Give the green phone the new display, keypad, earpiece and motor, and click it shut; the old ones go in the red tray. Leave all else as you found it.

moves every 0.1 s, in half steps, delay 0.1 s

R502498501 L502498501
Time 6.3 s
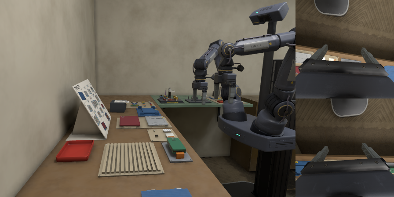C510 R579559564500600500522500402110e621470623 L588542491500600500522500402110e664470483

R501498503499500502500
R501498507498498504500
R500494518497494510500
R498488530496488518500
R495484542495484524500
R493482550492480530500
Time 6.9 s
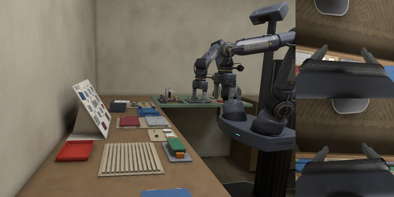C510 R578557568491600497527500404110e629470629 L588542491500600500522500402110e664470483

R494480553489478530500
R496478554488478530500
R494478553488480530500
R494478553486480529500
R495478551484480528500
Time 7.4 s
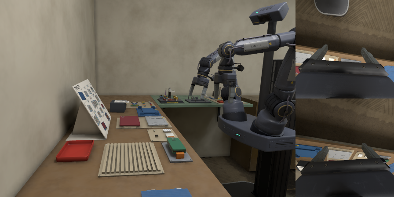C510 R576553582467593484545500411110e652473643 L588542491500600500522500402110e664470483

R496478549484480528500
R496478549484480528500
R497476547483480525500
R498476546484480523500
R499478544485480522500
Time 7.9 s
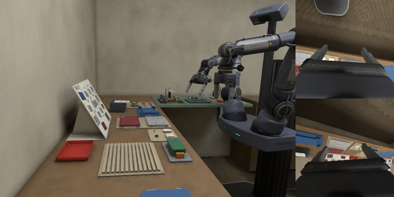C510 R574547594452579463560499420110e671482654 L588542491500600500522500402110e664470483

R499484533488486516500
R499490520493492510500
R501496507497496505500
hold
hold
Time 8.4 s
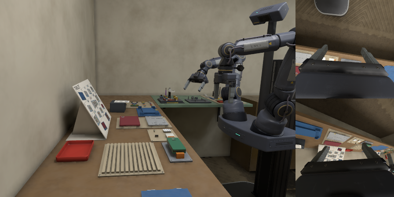C510 R574544600448570452567500426110e675488660 L588542491500600500522500402110e664470483

hold
hold
hold
R503498499
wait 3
R502492501 L502494501
R502480501e500482500 L502482501e500482500
R500464500e500464500 L503464499e500464500
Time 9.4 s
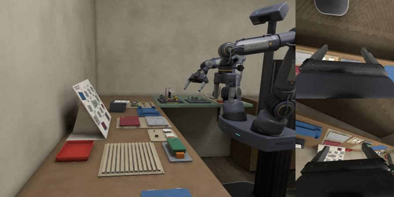C510 R574543600448571452567500426110e676487660 L588542491500600500522500402110e664469483

R500450500e498452499 L501450498e500454500
R503446499e500456500 L501446498e502456501
R503450499e502458501 L502450501e500456500
R502454501e500456500 L502454501e500456500
R500462500e497454501 L502464501e498456499
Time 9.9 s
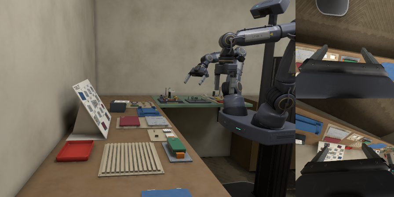C510 R574532600448571452567500426110e676478660 L588530491500600500522500402110e665460483

R500476500e496462500 L501478498e498464499
hold
R503500499
L502498501
hold
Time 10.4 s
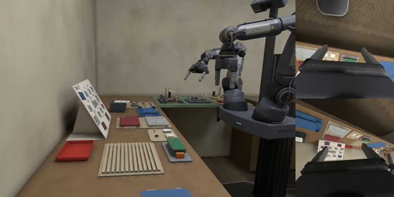C510 R574527600448571452567500426110e675471660 L588526491500600500522500402110e664453483

hold
B503500499
B512500498
B524500496
B537500493
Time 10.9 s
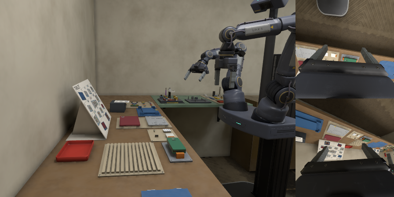C510 R574527600447570453567500426110e674471659 L587525491500600500521500402110e662453482

B547499491
B556499490
B561499489
B566499487
B568498487
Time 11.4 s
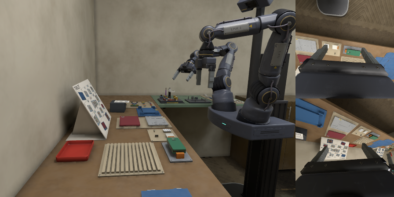C510 R547527598446571454564500424110e647471653 L556525489500600500518500402110e628453477

B569499487
B567499488
B560499489
B554499490
B545499491
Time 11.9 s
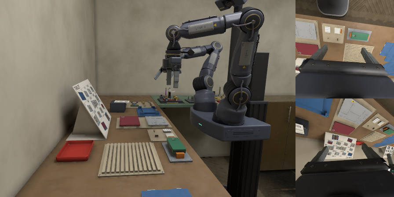C510 R518527597444571457561500421110e623471649 L523526488500600500514500401110e599453473

B534500493
B522500496
hold
hold
hold
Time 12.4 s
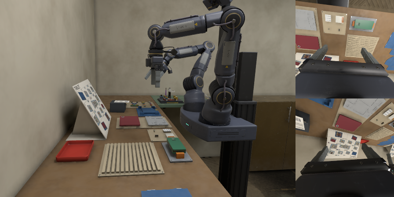C510 R503527597443571458560500420110e611471647 L506525488500600500512500401110e582453471

hold
hold
hold
hold
hold
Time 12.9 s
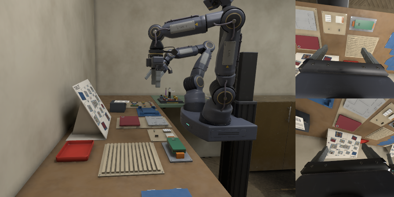C510 R504527597443571458560500420110e610471646 L507525488500600500512500401110e582453471

L504500497500498500460
L504502495500492500460
L511508487500482500460
L516514481500472500500
L519516476500466500500
L520518477500462500470
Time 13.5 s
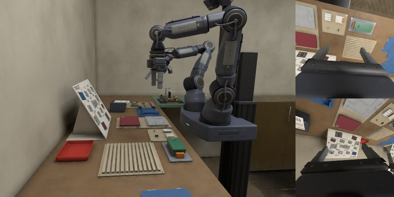C510 R504527597443571458560500420110e610471646 L509528485500600500526500404089e584453471

L521518475500460500500
L522518473500460500500
L522518473500460500500
L519518474500460500500
L521520475500460500500
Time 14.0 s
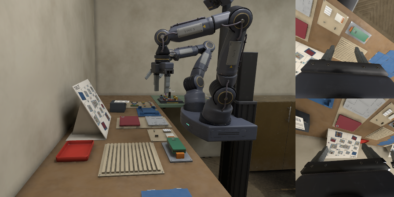C510 R504527597443571458560500420110e610471646 L513532479500600500555500417066e588453470

L520520472500460500500
L522518473500462500500
L521518475500462500500
L521518475500460500500
L519518474500460500500
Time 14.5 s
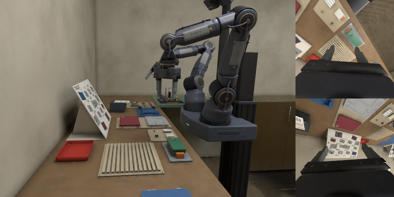C510 R504527597443571458560500420110e610471646 L519537472500600501581500441066e592453470

L519518474500460500500
L521518475498460499500
L521518475498460499500
L521520475500460500500
L520524472499460502500
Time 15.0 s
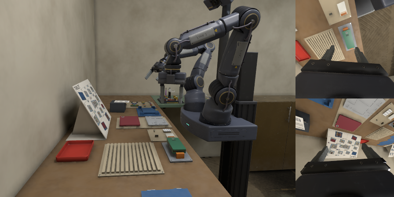C510 R504527597443571458560500420110e610471646 L524542465501600500597500477066e596453470

L519532474499462502500
L519548476500464500500
L517564479500468500500
L512576486500478500500
L508578493500490500500
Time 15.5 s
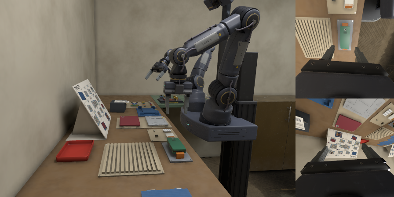C510 R504527597443571458560500420110e610471646 L529555459500600500600500509066e592453470

L503578499
L503576499
L500568500
L500556500
L502538501
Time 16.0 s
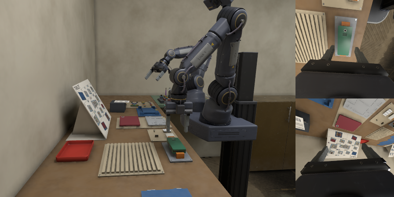C510 R504527597443571458560500420110e610471646 L529574458500600500599500511066e577455467

L502520501
hold
hold
hold
hold
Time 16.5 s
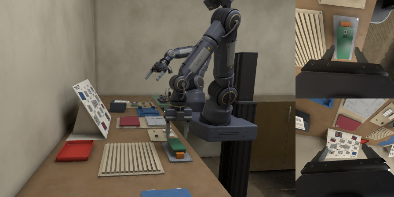C510 R504527597443571458560500420110e610471646 L529578459500600500599500511066e575456467

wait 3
L500500500500498500500
L497500501
L497504501
L500510500
L500514500
L502516501
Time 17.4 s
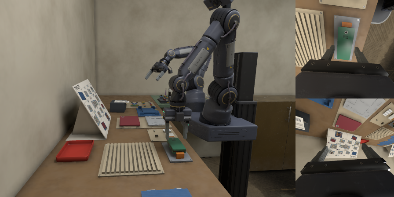C510 R504527597443571458560500420110e610471646 L529579459500600500599500512066e572457466

L502516501
L503516499
L500514500
L500512500
hold
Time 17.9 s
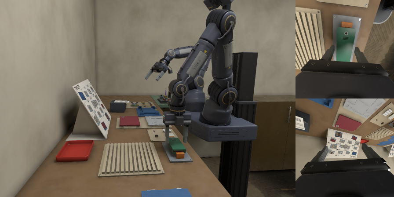C510 R504527597443571458560500420110e610471646 L528583459500600500599500512066e568458465

L503502499
hold
L502500501500500500477
hold
hold
hold
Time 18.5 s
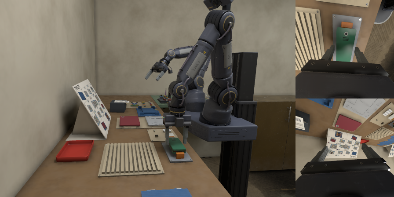C510 R504527597443571458560500420110e610471646 L529584459500600500599500512066e568458465

hold
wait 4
L503498499
L502492501
L498482499
L492472498
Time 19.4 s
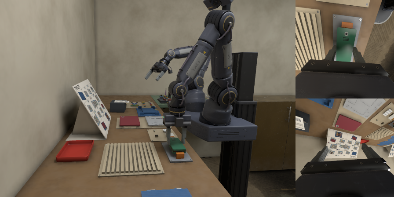C510 R504527597443571458560500420110e610471646 L528583459500600500599500512053e569458466

L468474498
L442484496
L416492494
L398496494
L389500495
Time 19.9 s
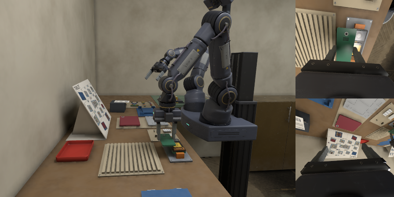C510 R504527597443571458560500420110e610471646 L512579457501600500599499512053e561460466

L387500494
L391500491
L394500493
L407502494
L429506494
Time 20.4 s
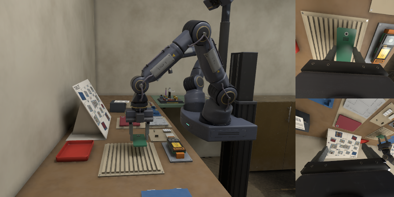C510 R504527597443571458560500420110e610471646 L487579456501600500599499512053e546468466

L459516498
L483524498
L496530498
L501532498
L503530499
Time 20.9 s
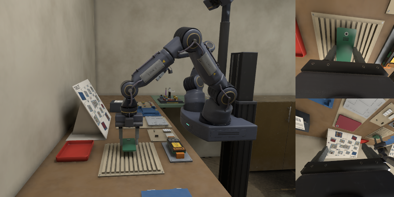C510 R504527597443571458560500420110e610471646 L479585455500600500599500512053e537475466

L502526501
L502516501
L502508501
hold
hold
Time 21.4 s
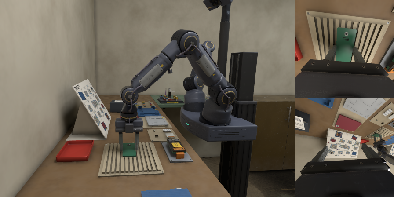C510 R504527597443571458560500420110e610471646 L479590455500600500599500512053e535477466

hold
hold
hold
L503498499500500500510
L503498499500500500507
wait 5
L500494500
L500490500
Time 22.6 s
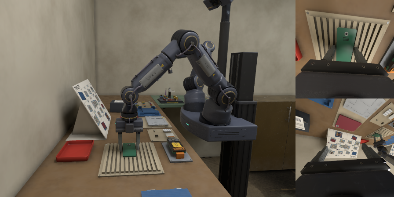C510 R504527597443571458560500420110e610471646 L479590455500600500599500512060e535477466

L502478501
L502466501500500500489
L504458500e521482497
L513460502
L534470508
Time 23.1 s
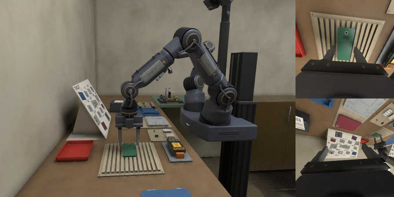C510 R504527597443571458560500420110e610471646 L479583455500600500599500512050e539473466

L556482517
L580490524
L593496528
L601498530
L602500528
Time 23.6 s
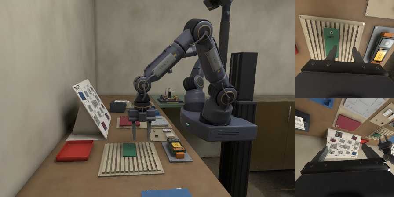C510 R504527597443571458560500420110e610471646 L494579460500600500599500512049e549465467

L605500531
L601498530
L593498528
L581500522500500500500
L555504516
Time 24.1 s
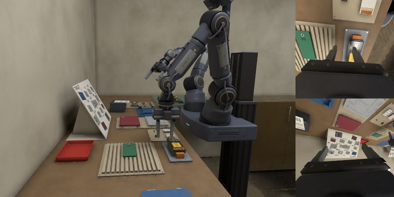C510 R504527597443571458560500420110e610471646 L520579467500600500599500512049e565457469

L531506509
L512506503
hold
hold
hold
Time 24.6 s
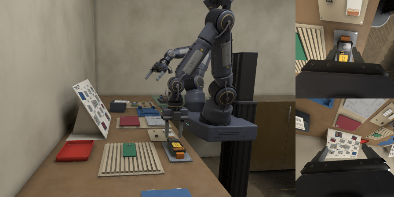C510 R504527597443571458560500420110e610471646 L527581470500600500599500512049e569456470

hold
L503500499
L503504499500502500500
L502510501
L500514500
L500514500
L501512498
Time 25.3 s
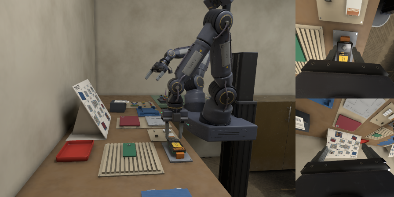C510 R504527597443571458560500420110e610471646 L527583470500600500599500511049e566457469

L503510499
L503508499
L502504501
hold
L500502500500500500484
hold
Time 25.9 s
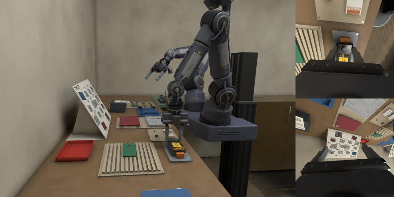C510 R504527597443571458560500420110e610471646 L527585469500600500599500511049e565457469

hold
hold
hold
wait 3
L502500501508500502500
L500496500517500502500
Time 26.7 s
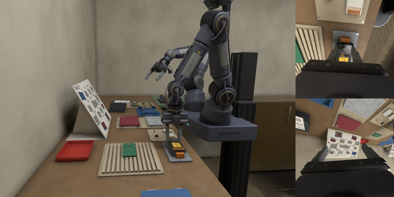C510 R504527598443571458560500420110e610471646 L527585469500600501599500511043e565458469

L493482501517500502500
L479472501
L451472505498500499500
L422480509494500499500
L399490511491500500500
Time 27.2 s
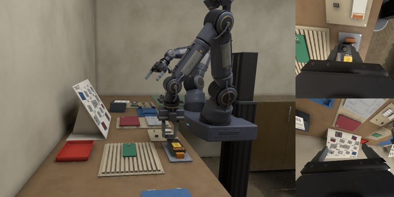C510 R504527597443571458560500420110e610471646 L518579470500600507599500511043e565458468

L395498509491500500500e428524511
L404502509491500500500
L426508506493500501500
L455516505
L484526501
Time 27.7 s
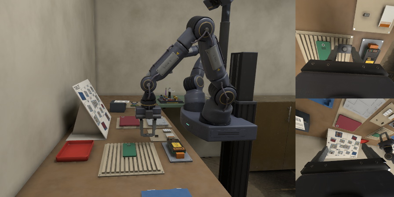C510 R504527598443571458560500420110e610471646 L496581472500600500599500511043e549464471

L497532501
L503534499
L503532499
L503526499
L503516499
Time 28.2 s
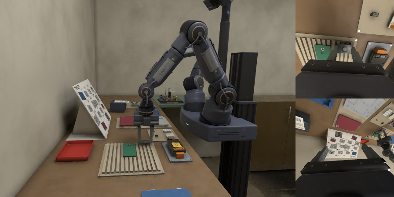C510 R504527597443571458560500420110e610471646 L496589472500600500599500511043e544467471

L502508501
hold
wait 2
L501498498500500500510
L501498498500500500507
hold
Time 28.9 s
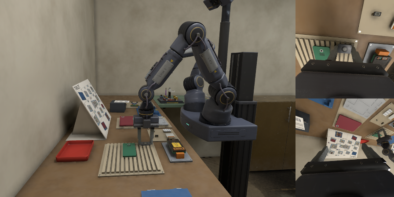C510 R504527597443571458560500420110e610471646 L496590472500600500599500511043e542468471

hold
hold
L502494501
L502488501
L502476501
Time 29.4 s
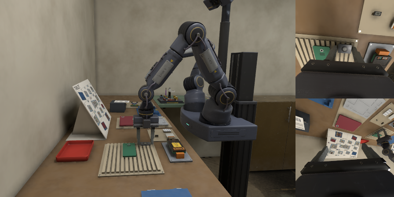C510 R504527597443571458560500420110e610471646 L496590472500600500599500511050e543468471

L503466499
L506458496
L511458492
L531470477
L552482461
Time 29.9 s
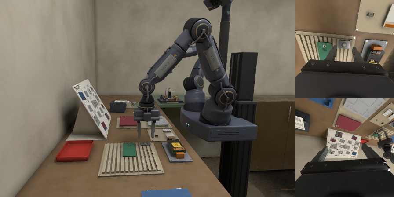C510 R504527597443571458560500420110e610471646 L497581471500600500599500511050e551463471

L574492445
L584498439
L588500434
L589498432
L582498438
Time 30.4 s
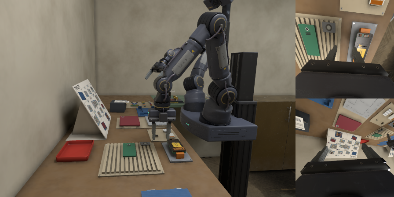C510 R504527597443571458560500420110e610471646 L517580456500600500599500511050e566459465

L573500447
L549504464
L528506478
L511506492
L504502497
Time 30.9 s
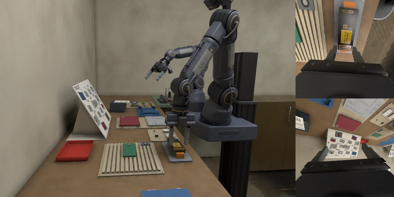C510 R504527597443571458560500420110e610471647 L530580446500600500599500511050e572458463

hold
hold
L500500500
L498502499
L500506500
L500508500
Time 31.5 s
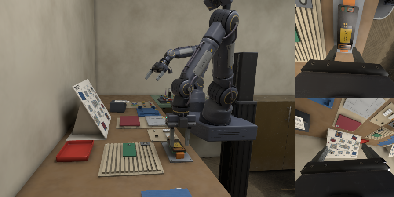C510 R504527597443571458560500420110e610471646 L530581446500600500599500511050e571458463

L502510501
L500512500
L502514501
L502512501
L502506501
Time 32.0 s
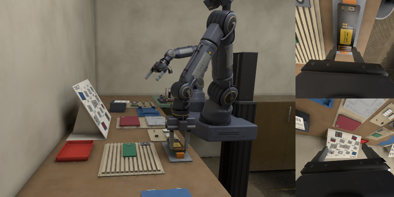C510 R504527597443571458560500420110e610471646 L530584446500600500599500511050e568460462

L500502500
hold
L500500500500498500483
hold
L502500501500500500500
hold
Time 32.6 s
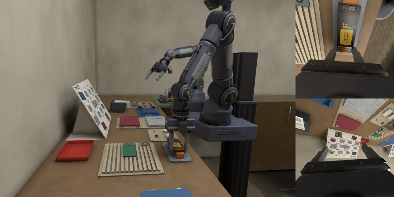C510 R504527597443571458560500420110e610471646 L530585446500600500599500512050e568460462

hold
hold
hold
hold
L502500501491500500500
L500496500483500498500
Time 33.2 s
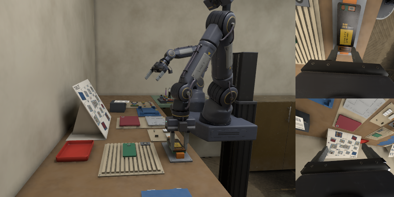C510 R504527597443571458560500420110e610471646 L530585446500600498599500512043e568459463

L494484499485500499500
L484474497492500498500
L459472489498500499500
L431478482502500501500
L409488476506500501500e453524482
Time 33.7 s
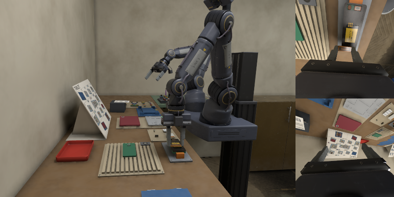C510 R504527597443571458560500420110e610471646 L522580444501600492599500512043e566459465

L400496473506500501500e443532476
L395500473506500501500
L397500474505502503500
L397498474505502503500
L403500475505500503500
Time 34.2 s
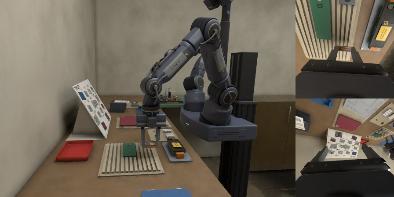C510 R504527597443571458560500420110e610471646 L498579438501600497599500511043e553466461

L422506482504500502500
L444510486504500502500
L470518492
L491526496
L500532500
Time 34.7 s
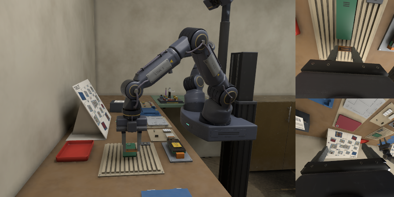C510 R504527597443571458560500420110e610471647 L483582434500600501599500511043e541477458

L502532501
L502528501
L503524499
L503516499
hold
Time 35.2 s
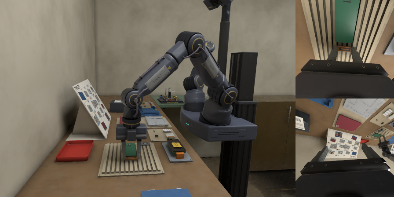C510 R504527597443571458560500420110e610471646 L482590434500600500599500511043e538480457

L502500501
hold
hold
L502500501500500500510
L502500501500500500507
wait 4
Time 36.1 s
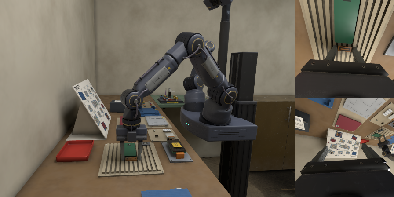C510 R504527597443571458560500420110e610471646 L483591434500600500599500511050e538481457

L502496501
L502492501
L502482501
L502470501
L502460501500500500514
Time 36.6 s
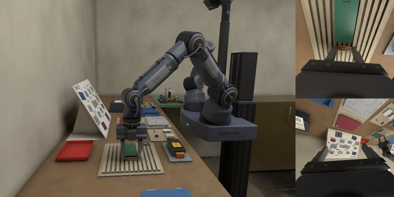C510 R504527597443571458560500420110e610471646 L483588434500600500599500511050e539479457

L505456503
L518462509
L539474521
L562486533
L583494543
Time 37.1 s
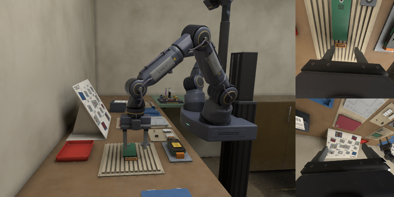C510 R504527597443571458560500420110e610471646 L488580437500600500599500511064e544474459

L594496549
L597498552
L597498552
L598500550
L594498549e565472512
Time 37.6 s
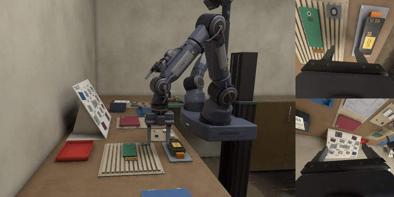C510 R504527597443571458560500420110e610471646 L511580450500600500599500511064e559462464

L587500545e560478509
L566504534
L539510521
L517510511
L507506504
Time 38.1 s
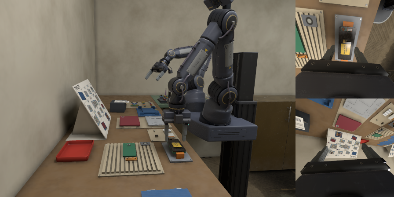C510 R504527597443571458560500420110e610471646 L528581459500600500599500511064e571457466

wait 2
L502500501
hold
L503502499
L501506498
L503512499
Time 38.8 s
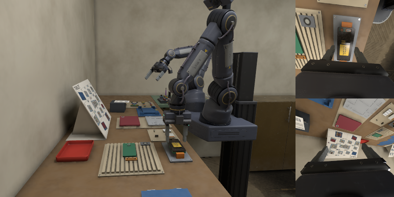C510 R504527597443571458560500420110e610471646 L528582458500600500599500511064e570457466

L502514501
L502516501
L500512500
L500508500
hold
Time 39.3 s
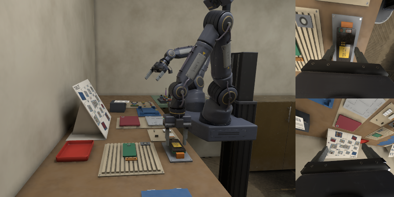C510 R504527597443571458560500420110e610471646 L528585458500600500599500511064e566459465

hold
L502500501500500500479
hold
hold
hold
hold
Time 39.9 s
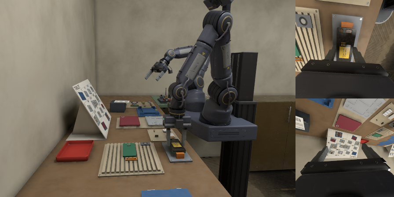C510 R504527597443571458560500420110e610471646 L528586459500600500599500511053e566459465

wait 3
L503496499
L500490500
L498480499
L490468497
L467458490
L441472484
L415486478
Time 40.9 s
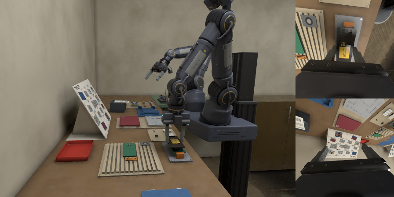C510 R504527598443571458560500420110e610471646 L524580457500600500599500511053e567458466

L401494476
L401500474
L413504477
L441512484
L470520492
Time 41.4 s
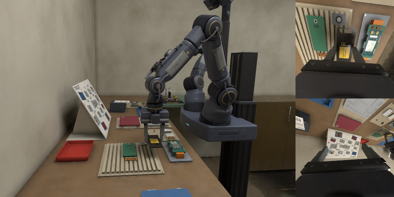C510 R504527597443571458560500420110e610471646 L502579452501600500599499511053e554464464

L491528496
L498532499
L503530499
L503526499
L503516499
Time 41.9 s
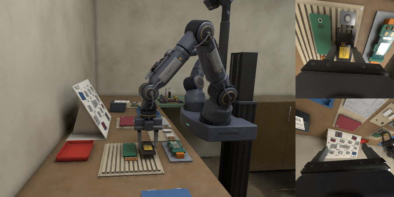C510 R504527597443571458560500420110e610471646 L498587451500600500599500511053e547469463

L502508501
hold
hold
L502500501500500500510
L502500501500500500507
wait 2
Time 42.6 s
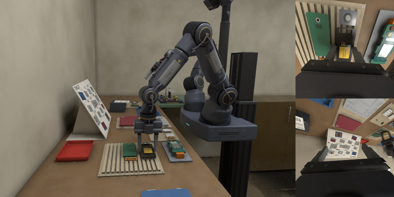C510 R504527597443571458560500420110e610471646 L498589451500600500599500511056e546470463

hold
hold
L503498499
L503494499
L503490499
L502478501
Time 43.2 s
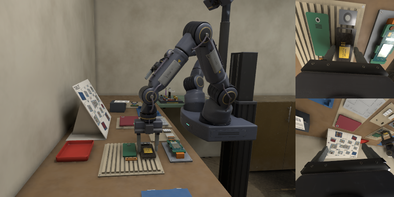C510 R504527597443571458560500420110e610471646 L498588451500600500599500511060e547469463

L504468502499500502494
L511464501
L525468499
L551478501
L575488501
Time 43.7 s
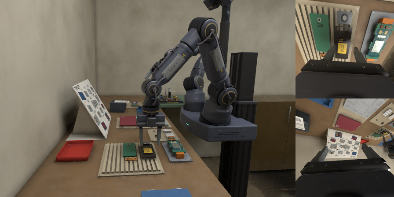C510 R504527597443571458560500420110e610471646 L503581451500600500599500511054e554464464

L591496500
L598498499
L592500498
L578502500501498498500
L551508501
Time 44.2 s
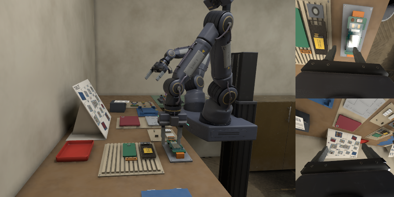C510 R504527597443571458560500420110e610471646 L526581451500600500599500512054e569458465

L529512501
L513510500
hold
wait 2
L500500500500502500500
L500504500
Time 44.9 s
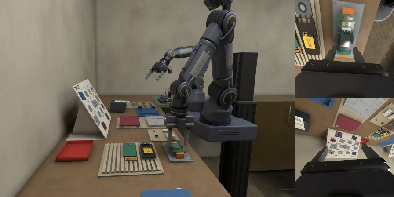C510 R504527597443571458560500420110e610471646 L529583451500600500599500512054e569458464

L500508500
L500512500
L500514500e491508491
L500514500e492508489
L502510501
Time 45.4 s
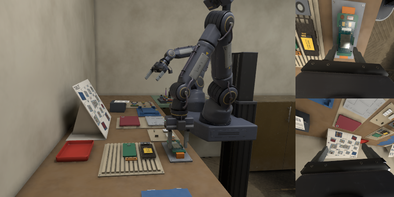C510 R504527597443571458560500420110e610471646 L529585451500600500599500511054e567459463

L502506501
hold
hold
L500498500500500500483
hold
hold
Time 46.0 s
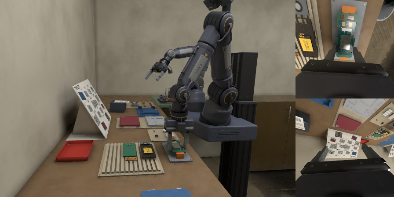C510 R504527597443571458560500420110e610471646 L529587451500600500599500511054e566460462

hold
hold
hold
L503500499499500502494
hold
L502500501500500500500
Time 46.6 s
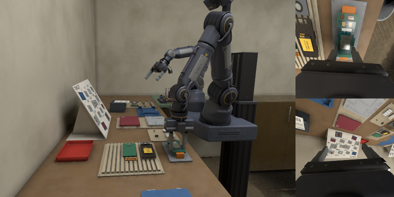C510 R504527597443571458560500420110e610471646 L529587451500600500599500511043e566460462

hold
hold
L500492500
L499484497
L493472488
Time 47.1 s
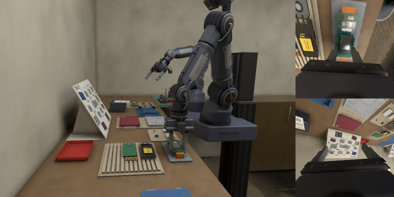C510 R504527597443571458560500420110e610471646 L529586451500600500599500511043e567460462

L483466472
L465474445
L450488424
L440498413
L438500409
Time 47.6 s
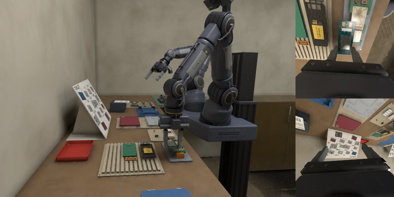C510 R504527597443571458560500420110e610471646 L521581438500600501599500511043e567461461

L437500407
L439500407
L447502418
L456506431
L474514458
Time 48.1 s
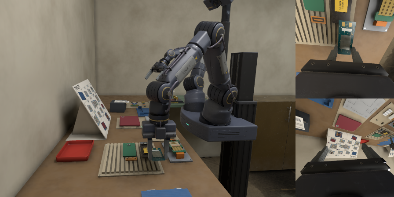C510 R504527597443571458560500420110e610471647 L506581416500600501599499511043e555472452

L487522480
L496528494
L500532500
L502530501
L504526502
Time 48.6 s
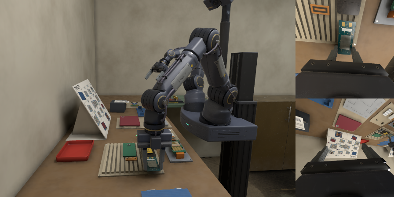C510 R504527597443571458560500420110e610471646 L503589412500600500599500511043e549479448

L502514501
L502508501
L502502501
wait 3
L502498501500500500510
L502498501500500500507
hold
hold
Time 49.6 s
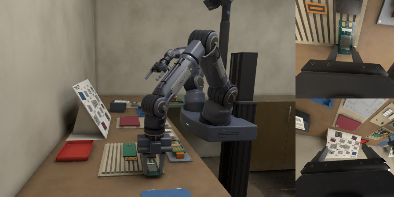C510 R504527597443571458560500420110e610471646 L503591411500600500599500511043e548480447

hold
hold
hold
L502494501
L502488501
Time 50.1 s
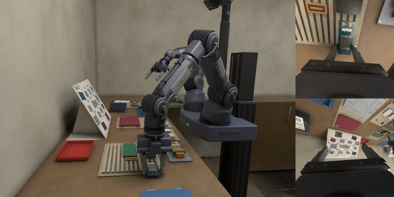C510 R504527597443571458560500420110e610471646 L503591411500600500599500511050e548480447

L502474501
L502462501
L504456506
L509460518
L522472542
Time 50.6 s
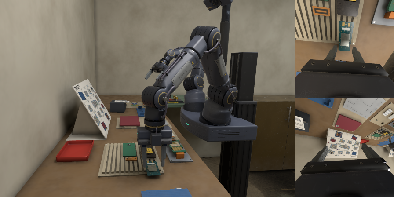C510 R504527597443571458560500420110e610471646 L503583413500600500599500511050e552475450

L534484566
L544492588
L548496597
L551498605
L552498603
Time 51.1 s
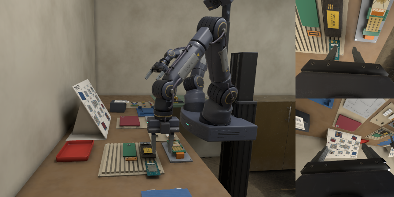C510 R504527597443571458560500420110e610471646 L512581432500600500599500511050e558466457

L552500603
L549500600
L547500594e536478522
L542500583
L530508557
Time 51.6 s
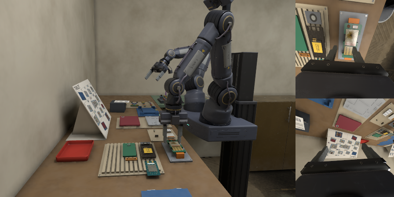C510 R504527597443571458560500420110e610471646 L526581459500600500599500511050e569457466

L517514533
L507512512
hold
hold
L500500500
hold
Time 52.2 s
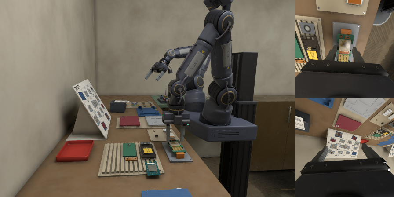C510 R504527597443571458560500420110e610471646 L528583463500600500599500511050e568457467

L500502500
L501502498500498500500
L503508499
L502512501
L502516501
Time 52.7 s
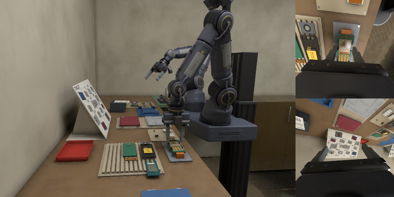C510 R504527597443571458560500420110e610471646 L528584463500600500599500512050e566458467

L500514500
L502510501
L502504501
L500502500
hold
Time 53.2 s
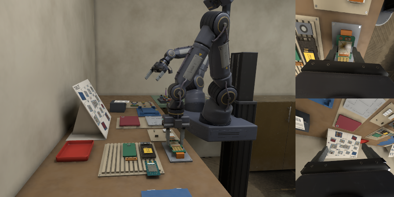C510 R504527597443571458560500420110e610471646 L528587464500600500599500512050e564459467

L501500498499500502484
hold
L502498501500500500500
hold
hold
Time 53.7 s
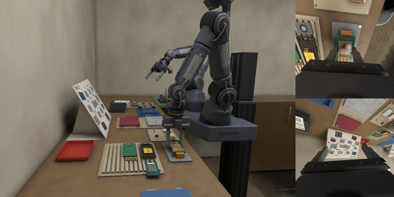C510 R504527597443571458560500420110e610471646 L528587463500600500599500512040e564459467

hold
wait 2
L502494501
L500486500
L492472498
L477464497499500502500
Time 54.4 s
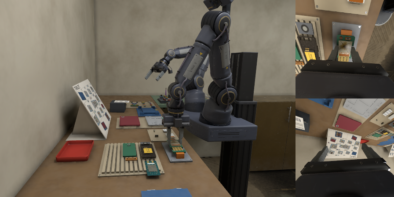C510 R504527597443571458560500420110e610471646 L527584463500600500599500512040e566458467

L449474495498500504500
L421486493499500506500
L402496490499500506500
L395498491499500506500
L391498491498500508500
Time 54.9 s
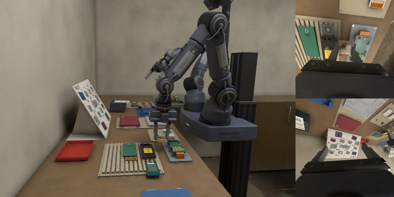C510 R504527597443571458560500420110e610471646 L510581462497600499599504512040e561460468

L391498491498500508500
L389498490496500507500
L390500488496500507500
L390500488498500508500e442540496
L393498490498500508500e445544493
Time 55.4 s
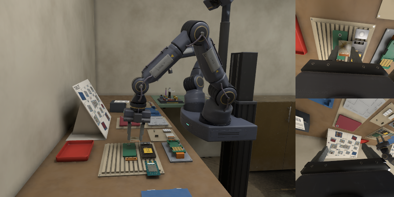C510 R504527598443571458560500420110e610471646 L479581459490600497599510512040e542470468

L392498489498500508500e445548500
L392498489498502508500
L392498489498500508500
L389498490497500510500
L389498490497500510500
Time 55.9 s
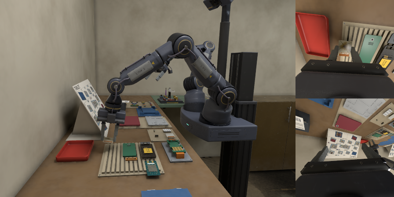C510 R504527597443571458560500420110e610471646 L451581456484599496598516512040e527484469

L392498489498500508500
L399498488496500507500
L407498490496500507500
L428498493
L455502496499500506500
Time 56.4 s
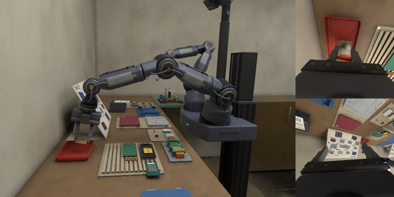C510 R504527597443571458560500420110e611471646 L426581454480598494597521511040e513507473

L481508497
L496518498
L501526498
L501530498
L503528499
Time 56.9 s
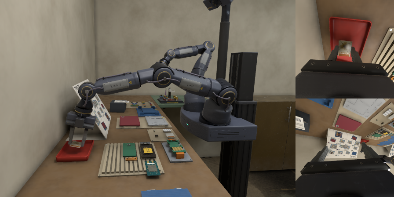C510 R504527597443571458560500420110e611471647 L423586454478597494597523511040e512512474

L502524501
L502514501
L502508501
hold
hold
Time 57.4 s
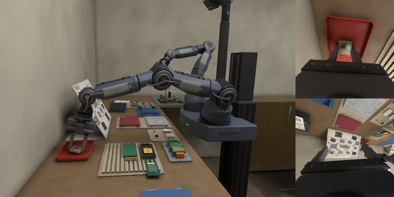C510 R504527597443571458560500420110e611471647 L423591454478597494597523511040e511514473

hold
L503498499500500500510
L503498499500500500507
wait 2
L502498501
hold
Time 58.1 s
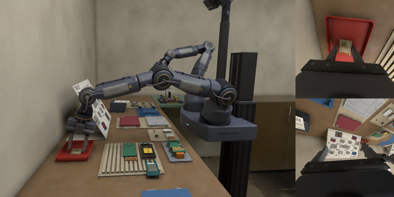C510 R504527597443571458560500420110e611471647 L423591454478597494597523511047e511515473

L502496501
L502490501
L503478499
L504464500
L519462503501500498504
L542470505
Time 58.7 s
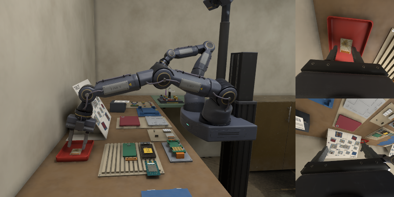C510 R504527597443571458560500420110e611471647 L424587454478597494597523511047e511512473

L570482508502500496500
L594490508501500494500
L606496512501500494500
L613500515502500492500e559418484
L610500525504500493500
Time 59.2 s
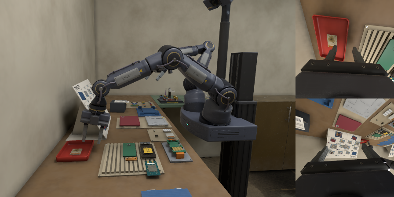C510 R504527597443571458560500420110e610471647 L444582456481598495598519511051e525486470

L610500534504500493500
L610500548502500492500
L606500556502500492500
L605500563502500492500
L604500565502500492500
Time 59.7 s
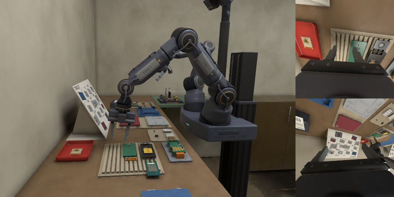C510 R504527597443571458560500420110e610471646 L472583467487599497598513512051e538470473

L605500563502500492500
L607500564502500492500
L605500563502500492500
L606500565504500493500
L603498562504500493500e542474514
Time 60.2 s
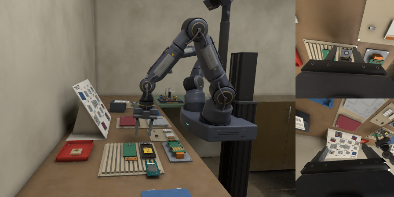C510 R504527598443571458560500420110e610471646 L498583484493600498599507512051e549461480

L607498564502500492500e541476516
L600502560502500492500
L594506557
L572512544503500495500
L545520527
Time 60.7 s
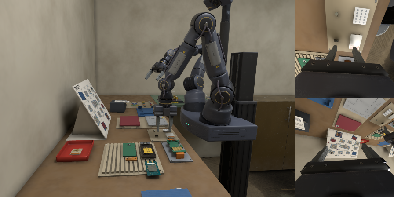C510 R504527598443571458560500420110e610471646 L521583498498600499599502512051e557456484

L522520511
L507512504
hold
hold
L503498499
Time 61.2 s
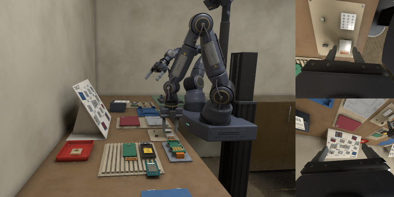C510 R504527598443571458560500420110e610471646 L527587502500600500599500512051e555456487

hold
L504500497
L504504497
L503508499
L500510500
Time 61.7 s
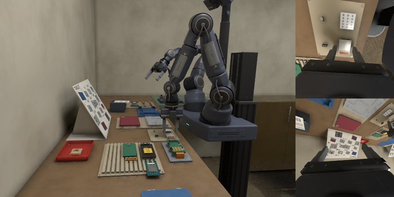C510 R504527598443571458560500420110e610471646 L528587501500600500599500512051e555457487

L500512500
L501514498
L503512499
L503508499
L503504499
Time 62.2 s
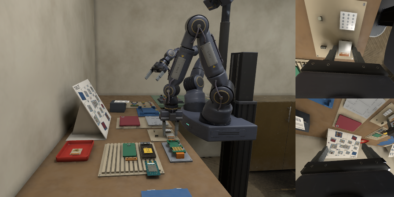C510 R504527598443571458560500420110e610471646 L528591502500600500599500512051e551458489

hold
L500500500
L500500500500500500483
hold
hold
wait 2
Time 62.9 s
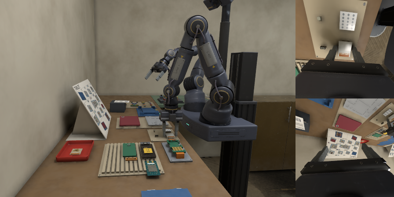C510 R504527598443571458560500420110e610471646 L527591502500600500599500512051e550459489

hold
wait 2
L501496498
L501490498
L503478499
L502470501
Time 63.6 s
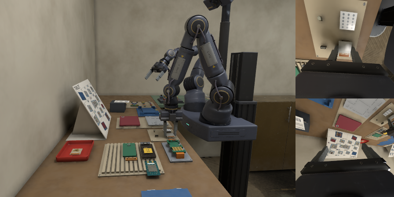C510 R504527598443571458560500420110e610471646 L527590501500600500599500512040e551458489

L503464499
L501462494
L501468476
L501480453
L502490423
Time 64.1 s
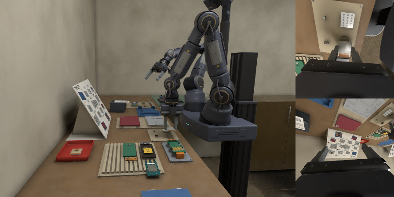C510 R504527598443571458560500420110e610471647 L528582499500600500599500512040e563454482

L503496399
L502498387
L502500387
L502508401
L502516419
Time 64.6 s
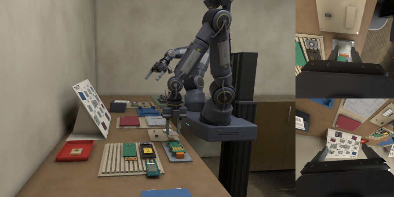C510 R504527597443571458560500420110e610471647 L528581476500600501599500512040e568455473

L501518452
L500516478
L501510494
hold
hold
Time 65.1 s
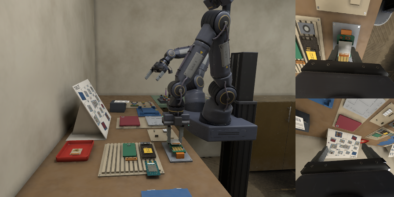C510 R504527597443571458560500420110e610471646 L528585464500600500599500512040e565457469

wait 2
L500502500
L500506500
L502510501
L502510501
L500510500
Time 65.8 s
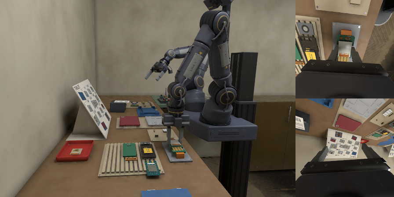C510 R504527597443571458560500420110e610471646 L528586464500600500599500512040e563458469

L500510500
L502510501
hold
hold
L502504501
L502500501
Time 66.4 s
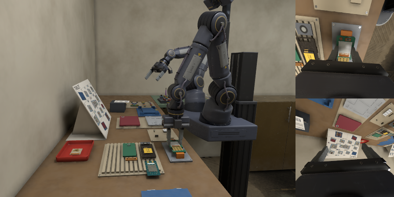C510 R504527597443571458560500420110e610471646 L528587464500600500599500512040e562459469

hold
hold
hold
L501498498500500500510
L501498498500500500507
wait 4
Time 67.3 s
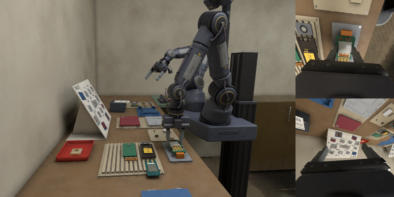C510 R504527597443571458560500420110e610471646 L528587464500600500599500512047e562459469

L502498501
L502492501
L502482496500500500503
L505472471
L507468445
L509484436
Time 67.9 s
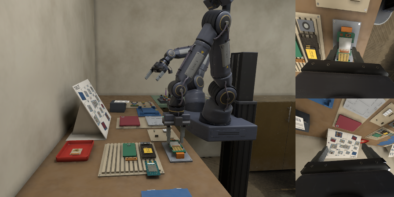C510 R504527598443571458560500420110e610471646 L529582458500600500599500512050e568457468

L508504444
L505510467
hold
hold
hold
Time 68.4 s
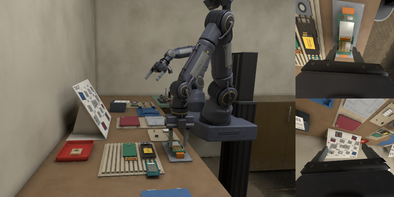C510 R504527597443571458560500420110e610471646 L529583451500600500599500512050e568458465

hold
L500500500
L500502500500502500500
L500508500
L500512500
L500516500
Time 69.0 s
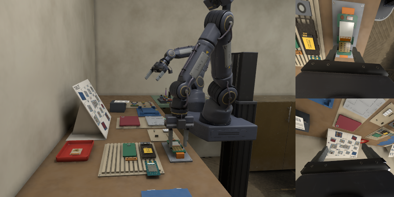C510 R504527597443571458560500420110e610471646 L529584451500600500599500511050e567458465

L502514501
L502510501
hold
L501502498
L503500499500500500483
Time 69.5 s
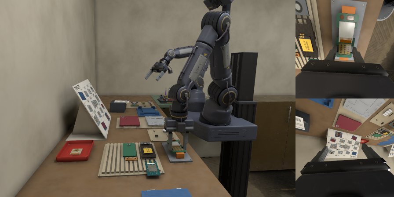C510 R504527597443571458560500420110e610471646 L529587451500600500599500511050e564460464

L502500501
hold
hold
hold
hold
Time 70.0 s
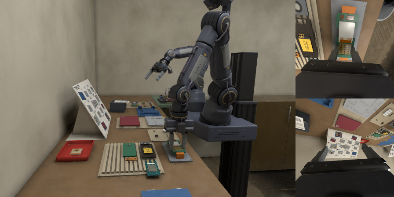C510 R504527597443571458560500420110e610471646 L529587451500600500599500511039e564460464

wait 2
L500492500
L498484499
L487472498499500502500
L472466498
L440474495498500504500
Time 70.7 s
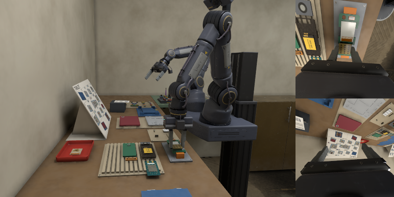C510 R504527597443571458560500420110e610471646 L527582451500600500599500511039e567458466

L413486491497498505500
L393496490499500506500e445524493
L387498489498500508500e441530493
L388500487498500508500e437532496
L385498490496500507500e436534500
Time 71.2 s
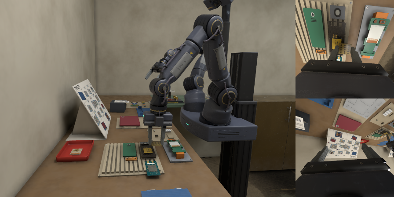C510 R504527597443571458560500420110e610471646 L501581448495600498599505511039e554464465

L383498489496500507500e436538500
L385500488498498508500
L385500488497498510500
L387498489497500510500
L387496489496500507500
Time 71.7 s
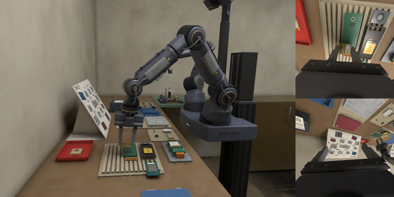C510 R504527597443571458560500420110e610471646 L470581445489599496599512512039e537475465

L388498487496500507500
L387498489496500507500
L387498489498500508500
L390498488498500508500
L394498488497500510500
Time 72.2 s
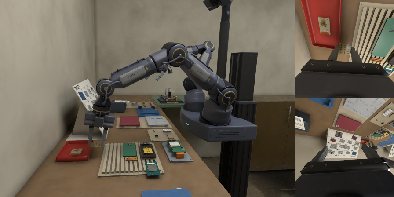C510 R504527597443571458560500420110e610471646 L444581442484599495598516512039e524490467

L418498491
L444500492497500505500
L473508496
L492518498
L501526498
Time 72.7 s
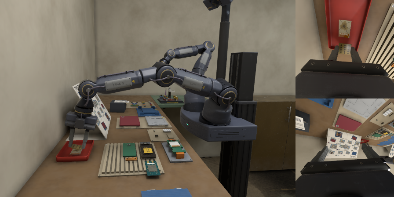C510 R504527597443571458560500420110e611471647 L428583441480598493597520511039e513511469

L501532498
L502532501
L502526501
L502514501
L503508499
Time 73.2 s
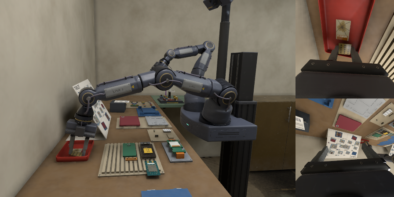C510 R504527597443571458560500420110e611471647 L428590441480598493597520511039e513515469

hold
hold
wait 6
L502496501500500500510
L504496502500500500507
hold
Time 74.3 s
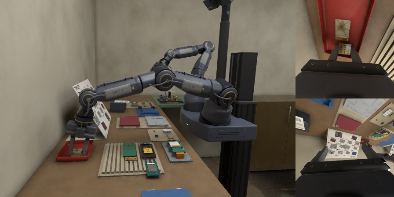C510 R504527597443571458560500420110e610471647 L428590441480598493597520511040e513515469

L503498499
hold
L503494499
L502484501
L502470501
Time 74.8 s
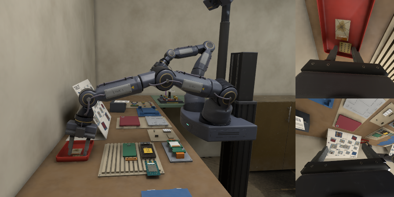C510 R504527597443571458560500420110e610471647 L429590441480598493597520511046e513515469

L509464504500500500504
L522466509
L540474518501500498500
L564486529502500496500
L582494538503500495500
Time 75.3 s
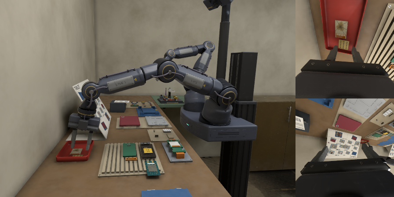C510 R504527597443571458560500420110e610471647 L434583443481598493597519511049e518499469

L592498540503500495500
L594498544503500495500
L592500543501500494500
L592500549501500494500
L592500558504500493500e543446512
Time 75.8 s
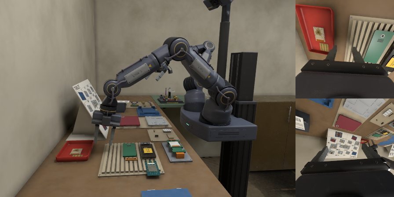C510 R504527597443571458560500420110e610471646 L456583454485599494598515512050e530479473

L588500570504500493500e540450518
L588500579e539454526
L590500584501500494500
L588498583503500495500
L586498584504500493500
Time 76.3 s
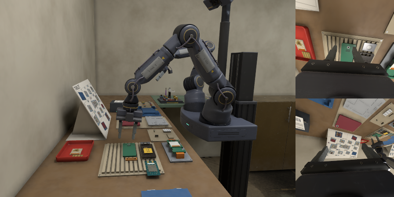C510 R504527597443571458560500420110e610471646 L479583473490599496599511512050e540467479

L587500585
L587500585501500494500
L589498586503500495500
L586498584504500493500
L586500583
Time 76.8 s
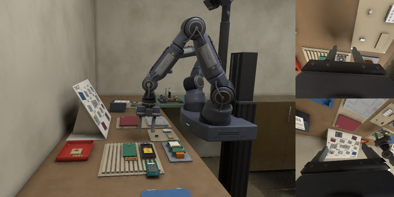C510 R504527598443571458560500420110e610471646 L501583495494600498599506512050e549459489

L586500584501502494500
L586500584501502494500
L577500580503500495500
L565504568503500495500
L543510548
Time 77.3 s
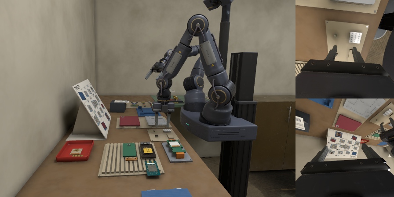C510 R504527598443571458560500420110e610471646 L520583514498600499599502512050e555456499

L522518528
L509518513
hold
L501502498
hold
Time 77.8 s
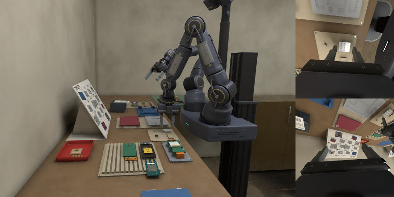C510 R504527598443571458560500420110e610471646 L525586522500600499599500511050e554456505

hold
hold
hold
L499500497
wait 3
L501500498
L502502496
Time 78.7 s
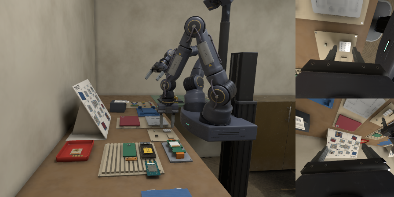C510 R504527598443571458560500420110e610471646 L525586521500600500599500511050e553457505

L502506496
L501508498
L500512500
L502514501
L503512499
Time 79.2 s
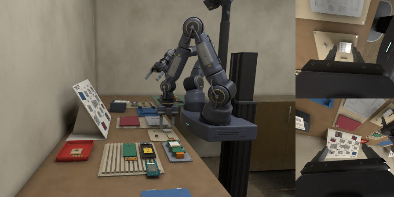C510 R504527598443571458560500420110e610471646 L525589521500600500599500511050e551458506

L503510499
hold
L501504498
hold
L501500498502498501483
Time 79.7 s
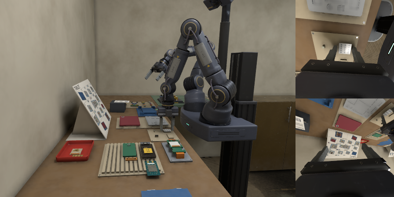C510 R504527598443571458560500420110e610471646 L525591521500600500599500511050e549459507

hold
L503498499500500500500
hold
hold
hold
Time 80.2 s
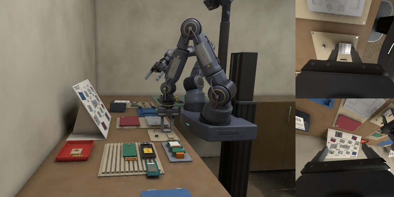C510 R504527598443571458560500420110e610471646 L525590521500600500599500512039e549459507

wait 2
L501496498
L501492498
L500482500
L501472498
L501466498e529484472
L503466495
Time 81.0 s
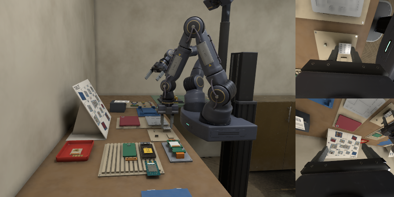C510 R504527598443571458560500420110e610471646 L525585521500600500599500512039e554456503

L503472479
L504478460
L505488431
L507496410
L509500395
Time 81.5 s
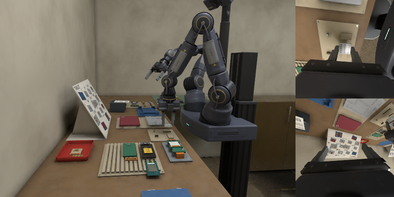C510 R504527598443571458560500420110e610471647 L526581508500600500599500512039e560454492

L507500390
L506500392
L506498392
L508498393
L507500390
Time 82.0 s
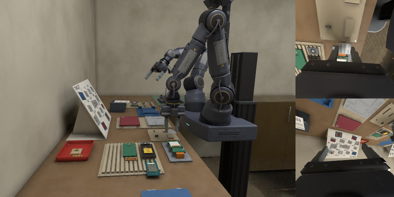C510 R504527598443571458560500420110e610471647 L528581481500600500599500512039e567454478

L506500392
L506500392
L506504401
L506510416
L504514442
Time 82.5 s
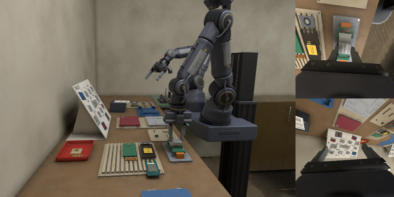C510 R504527597443571458560500420110e610471647 L529581457500600500599500512039e569456470

L502516468
L501510489
hold
hold
hold
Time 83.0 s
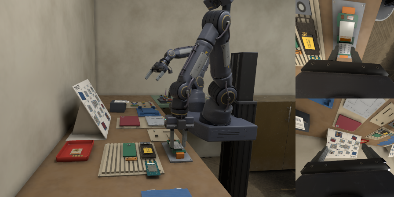C510 R504527597443571458560500420110e610471646 L529584451500600500599500512039e566458467

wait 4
L502500501500502500500
L500502500
L500506500
L500510500
L502512501
L502510501
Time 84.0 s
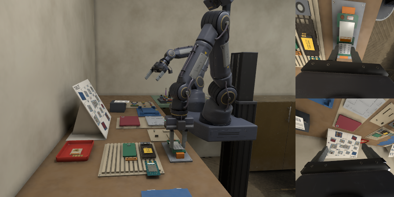C510 R504527597443571458560500420110e610471646 L529586451500600500599500511039e564459467

L502510501
L502510501
hold
hold
L500504500
L500500500
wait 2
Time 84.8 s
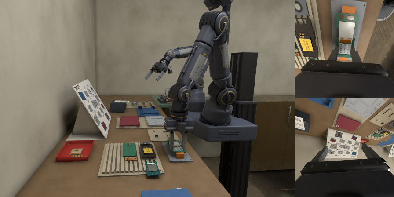C510 R504527597443571458560500420110e610471646 L529587451500600500599500511039e563459467

hold
L502498501500500500510
L502498501500500500507
hold
hold
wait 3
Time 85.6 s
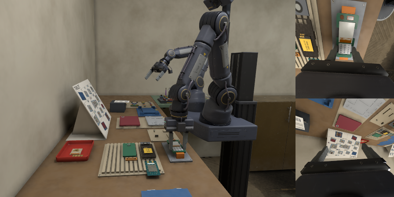C510 R504527597443571458560500420110e610471646 L529587451500600500599500511046e563459467

L500492500
L500484500500502500500
L501474503500506500500
L502468505500512500467
L501476512500522500500
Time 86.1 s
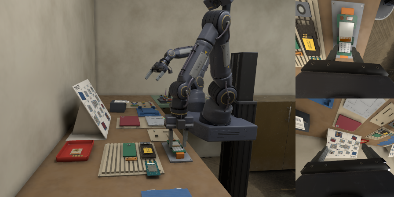C510 R504527597443571458560500420110e610471646 L529583451500600500600500508046e566458468

L501488516500532500500
L500498518500536500500
L500498518500538500500
L500500518500538500500
L501500521502538501500
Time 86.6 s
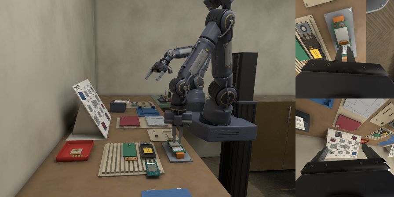C510 R504527597443571458560500420110e610471646 L529581455500600500598500479013e570457468

L499500520500540500500
L500498518500540500500
L502498519500538500500
L502500519500538500500
L499500520500538500500
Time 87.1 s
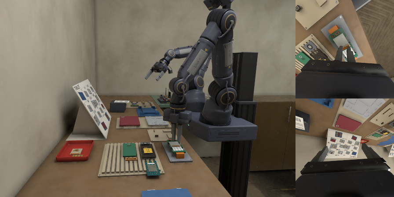C510 R504527597443571458560500420110e610471646 L529581461500600500583500444013e571456468

L499500520500538500500
L499498520500538500500
L500500518500538500500
L500500518500538500500
L502500519500538500500
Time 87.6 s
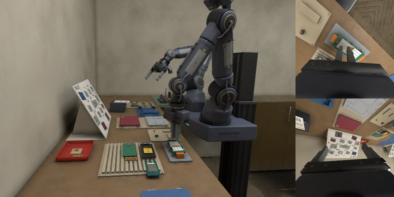C510 R504527597443571458560500420110e610471646 L529581465500600500559500420013e571456468

L501498521500540500500
L499498520500540500500
L499500520502538501500
L502500519500538500500
L501500516500536500500
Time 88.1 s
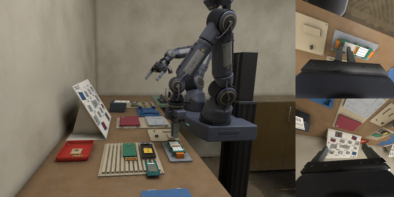C510 R504527597443571458560500420110e610471646 L528581470500600500528500404013e571456468

L499500515500532500500
L500502509500520500500
L502506505500510500500
L501506503500504500500
L502502501
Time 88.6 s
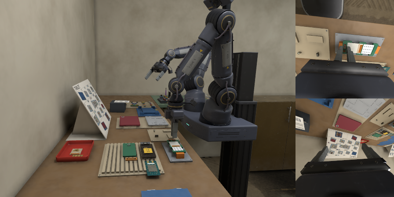C510 R504527597443571458560500420110e610471646 L528582473500600500512500401013e570457468

hold
hold
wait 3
L502502501
L502504501
L503508499
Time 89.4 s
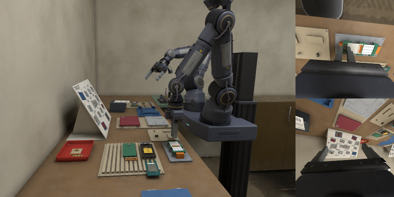C510 R504527597443571458560500420110e610471646 L528582473500600500512500401013e569457468

L501512498
L500514500
L500514500
L502510501
L503506499
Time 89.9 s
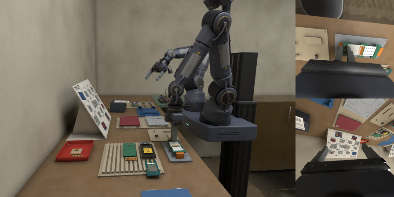C510 R504527597443571458560500420110e610471646 L528585473500600500512500401013e566458468

hold
hold
L500500500
L500500500500500500487
hold
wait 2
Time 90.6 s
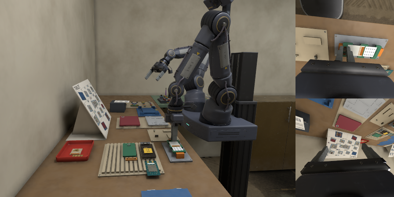C510 R504527597443571458560500420110e610471646 L528586473500600500512500401007e565458468

hold
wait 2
L500492500
L496484498
L479474497
L457470492
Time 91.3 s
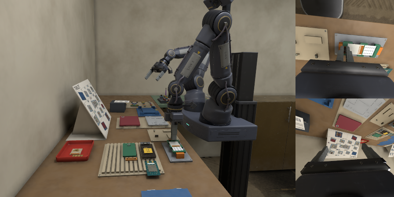C510 R504527597443571458560500420110e610471646 L528584473500600500511500401007e566458468

L427478486
L407492481
L391498478501500503500
L386500478
L388500478498500504500
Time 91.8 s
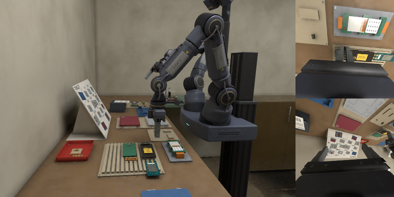C510 R504527597443571458560500420110e610471646 L503580468499600500512500401007e555463467

L392500480
L390498479e437544492
L391498478
L391498478500500504500
L388498478
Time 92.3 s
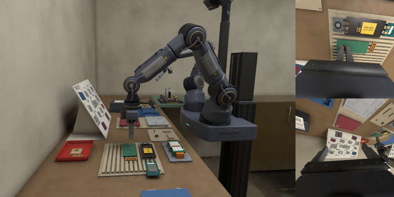C510 R504527597443571458560500420110e610471646 L474580462498600500512500401007e538475465

L391498478
L391498478498500504500
L391498478
L390498479
L402498481
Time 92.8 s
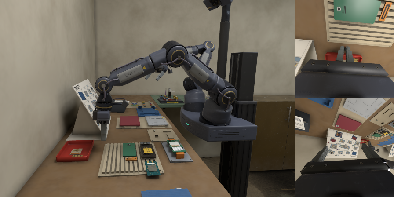C510 R504527597443571458560500420110e610471646 L446580457497600499511500401007e521495468

L419498483
L444500486498500504500
L470506492
L488512497
L496522498
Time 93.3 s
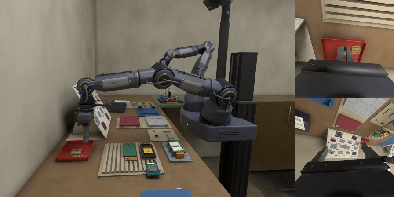C510 R504527597443571458560500420110e611471646 L433582454496600499511499401007e512513472

L501532498
L503534499
L502532501
L502526501
L502518501
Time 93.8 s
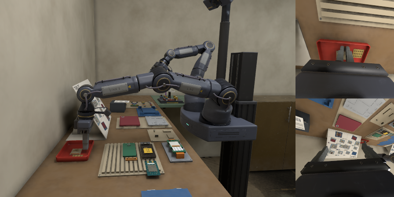C510 R504527597443571458560500420110e611471647 L433590454496600499511499401007e511517472

L503510499
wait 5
L503498499
hold
hold
hold
L502498501500500500510
L502498501500500500507
hold
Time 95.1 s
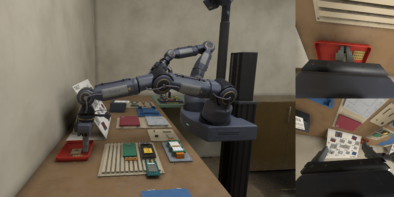C510 R504527597443571458560500420110e610471647 L433592454496600499511499401007e511518471

hold
hold
L503494499
L503486499
L503474499
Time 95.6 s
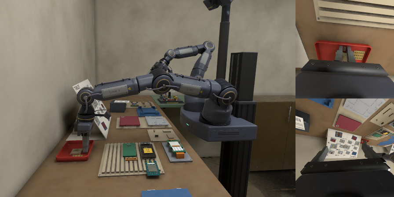C510 R504527597443571458560500420110e610471647 L433591454496600499511499401014e511518472

L505464503500500500504
L512460503
L525464508
L547476514
L569490523
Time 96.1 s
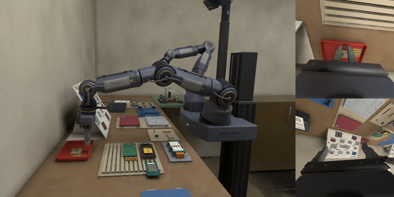C510 R504527597443571458560500420110e611471647 L436583455496600499511499401018e513510471

L588496530
L595498533501500498500
L599498535502500496500
L600500536
L600500542
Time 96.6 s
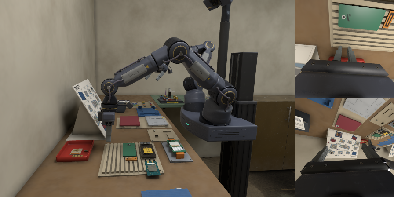C510 R504527597443571458560500420110e610471647 L461583464497600499512499401018e529482468

L598500550502500496500
L597498561
L597500570
L595500574
L594500573502500496500
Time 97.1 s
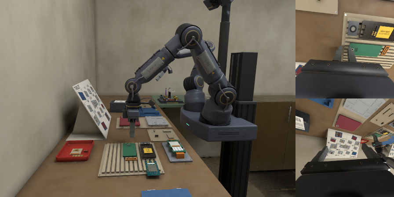C510 R504527597443571458560500420110e610471646 L483583478498600499512500401018e539471472

L594498573
L592498572
L584500566e530476521
L573504556501500498500
L550512538
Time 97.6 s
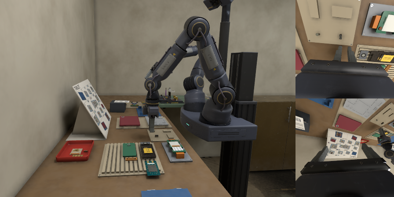C510 R504527598443571458560500420110e610471646 L507583497499600500512500401018e549461479

L526518519
hold
L504506502
hold
hold
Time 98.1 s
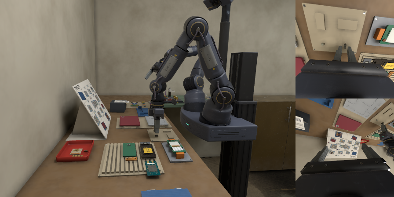C510 R504527598443571458560500420110e610471646 L510586500500600500512500401018e548461481

L501498498
hold
hold
L499498497
hold
hold
L502500501
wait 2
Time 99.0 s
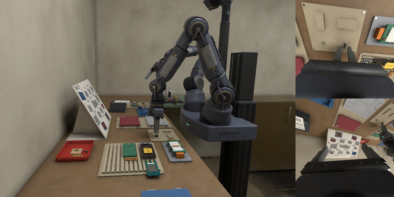C510 R504527598443571458560500420110e610471646 L510586499500600500512500401018e548461481

L504500500500498500500
L504504500
L504506500
L503510499
L501512498
L501514498
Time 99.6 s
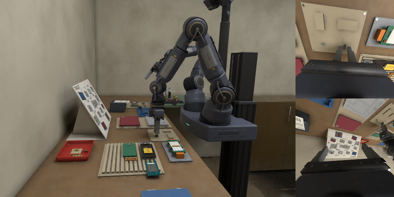C510 R504527598443571458560500420110e610471646 L510588499500600500513500401018e546462481

L500512500
L502508501
hold
L503502499
L501500498500500500482
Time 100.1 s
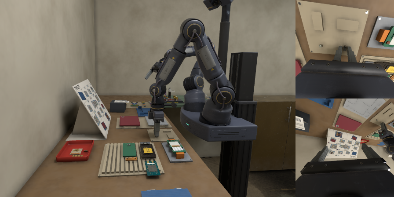C510 R504527598443571458560500420110e610471646 L510590499500600500513500401018e545463482

hold
hold
hold
hold
hold
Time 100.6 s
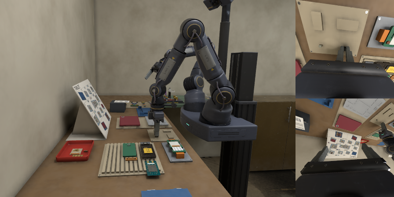C510 R504527598443571458560500420110e610471646 L510590499500600500513500401007e545463482

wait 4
L502500501
L504500502
hold
L503500499
hold
hold
L503498499
L503496499
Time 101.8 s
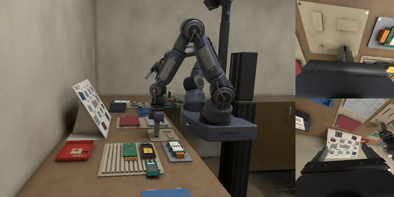C510 R504527598443571458560500420110e610471646 L510590499500600500513500401007e545463482

L501488498
L500478500
L500468500
L502466501
L506468492
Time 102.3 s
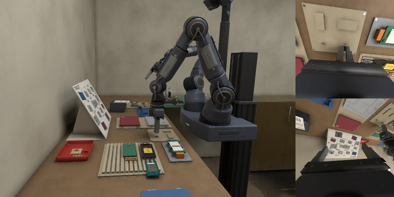C510 R504527598443571458560500420110e610471646 L510585499500600500513500401007e548461481

L513474482
L527480462
L542490442
L553496424
L558500417500502500500
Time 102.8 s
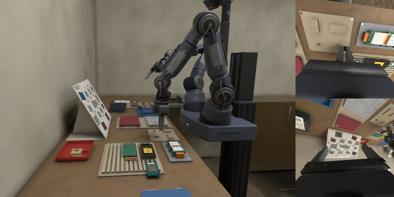C510 R504527598443571458560500420110e610471646 L518580488500600500513501401007e560457474

L557504421
L550512431
L534516450498500499500
L521516470
L509510487
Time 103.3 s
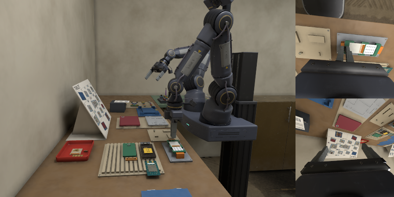C510 R504527597443571458560500420110e610471647 L528583474500600500512500401007e568457469

L504504495
hold
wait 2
L500500500
L500502500
L500506500
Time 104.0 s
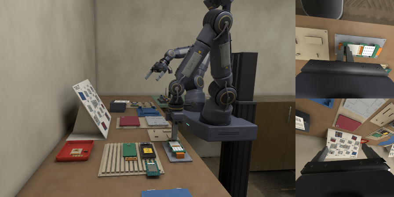C510 R504527597443571458560500420110e610471646 L529584473500600500512500401007e567457468

L500508500
L500510500
L502510501
L502510501
L502510501
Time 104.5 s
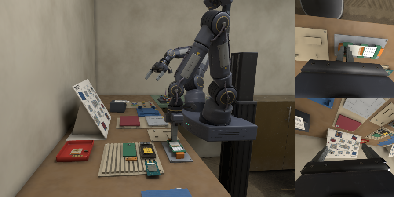C510 R504527597443571458560500420110e610471646 L528586473500600500512500401007e565458468

hold
L502508501
L502506501
L502502501
hold
L502500501
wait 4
L502500501500500500510
L502500501500500500506
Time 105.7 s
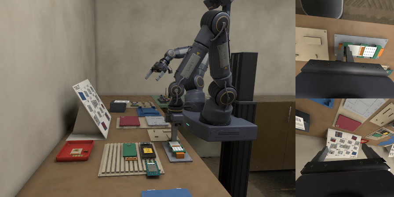C510 R504527597443571458560500420110e610471646 L528586473500600500512500401007e565458468

hold
hold
L501498498500500500497
L501490498
L496482498
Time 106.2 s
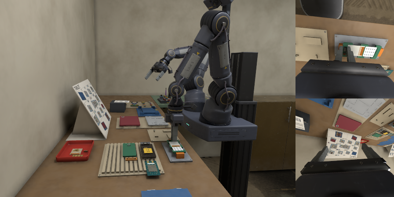C510 R504527597443571458560500420110e610471646 L528586473500600500512500401013e565458468

L480478499
L466482497
L470490497
hold
hold
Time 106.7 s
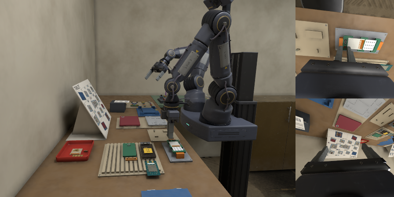C510 R504527597443571458560500420110e610471646 L523582472500600500512500401014e566458469

hold
hold
L503502499500502500500
L503504499
L500508500
L500512500
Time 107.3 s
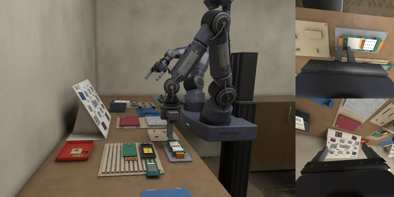C510 R504527597443571458560500420110e610471646 L523582472500600500511500401014e565458468

L501514498
L503512499
L502510501
L502506501
hold
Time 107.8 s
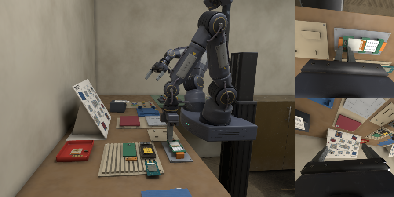C510 R504527597443571458560500420110e610471646 L523586472500600500511500401014e562459468

hold
L500500500500500500486
hold
hold
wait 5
L501494498
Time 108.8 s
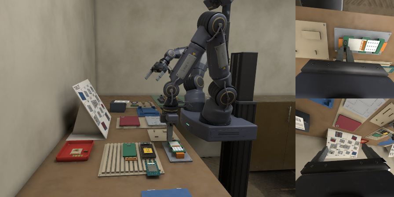C510 R504527597443571458560500420110e610471646 L523586472500600500511500401007e561459468

L498484499
L481474497
L460470496
L428478492
L408490488
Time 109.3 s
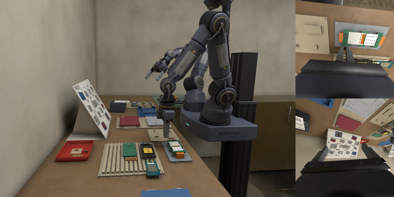C510 R504527597443571458560500420110e610471646 L515580471500600500511500401007e562459468

L395500486501498503500
L393500486
L391498486
L391498486
L393500486499500502500
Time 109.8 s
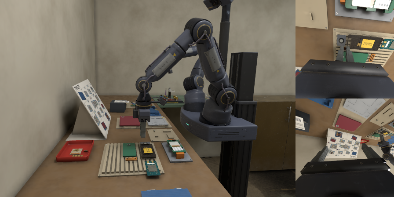C510 R504527597443571458560500420110e610471646 L490580468500600500512500401007e548466468

L393500486
L393498486
L393498487
L394498488498500504500
L393498486
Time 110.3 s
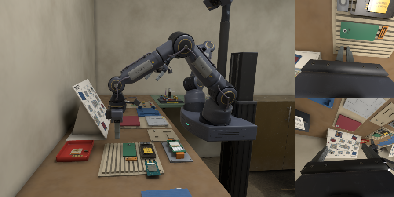C510 R504527597443571458560500420110e610471646 L459581464499600500512500401007e528483470

L395498486
L396498485
L413498486
L429498490
L453502495500500504500
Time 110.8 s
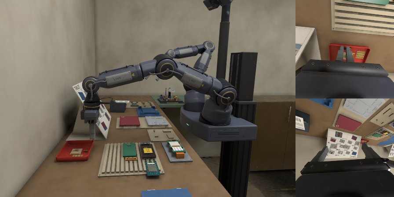C510 R504527597443571458560500420110e611471646 L436581461499600500512500401007e512508474

L477508497
L493514496
L498524499
L500532500
L503534499
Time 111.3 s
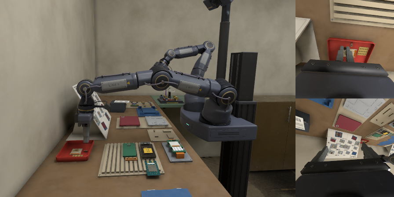C510 R504527597443571458560500420110e611471647 L432585461497600500511500401007e510515476

L503530499
L503524499
L502516501
L501508498
hold
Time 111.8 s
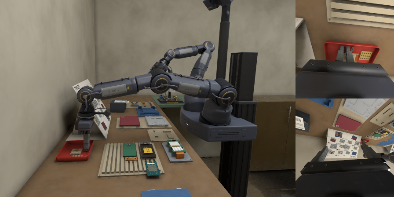C510 R504527597443571458560500420110e611471647 L432592461497600500511500401007e510519475

L502500501
hold
hold
L503500499500500500510
L503500499500500500508
hold
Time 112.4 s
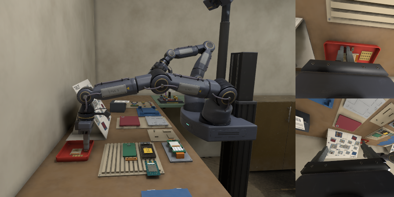C510 R504527598443571458560500420110e610471647 L432592461497600500511500401007e509519475

hold
hold
L502494501
L502490501
L502482501
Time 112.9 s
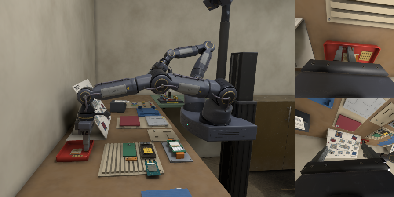C510 R504527597443571458560500420110e610471647 L432592461497600500511500401015e509519475

L503472499
L503464499
L506464501500500500504
L519470503
L538480503
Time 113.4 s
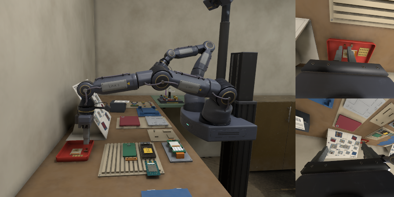C510 R504527597443571458560500420110e611471647 L433585461497600499511500401017e510515475

L560488505
L572494507
L582496509501500498500
L584500510
L584500510
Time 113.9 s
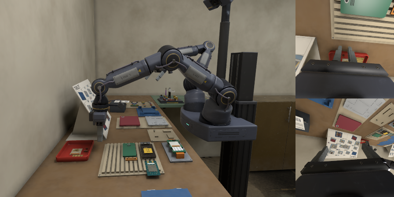C510 R504527597443571458560500420110e610471647 L451583463498600500512500401019e522490471

L584500510e547444485
L582498509e547450485
L582500509
L582500520
L580500537501500498500
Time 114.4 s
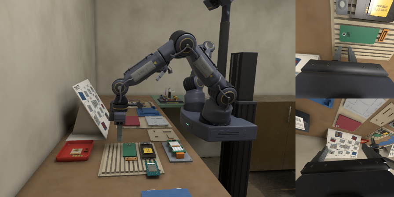C510 R504527597443571458560500420110e610471647 L472583466498600500512500401019e535476468

L577498560
L575498579499500497500
L573498592
L572498598501500498500
L570498597
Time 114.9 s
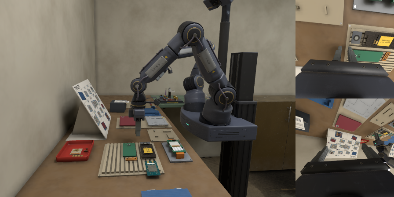C510 R504527598443571458560500420110e610471646 L490583486499600499512500401019e543466476

L572498598501500498500
L568500598
L562498595501500498500
L547500590
L527504578
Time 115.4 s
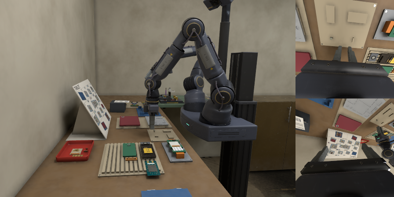C510 R504527598443571458560500420110e610471646 L505583508500600499512500401019e546461486

L510510556
L504516533
L501514512
L501508503
hold
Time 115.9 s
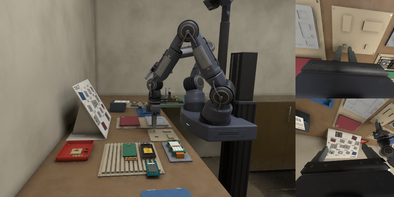C510 R504527598443571458560500420110e610471646 L507586519500600500512500401019e543462494

hold
L504500500
L505500503
L505504503
L503508499
L501512498
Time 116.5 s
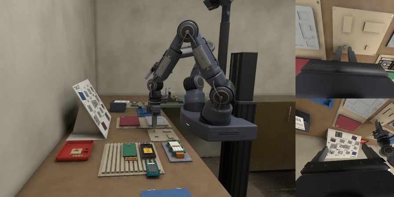C510 R504527598443571458560500420110e610471646 L508587519500600500512500401019e543462495

L501514498
L503512499
L503510499
hold
L501502498
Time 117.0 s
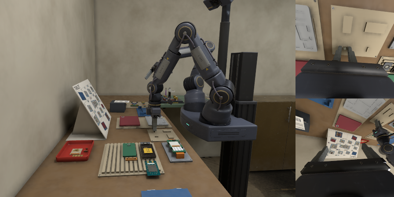C510 R504527598443571458560500420110e610471646 L508590519500600500512500401019e540464496

L501500498
L503500499500500500481
hold
hold
hold
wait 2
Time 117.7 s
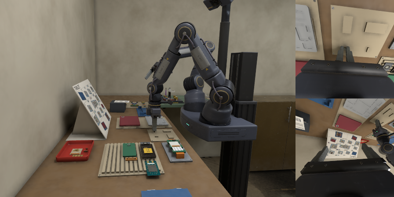C510 R504527598443571458560500420110e610471646 L508590519500600500512500401008e540464496

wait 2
L500496500
L500490500
L501480498
L503472499
L503466499
L503464495
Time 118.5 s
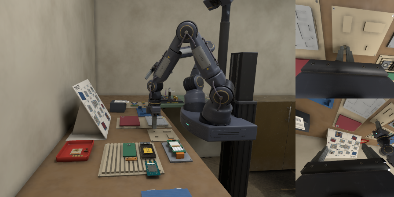C510 R504527598443571458560500420110e610471646 L508586519500600500512500401007e544462494

L509472478
L517480457
L526490428
L532496409
L536500395
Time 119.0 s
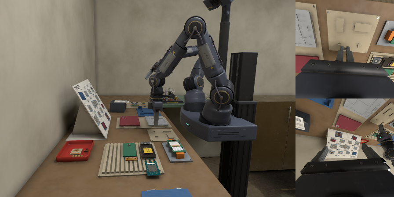C510 R504527598443571458560500420110e610471647 L511580509500600500512500401007e553458485

L536498395
L536498395
L536500395
L533508405
L527512418
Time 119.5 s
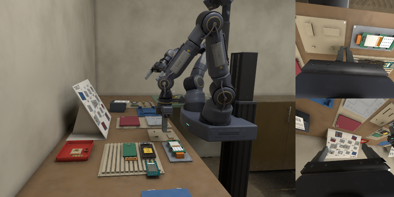C510 R504527597443571458560500420110e610471647 L520581482500600500512500401007e563457472

L518516444
L510514471
L504510491
hold
hold
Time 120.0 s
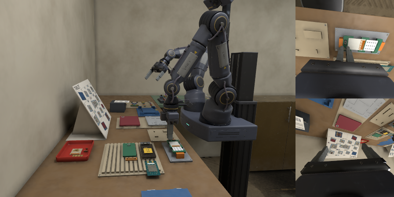C510 R504527597443571458560500420110e610471646 L523584472500600500511500401007e563458470

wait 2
L502502501
L502506501
L502508501
L501510498
L501510498
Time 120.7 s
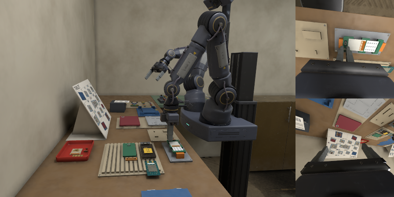C510 R504527597443571458560500420110e610471646 L524586472500600500512500401007e562459470

L500508500
L502510501
hold
L502508501
L502504501
L502502501
L502500501
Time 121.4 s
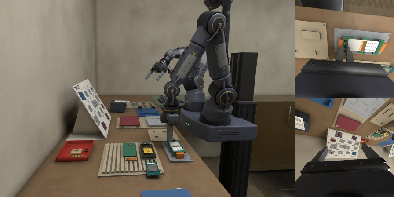C510 R504527597443571458560500420110e610471646 L523586472500600500512500401007e561459470

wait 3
L502500501500500500510
L502500501500500500506
hold
hold
L500498500
L501490498
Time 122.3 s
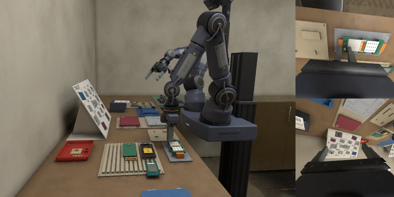C510 R504527597443571458560500420110e610471646 L524586472500600500512500401014e561459470

L499480493502496501540
L495474482502488501500
L492476471500478500500
L485484457500468500500
L484494450500464500500
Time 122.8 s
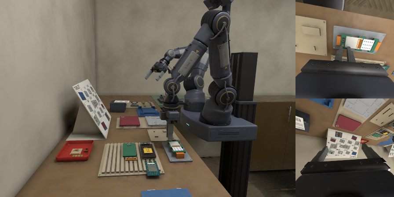C510 R504527597443571458560500420110e610471646 L522581469500600500520500402013e566457469

L484500446500460500500
L484500447500460500500
L482500446498460499500
L482500446498462499500
L482500446500460500500
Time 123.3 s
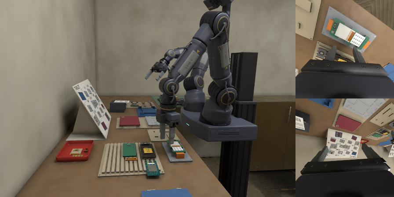C510 R504527597443571458560500420110e610471646 L517581454500600500554500416053e562460466

L484498447499460502500
L484498446499460502500
L482500446500462500500
L482500446500460500500
L484500447500462500500
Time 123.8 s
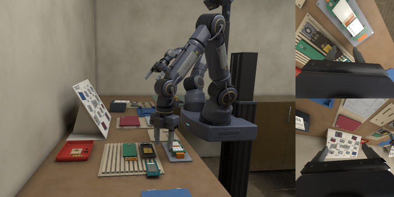C510 R504527597443571458560500420110e610471646 L513581440500600501580500440053e557463464

L485498448499462502500
L484498447500460500500
L484498447500460500500
L484500447500462500500
L484500447497460501500
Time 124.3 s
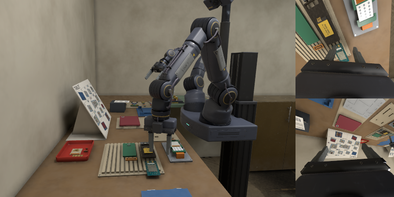C510 R504527597443571458560500420110e610471646 L508581427500600501596500472053e551468461

L484500447497460501500
L483500449500462500500
L484504452500464500500
L488516461500472500500
L492528476499482502500
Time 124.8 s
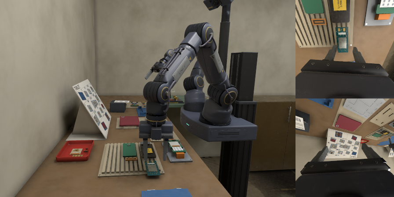C510 R504527597443571458560500420110e610471646 L504582414501600500600499505053e545474457

L497528487499490502500
L500520496
L502510501
hold
hold
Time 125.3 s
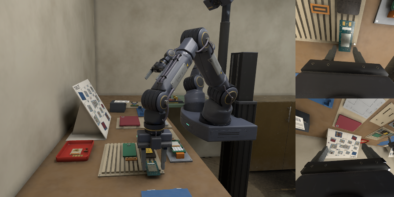C510 R504527597443571458560500420110e610471646 L503587411500600500599500511053e542478455

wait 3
L502500501
L502502501
L504508502
L504512502
L502514501
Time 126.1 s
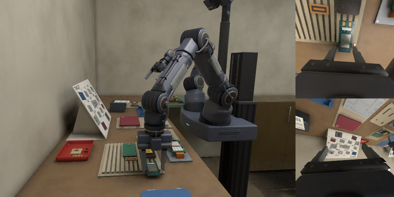C510 R504527597443571458560500420110e610471646 L503589411500600500599500511053e542478455

L500514500
L500510500
L502504501
L502500501
hold
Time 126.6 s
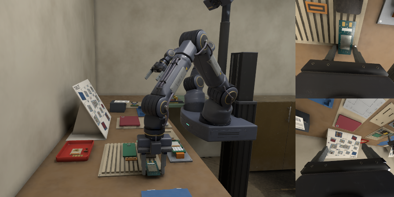C510 R504527597443571458560500420110e610471646 L503592411500600500599500511053e541480455

L502498501500500500484
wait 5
L502498501500500500494
hold
hold
L502496501
L502490501
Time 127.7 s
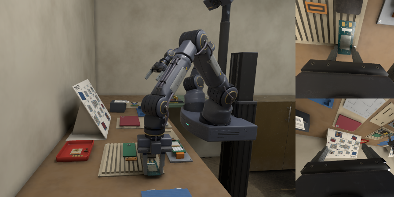C510 R504527597443571458560500420110e610471646 L503591411500600500599500511043e541480455

L502478501
L502468501
L502462501
L505460504
L514468518
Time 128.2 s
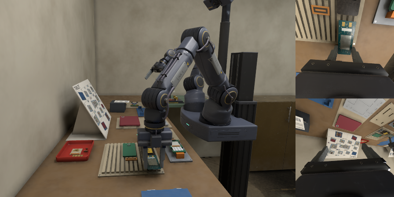C510 R504527597443571458560500420110e610471646 L503585411500600500599500511043e543477456

L528476538
L543486561
L556494581
L565498594
L569498596
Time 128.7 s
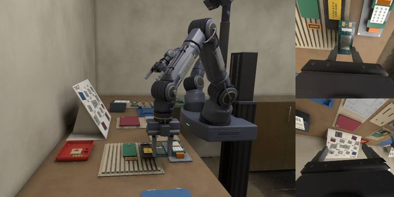C510 R504527597443571458560500420110e610471646 L514581428500600500599500511043e554465464

L565498594
L564502592
L553510577
L541518558
L524520534
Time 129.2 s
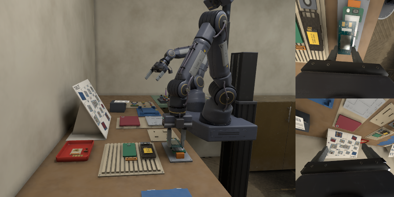C510 R504527597443571458560500420110e610471646 L528583449500600500599500511043e563458471

L511516514
hold
hold
hold
L501500498
L498504499500502500500
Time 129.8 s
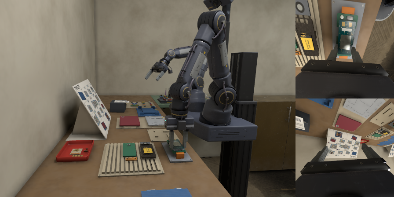C510 R504527597443571458560500420110e610471646 L530585451500600500599500511043e562458471

L498506499
L500508500
L502510501
L502510501
L502506501
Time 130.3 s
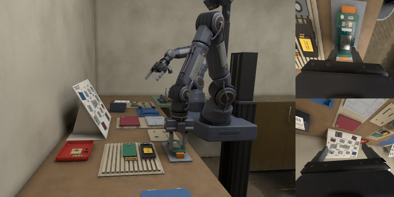C510 R504527597443571458560500420110e610471646 L529587451500600500599500510043e560459470

hold
hold
L503500499
hold
hold
hold
L500500500500500500510
L500500500500500500507
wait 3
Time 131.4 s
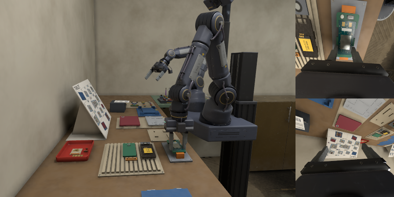C510 R504527597443571458560500420110e610471646 L529587451500600500599500511053e560459470

hold
L502496501
L502490501
L497480501500500500514
L488470501
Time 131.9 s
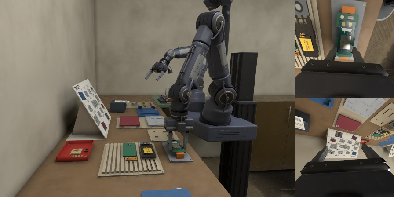C510 R504527597443571458560500420110e610471646 L529585451500600500599500511050e561458471

L469470500
L443478499
L418490500
L404496500
L404502500
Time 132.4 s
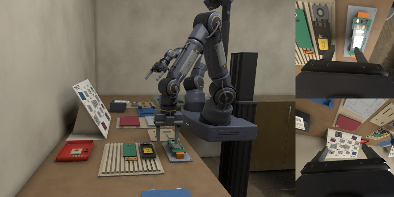C510 R504527597443571458560500420110e610471646 L513581451501600500599499511064e555460473

L413506500e445530500
L436514500
L462520499
L485518499499498502500
hold
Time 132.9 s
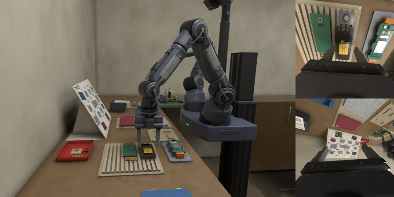C510 R504527597443571458560500420110e610471646 L498585450501600500599499511064e544466473

hold
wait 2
L502500501
hold
L502504501
L502508501
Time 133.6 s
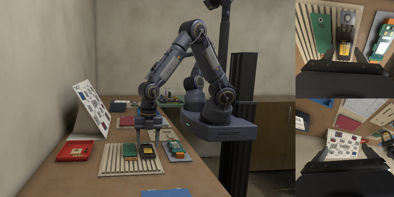C510 R504527597443571458560500420110e610471646 L498585450500600500599500511064e543467473

L502512501
L502512501
L502512501
L503510499
L503506499
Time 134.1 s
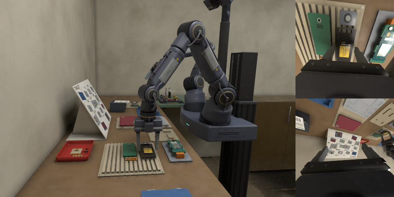C510 R504527597443571458560500420110e610471646 L498588451500600500599500511064e542468473

hold
L502500501
L502500501500500500479
hold
hold
hold
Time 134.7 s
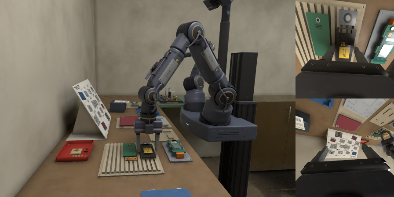C510 R504527597443571458560500420110e610471646 L498589451500600500599500511064e541469473

hold
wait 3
L502496501
L502492501
L503482499
L503474499
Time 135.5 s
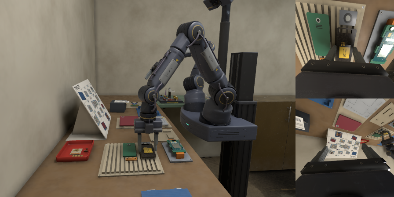C510 R504527597443571458560500420110e610471646 L498588451500600500599500511053e542468473

L503468499
L504466502
L512470503
L528474507
L554484513
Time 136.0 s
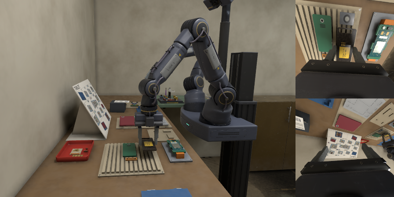C510 R504527597443571458560500420110e610471646 L499581451500600500599500511053e546464474

L575492519
L591498523
L595500524
L587506523
L571514519
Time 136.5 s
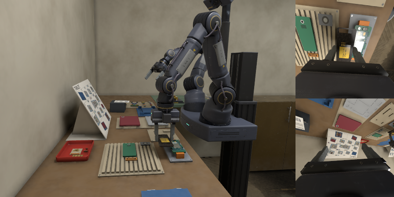C510 R504527597443571458560500420110e610471646 L518579456500600500599500512053e560457475

L547516512
L526512506
L510506503
hold
L500500500
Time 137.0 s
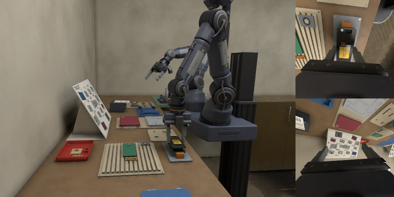C510 R504527597443571458560500420110e610471646 L529583459500600500599500512053e564456474

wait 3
L502500501
L502504501
L502508501
L501510498
L503510499
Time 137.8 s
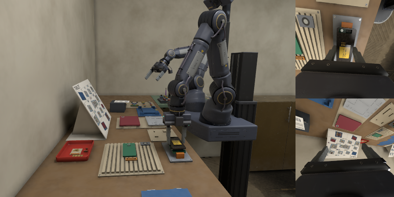C510 R504527597443571458560500420110e610471646 L528584459500600500599500511053e563457474

L503512499
L502514501
L500514500
L500520500
L500524500
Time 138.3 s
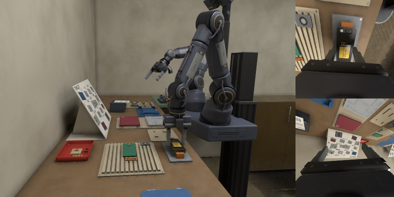C510 R504527598443570458560500420110e610471646 L528585459500600500599500512053e561457474

L502526501
hold
L502522501
L502518501
L502512501
L502504501
L502500501
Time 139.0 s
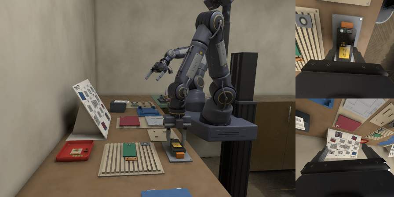C510 R504527598443571458560500420110e610471646 L528586459500600500599500512053e561457474

L502496501
hold
hold
hold
L502498501502500501510
L502498501502500501507
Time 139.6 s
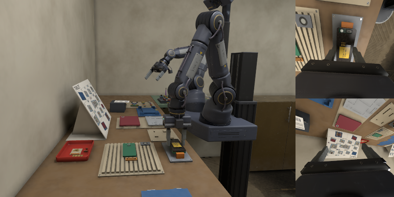C510 R504527597443571458560500420110e610471646 L528586459500600500599500512053e561457474

hold
hold
hold
hold
hold
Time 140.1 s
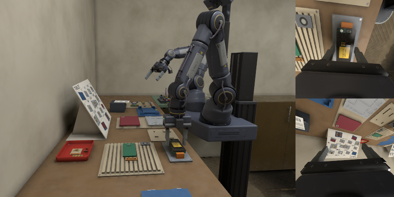C510 R504527597443571458560500420110e610471646 L528585459500600500599500512063e561457473

L500492500
L496484498500500500494
L487474491
L470470483
L444476468
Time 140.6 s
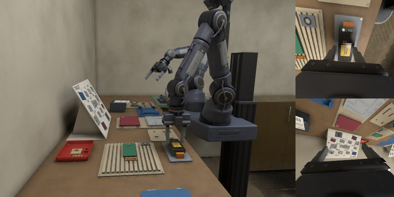C510 R504527597443571458560500420110e610471646 L527582458500600500599500512054e563456474

L423488458
L408498451
L407500450
L406500447
L407500448
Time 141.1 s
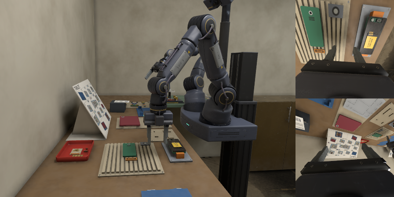C510 R504527597443571458560500420110e610471646 L505580446500600500599500512054e552462472

L407502448
L412506452
L432518462
L457528474
L479528488
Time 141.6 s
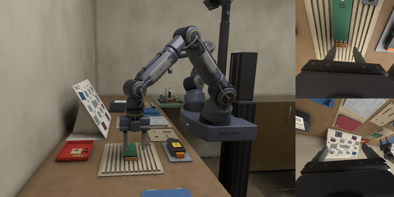C510 R504527597443571458560500420110e610471646 L484583434500600501599500512054e535476467

L493520496
hold
hold
hold
L502500501500502500500
hold
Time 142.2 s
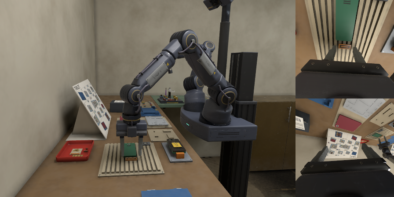C510 R504527597443571458560500420110e610471646 L483586434500600500599500512054e534478467

L502504501
L503508499
L503512499
L502514501
L502512501
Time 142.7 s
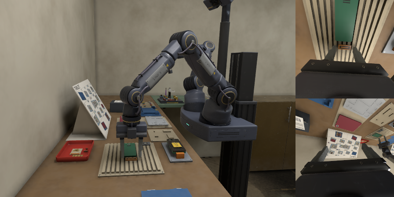C510 R504527597443571458560500420110e610471646 L483588434500600500599500511054e533479466

L502510501
hold
L502502501
L502500501500500500479
hold
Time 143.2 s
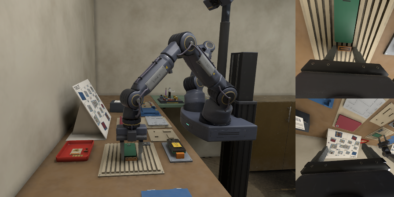C510 R504527597443571458560500420110e610471646 L483590434500600500599500511054e532480466

hold
hold
hold
hold
hold
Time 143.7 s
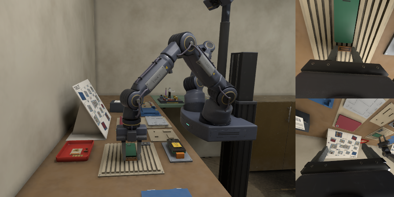C510 R504527597443571458560500420110e610471646 L483590434500600501599500511043e532480466

hold
L500496500
L500490500
L502478501
L503468499
L503464499
L504462500
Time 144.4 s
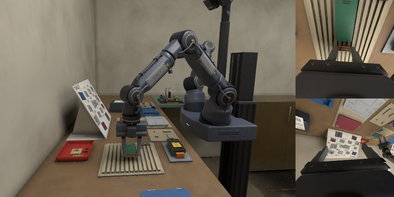C510 R504527597443571458560500420110e610471646 L483586434500600501599500511043e533478467

L515466505
L531472509
L561484517
L587494523
L603498526
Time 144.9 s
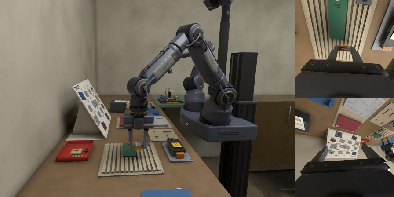C510 R504527597443571458560500420110e610471646 L494579437500600500599500511043e543469469

L611498528
L609498527
L608500529
L602504528
L591510524
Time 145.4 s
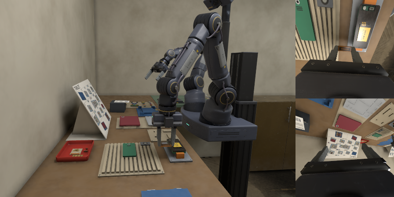C510 R504527597443571458560500420110e610471646 L521580444500600500599500511043e561459470

L564514516
L536516509498498499500
L514510503
L504504502500500500500
hold
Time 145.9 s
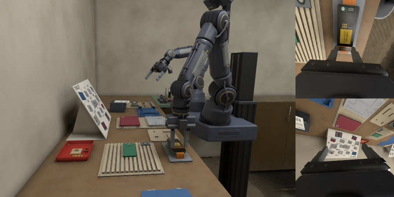C510 R504527597443571458560500420110e610471646 L530583446500600500599500511043e564458470

hold
L501500498
L501502498
L501508498
L500510500
L500514500
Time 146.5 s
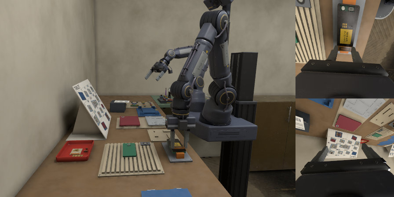C510 R504527597443571458560500420110e610471646 L530583446500600500599500511043e563458469

L502514501
L502518501
L502522501
L502524501
hold
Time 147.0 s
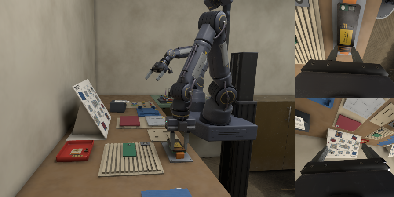C510 R504527598443570458560500420110e610471646 L530585446500600500599500511043e562459469

L502522501
L502518501
L502510501
L502502501
L502498501
L502496501
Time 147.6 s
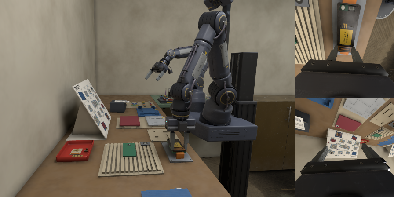C510 R504527597443571458560500420110e610471646 L530585446500600500599500511043e562459469

L502494501
hold
hold
L500498500
L500500500500500500510
L500500500500500500506
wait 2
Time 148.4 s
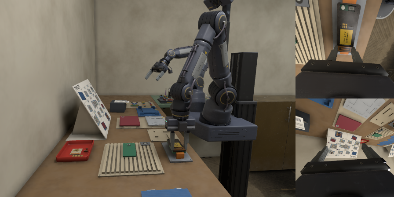C510 R504527597443571458560500420110e610471646 L530585446500600500599500511050e562459469

L502498501
L502492501500500500505
L497484505
L480476517
L460474532
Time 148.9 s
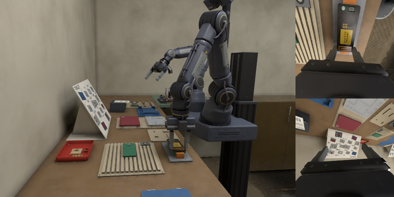C510 R504527597443571458560500420110e610471646 L529583446500600500599500511049e563458470

L441482547
L427492558
L416498566
L414500567
L419502565
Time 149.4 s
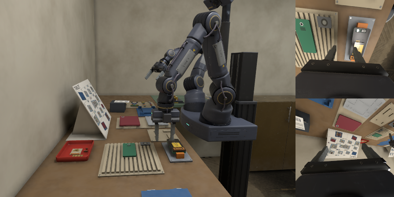C510 R504527597443571458560500420110e610471646 L514580459500600500599500511054e557458476

L425506561
L441518547
L464530529
L482528514
L496520505
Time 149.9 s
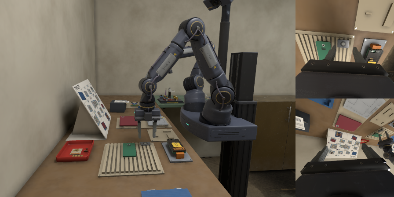C510 R504527598443571458560500420110e610471646 L497583472501600500599499511054e544463484

hold
hold
hold
hold
L501500498
L501502498
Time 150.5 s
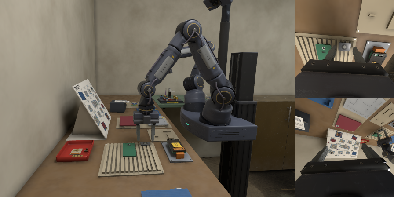C510 R504527598443571458560500420110e610471646 L496586472500600500599500511054e541465484

L501504498
L501508498
L503512499
L503514499
L503512499
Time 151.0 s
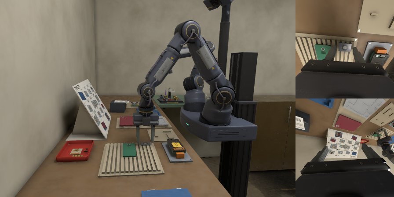C510 R504527598443571458560500420110e610471646 L496589472500600500599500511054e540466484

L502510501
L502506501
hold
hold
L503498499500498500479
hold
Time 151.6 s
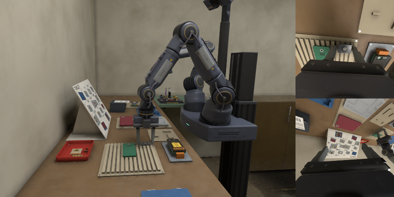C510 R504527597443571458560500420110e610471646 L496590472500600500599500511054e539467484

hold
L500500500
hold
hold
hold
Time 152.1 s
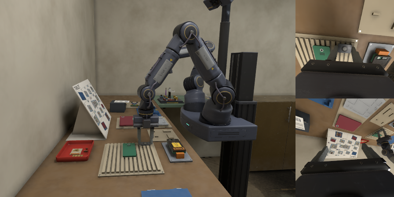C510 R504527598443571458560500420110e610471646 L496590472500600500599500512043e538467484

hold
L502496501
L502492501
L503482499
L503474499
L503466499
L503464499
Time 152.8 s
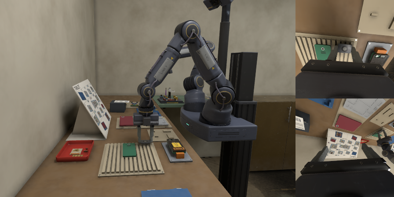C510 R504527597443571458560500420110e610471646 L496587472500600500599500512043e541465484

L508466497
L521472499
L546480496
L570490494
L591496491
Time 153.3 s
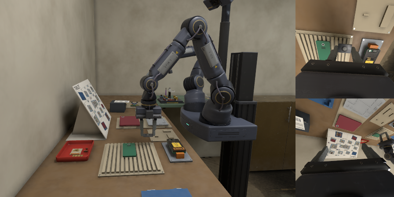C510 R504527598443571458560500420110e610471646 L502579472500600500599500512043e551459483

L600500491
L598504490
L584512492
L556514494
L530514497
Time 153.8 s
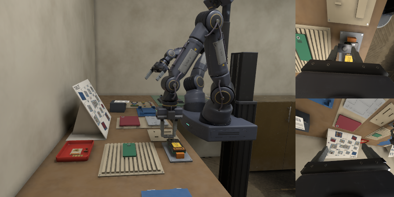C510 R504527597443571458560500420110e610471646 L523580470500600500599500512043e563455480

L513508500
L504504500
hold
hold
L501500498
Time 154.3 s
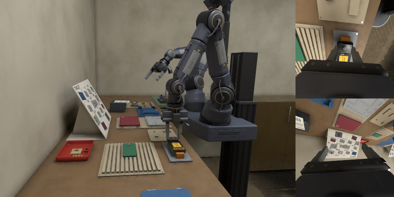C510 R504527597443571458560500420110e610471646 L527582469500600500599500512043e563455480

L503504499
L503508499
L502510501
L500512500
L501514498
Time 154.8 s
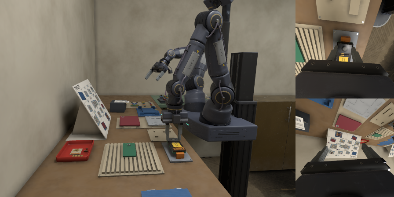C510 R504527597443571458560500420110e610471646 L527584469500600500599500512043e561456479

L501518498
L501524498
L501524498
hold
hold
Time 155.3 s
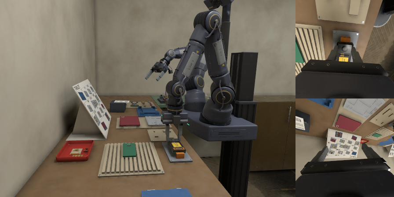C510 R504527598443570458560500420110e610471646 L527585469500600500599500512043e560456479

L501518498
L501510498
L501502498
L501498498
L501494498
hold
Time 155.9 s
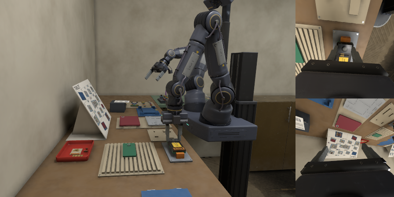C510 R504527597443571458560500420110e610471646 L527585469500600500599500512043e560456479

hold
L500496500
L502498501500500500510
L502500501500500500506
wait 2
L501498498
L499492497
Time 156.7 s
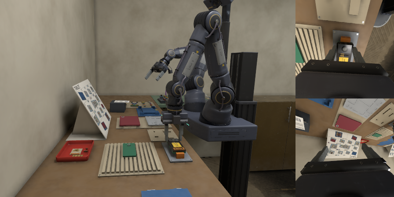C510 R504527597443571458560500420110e610471646 L527585469500600500599500512049e560456479

L495484497500500500517
L477476493e514496494
L455474487
L430480479
L414492476
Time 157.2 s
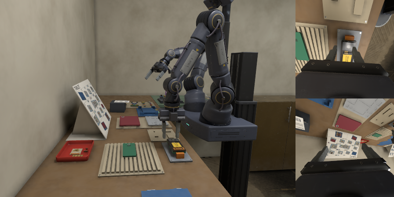C510 R504527597443571458560500420110e610471646 L522580468500600500599500512049e562455479

L404500473
L402500472
L403500470
L403500470
L407504472
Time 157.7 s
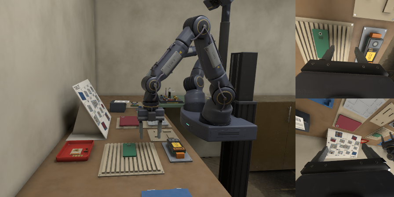C510 R504527597443571458560500420110e610471646 L498579461501600500599499512066e547462479

L414508476
L437520483
L461528488
L485526495
L495518497
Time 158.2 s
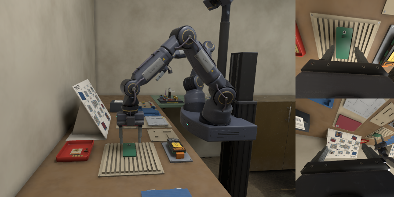C510 R504527597443571458560500420110e610471646 L479583455501600500599499512066e534473478

hold
L503502499
hold
hold
hold
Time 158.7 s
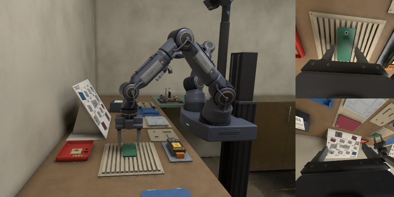C510 R504527597443571458560500420110e610471646 L479586455500600500599500512066e532475477

L503500499
L504504500
L504508500
L502512501
L500514500
L500512500
L503510499
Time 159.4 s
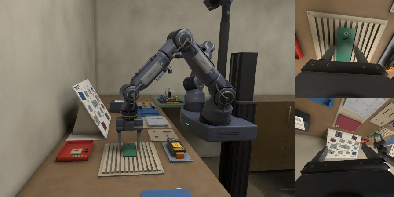C510 R504527597443571458560500420110e610471646 L479589455500600500599500512066e531476477

hold
L502502501
hold
L502500501500500500477
hold
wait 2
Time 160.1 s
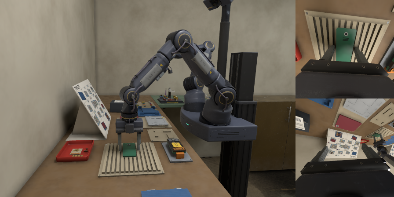C510 R504527597443571458560500420110e610471646 L479590455500600500599500512066e530477477

hold
hold
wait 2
L500494500
L500490500
L501480498
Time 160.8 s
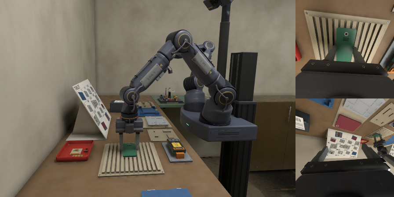C510 R504527597443571458560500420110e610471646 L479590455500600500599500512053e531476477

L503470499
L503462499
L504462500
L517466502
L534474503
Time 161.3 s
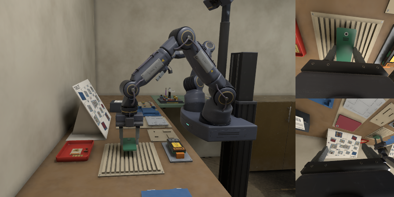C510 R504527597443571458560500420110e610471646 L479583455500600500599500512053e534473478

L564484505
L591492505
L608498506
L615498507
L616500508
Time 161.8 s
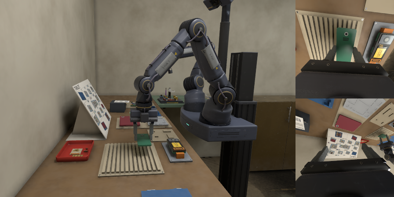C510 R504527597443571458560500420110e610471646 L499579456500600500599500512053e550461477

L612500508
L606504507
L592506507
L567512504
L538514501
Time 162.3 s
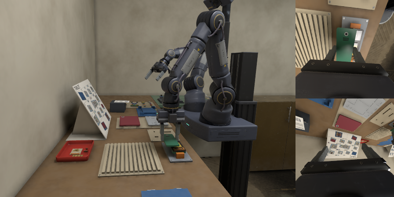C510 R504527597443571458560500420110e610471646 L526580459500600500599500512053e565456475

L513512500
L504504500
hold
hold
L502502501500502500500
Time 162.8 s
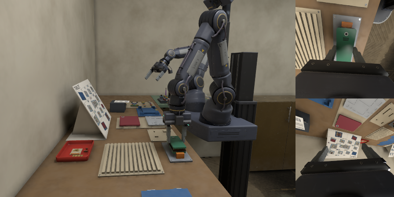C510 R504527597443571458560500420110e610471646 L529582459500600500599500512053e564456474

L502504501
L500508500
L500510500
L500514500
L502514501
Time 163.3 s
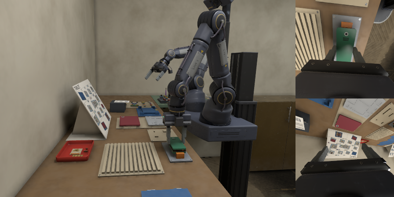C510 R504527597443571458560500420110e610471646 L528584459501600500599499511053e563457474

L502518501
L502522501
L502524501
hold
L502522501
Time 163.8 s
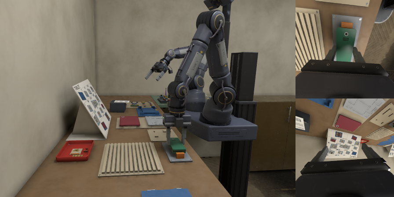C510 R504527598443570458560500420110e610471646 L528585459500600500599500511053e561457474

L502518501
L502510501
L502502501
L502498501
L502496501
L502494501
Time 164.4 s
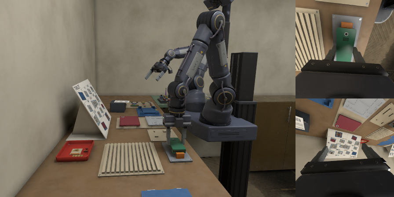C510 R504527597443571458560500420110e610471646 L528585459500600500599500511053e562457474

hold
hold
L502498501
L502500501500500500510
L502500501500500500507
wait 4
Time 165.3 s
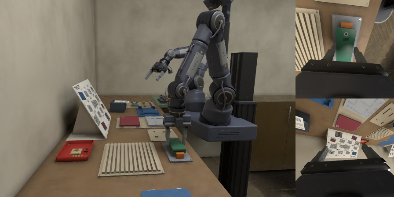C510 R504527597443571458560500420110e610471646 L528585459500600500599500511060e562457474

hold
L501496498
L501490498502500501514
L500474500
L502460501500500500500
L502446501
L502440501
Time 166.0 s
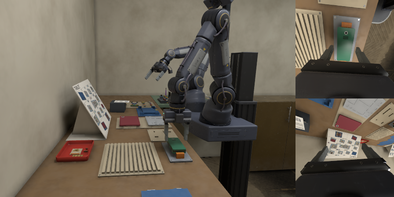C510 R504527597443571458560500420110e610471646 L529577459500600500599500511074e570454475

L500444500
L501452498
L503468499
L500482500
L500492500
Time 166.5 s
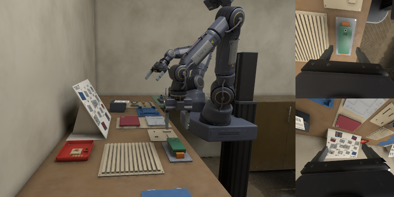C510 R504527597443571458560500420110e610471646 L529567459500600500599500511074e581453473

hold
hold
hold
hold
hold
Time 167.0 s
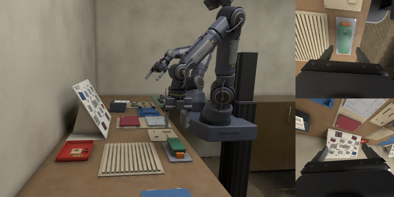C510 R504527597443571458560500420110e610471646 L529566459500600500599500511074e582453473

hold
hold
hold
hold
hold
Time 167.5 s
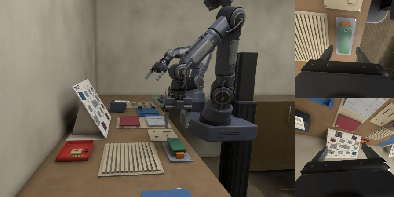C510 R504527597443571458560500420110e610471646 L529566459500600500599500511074e582453473

done
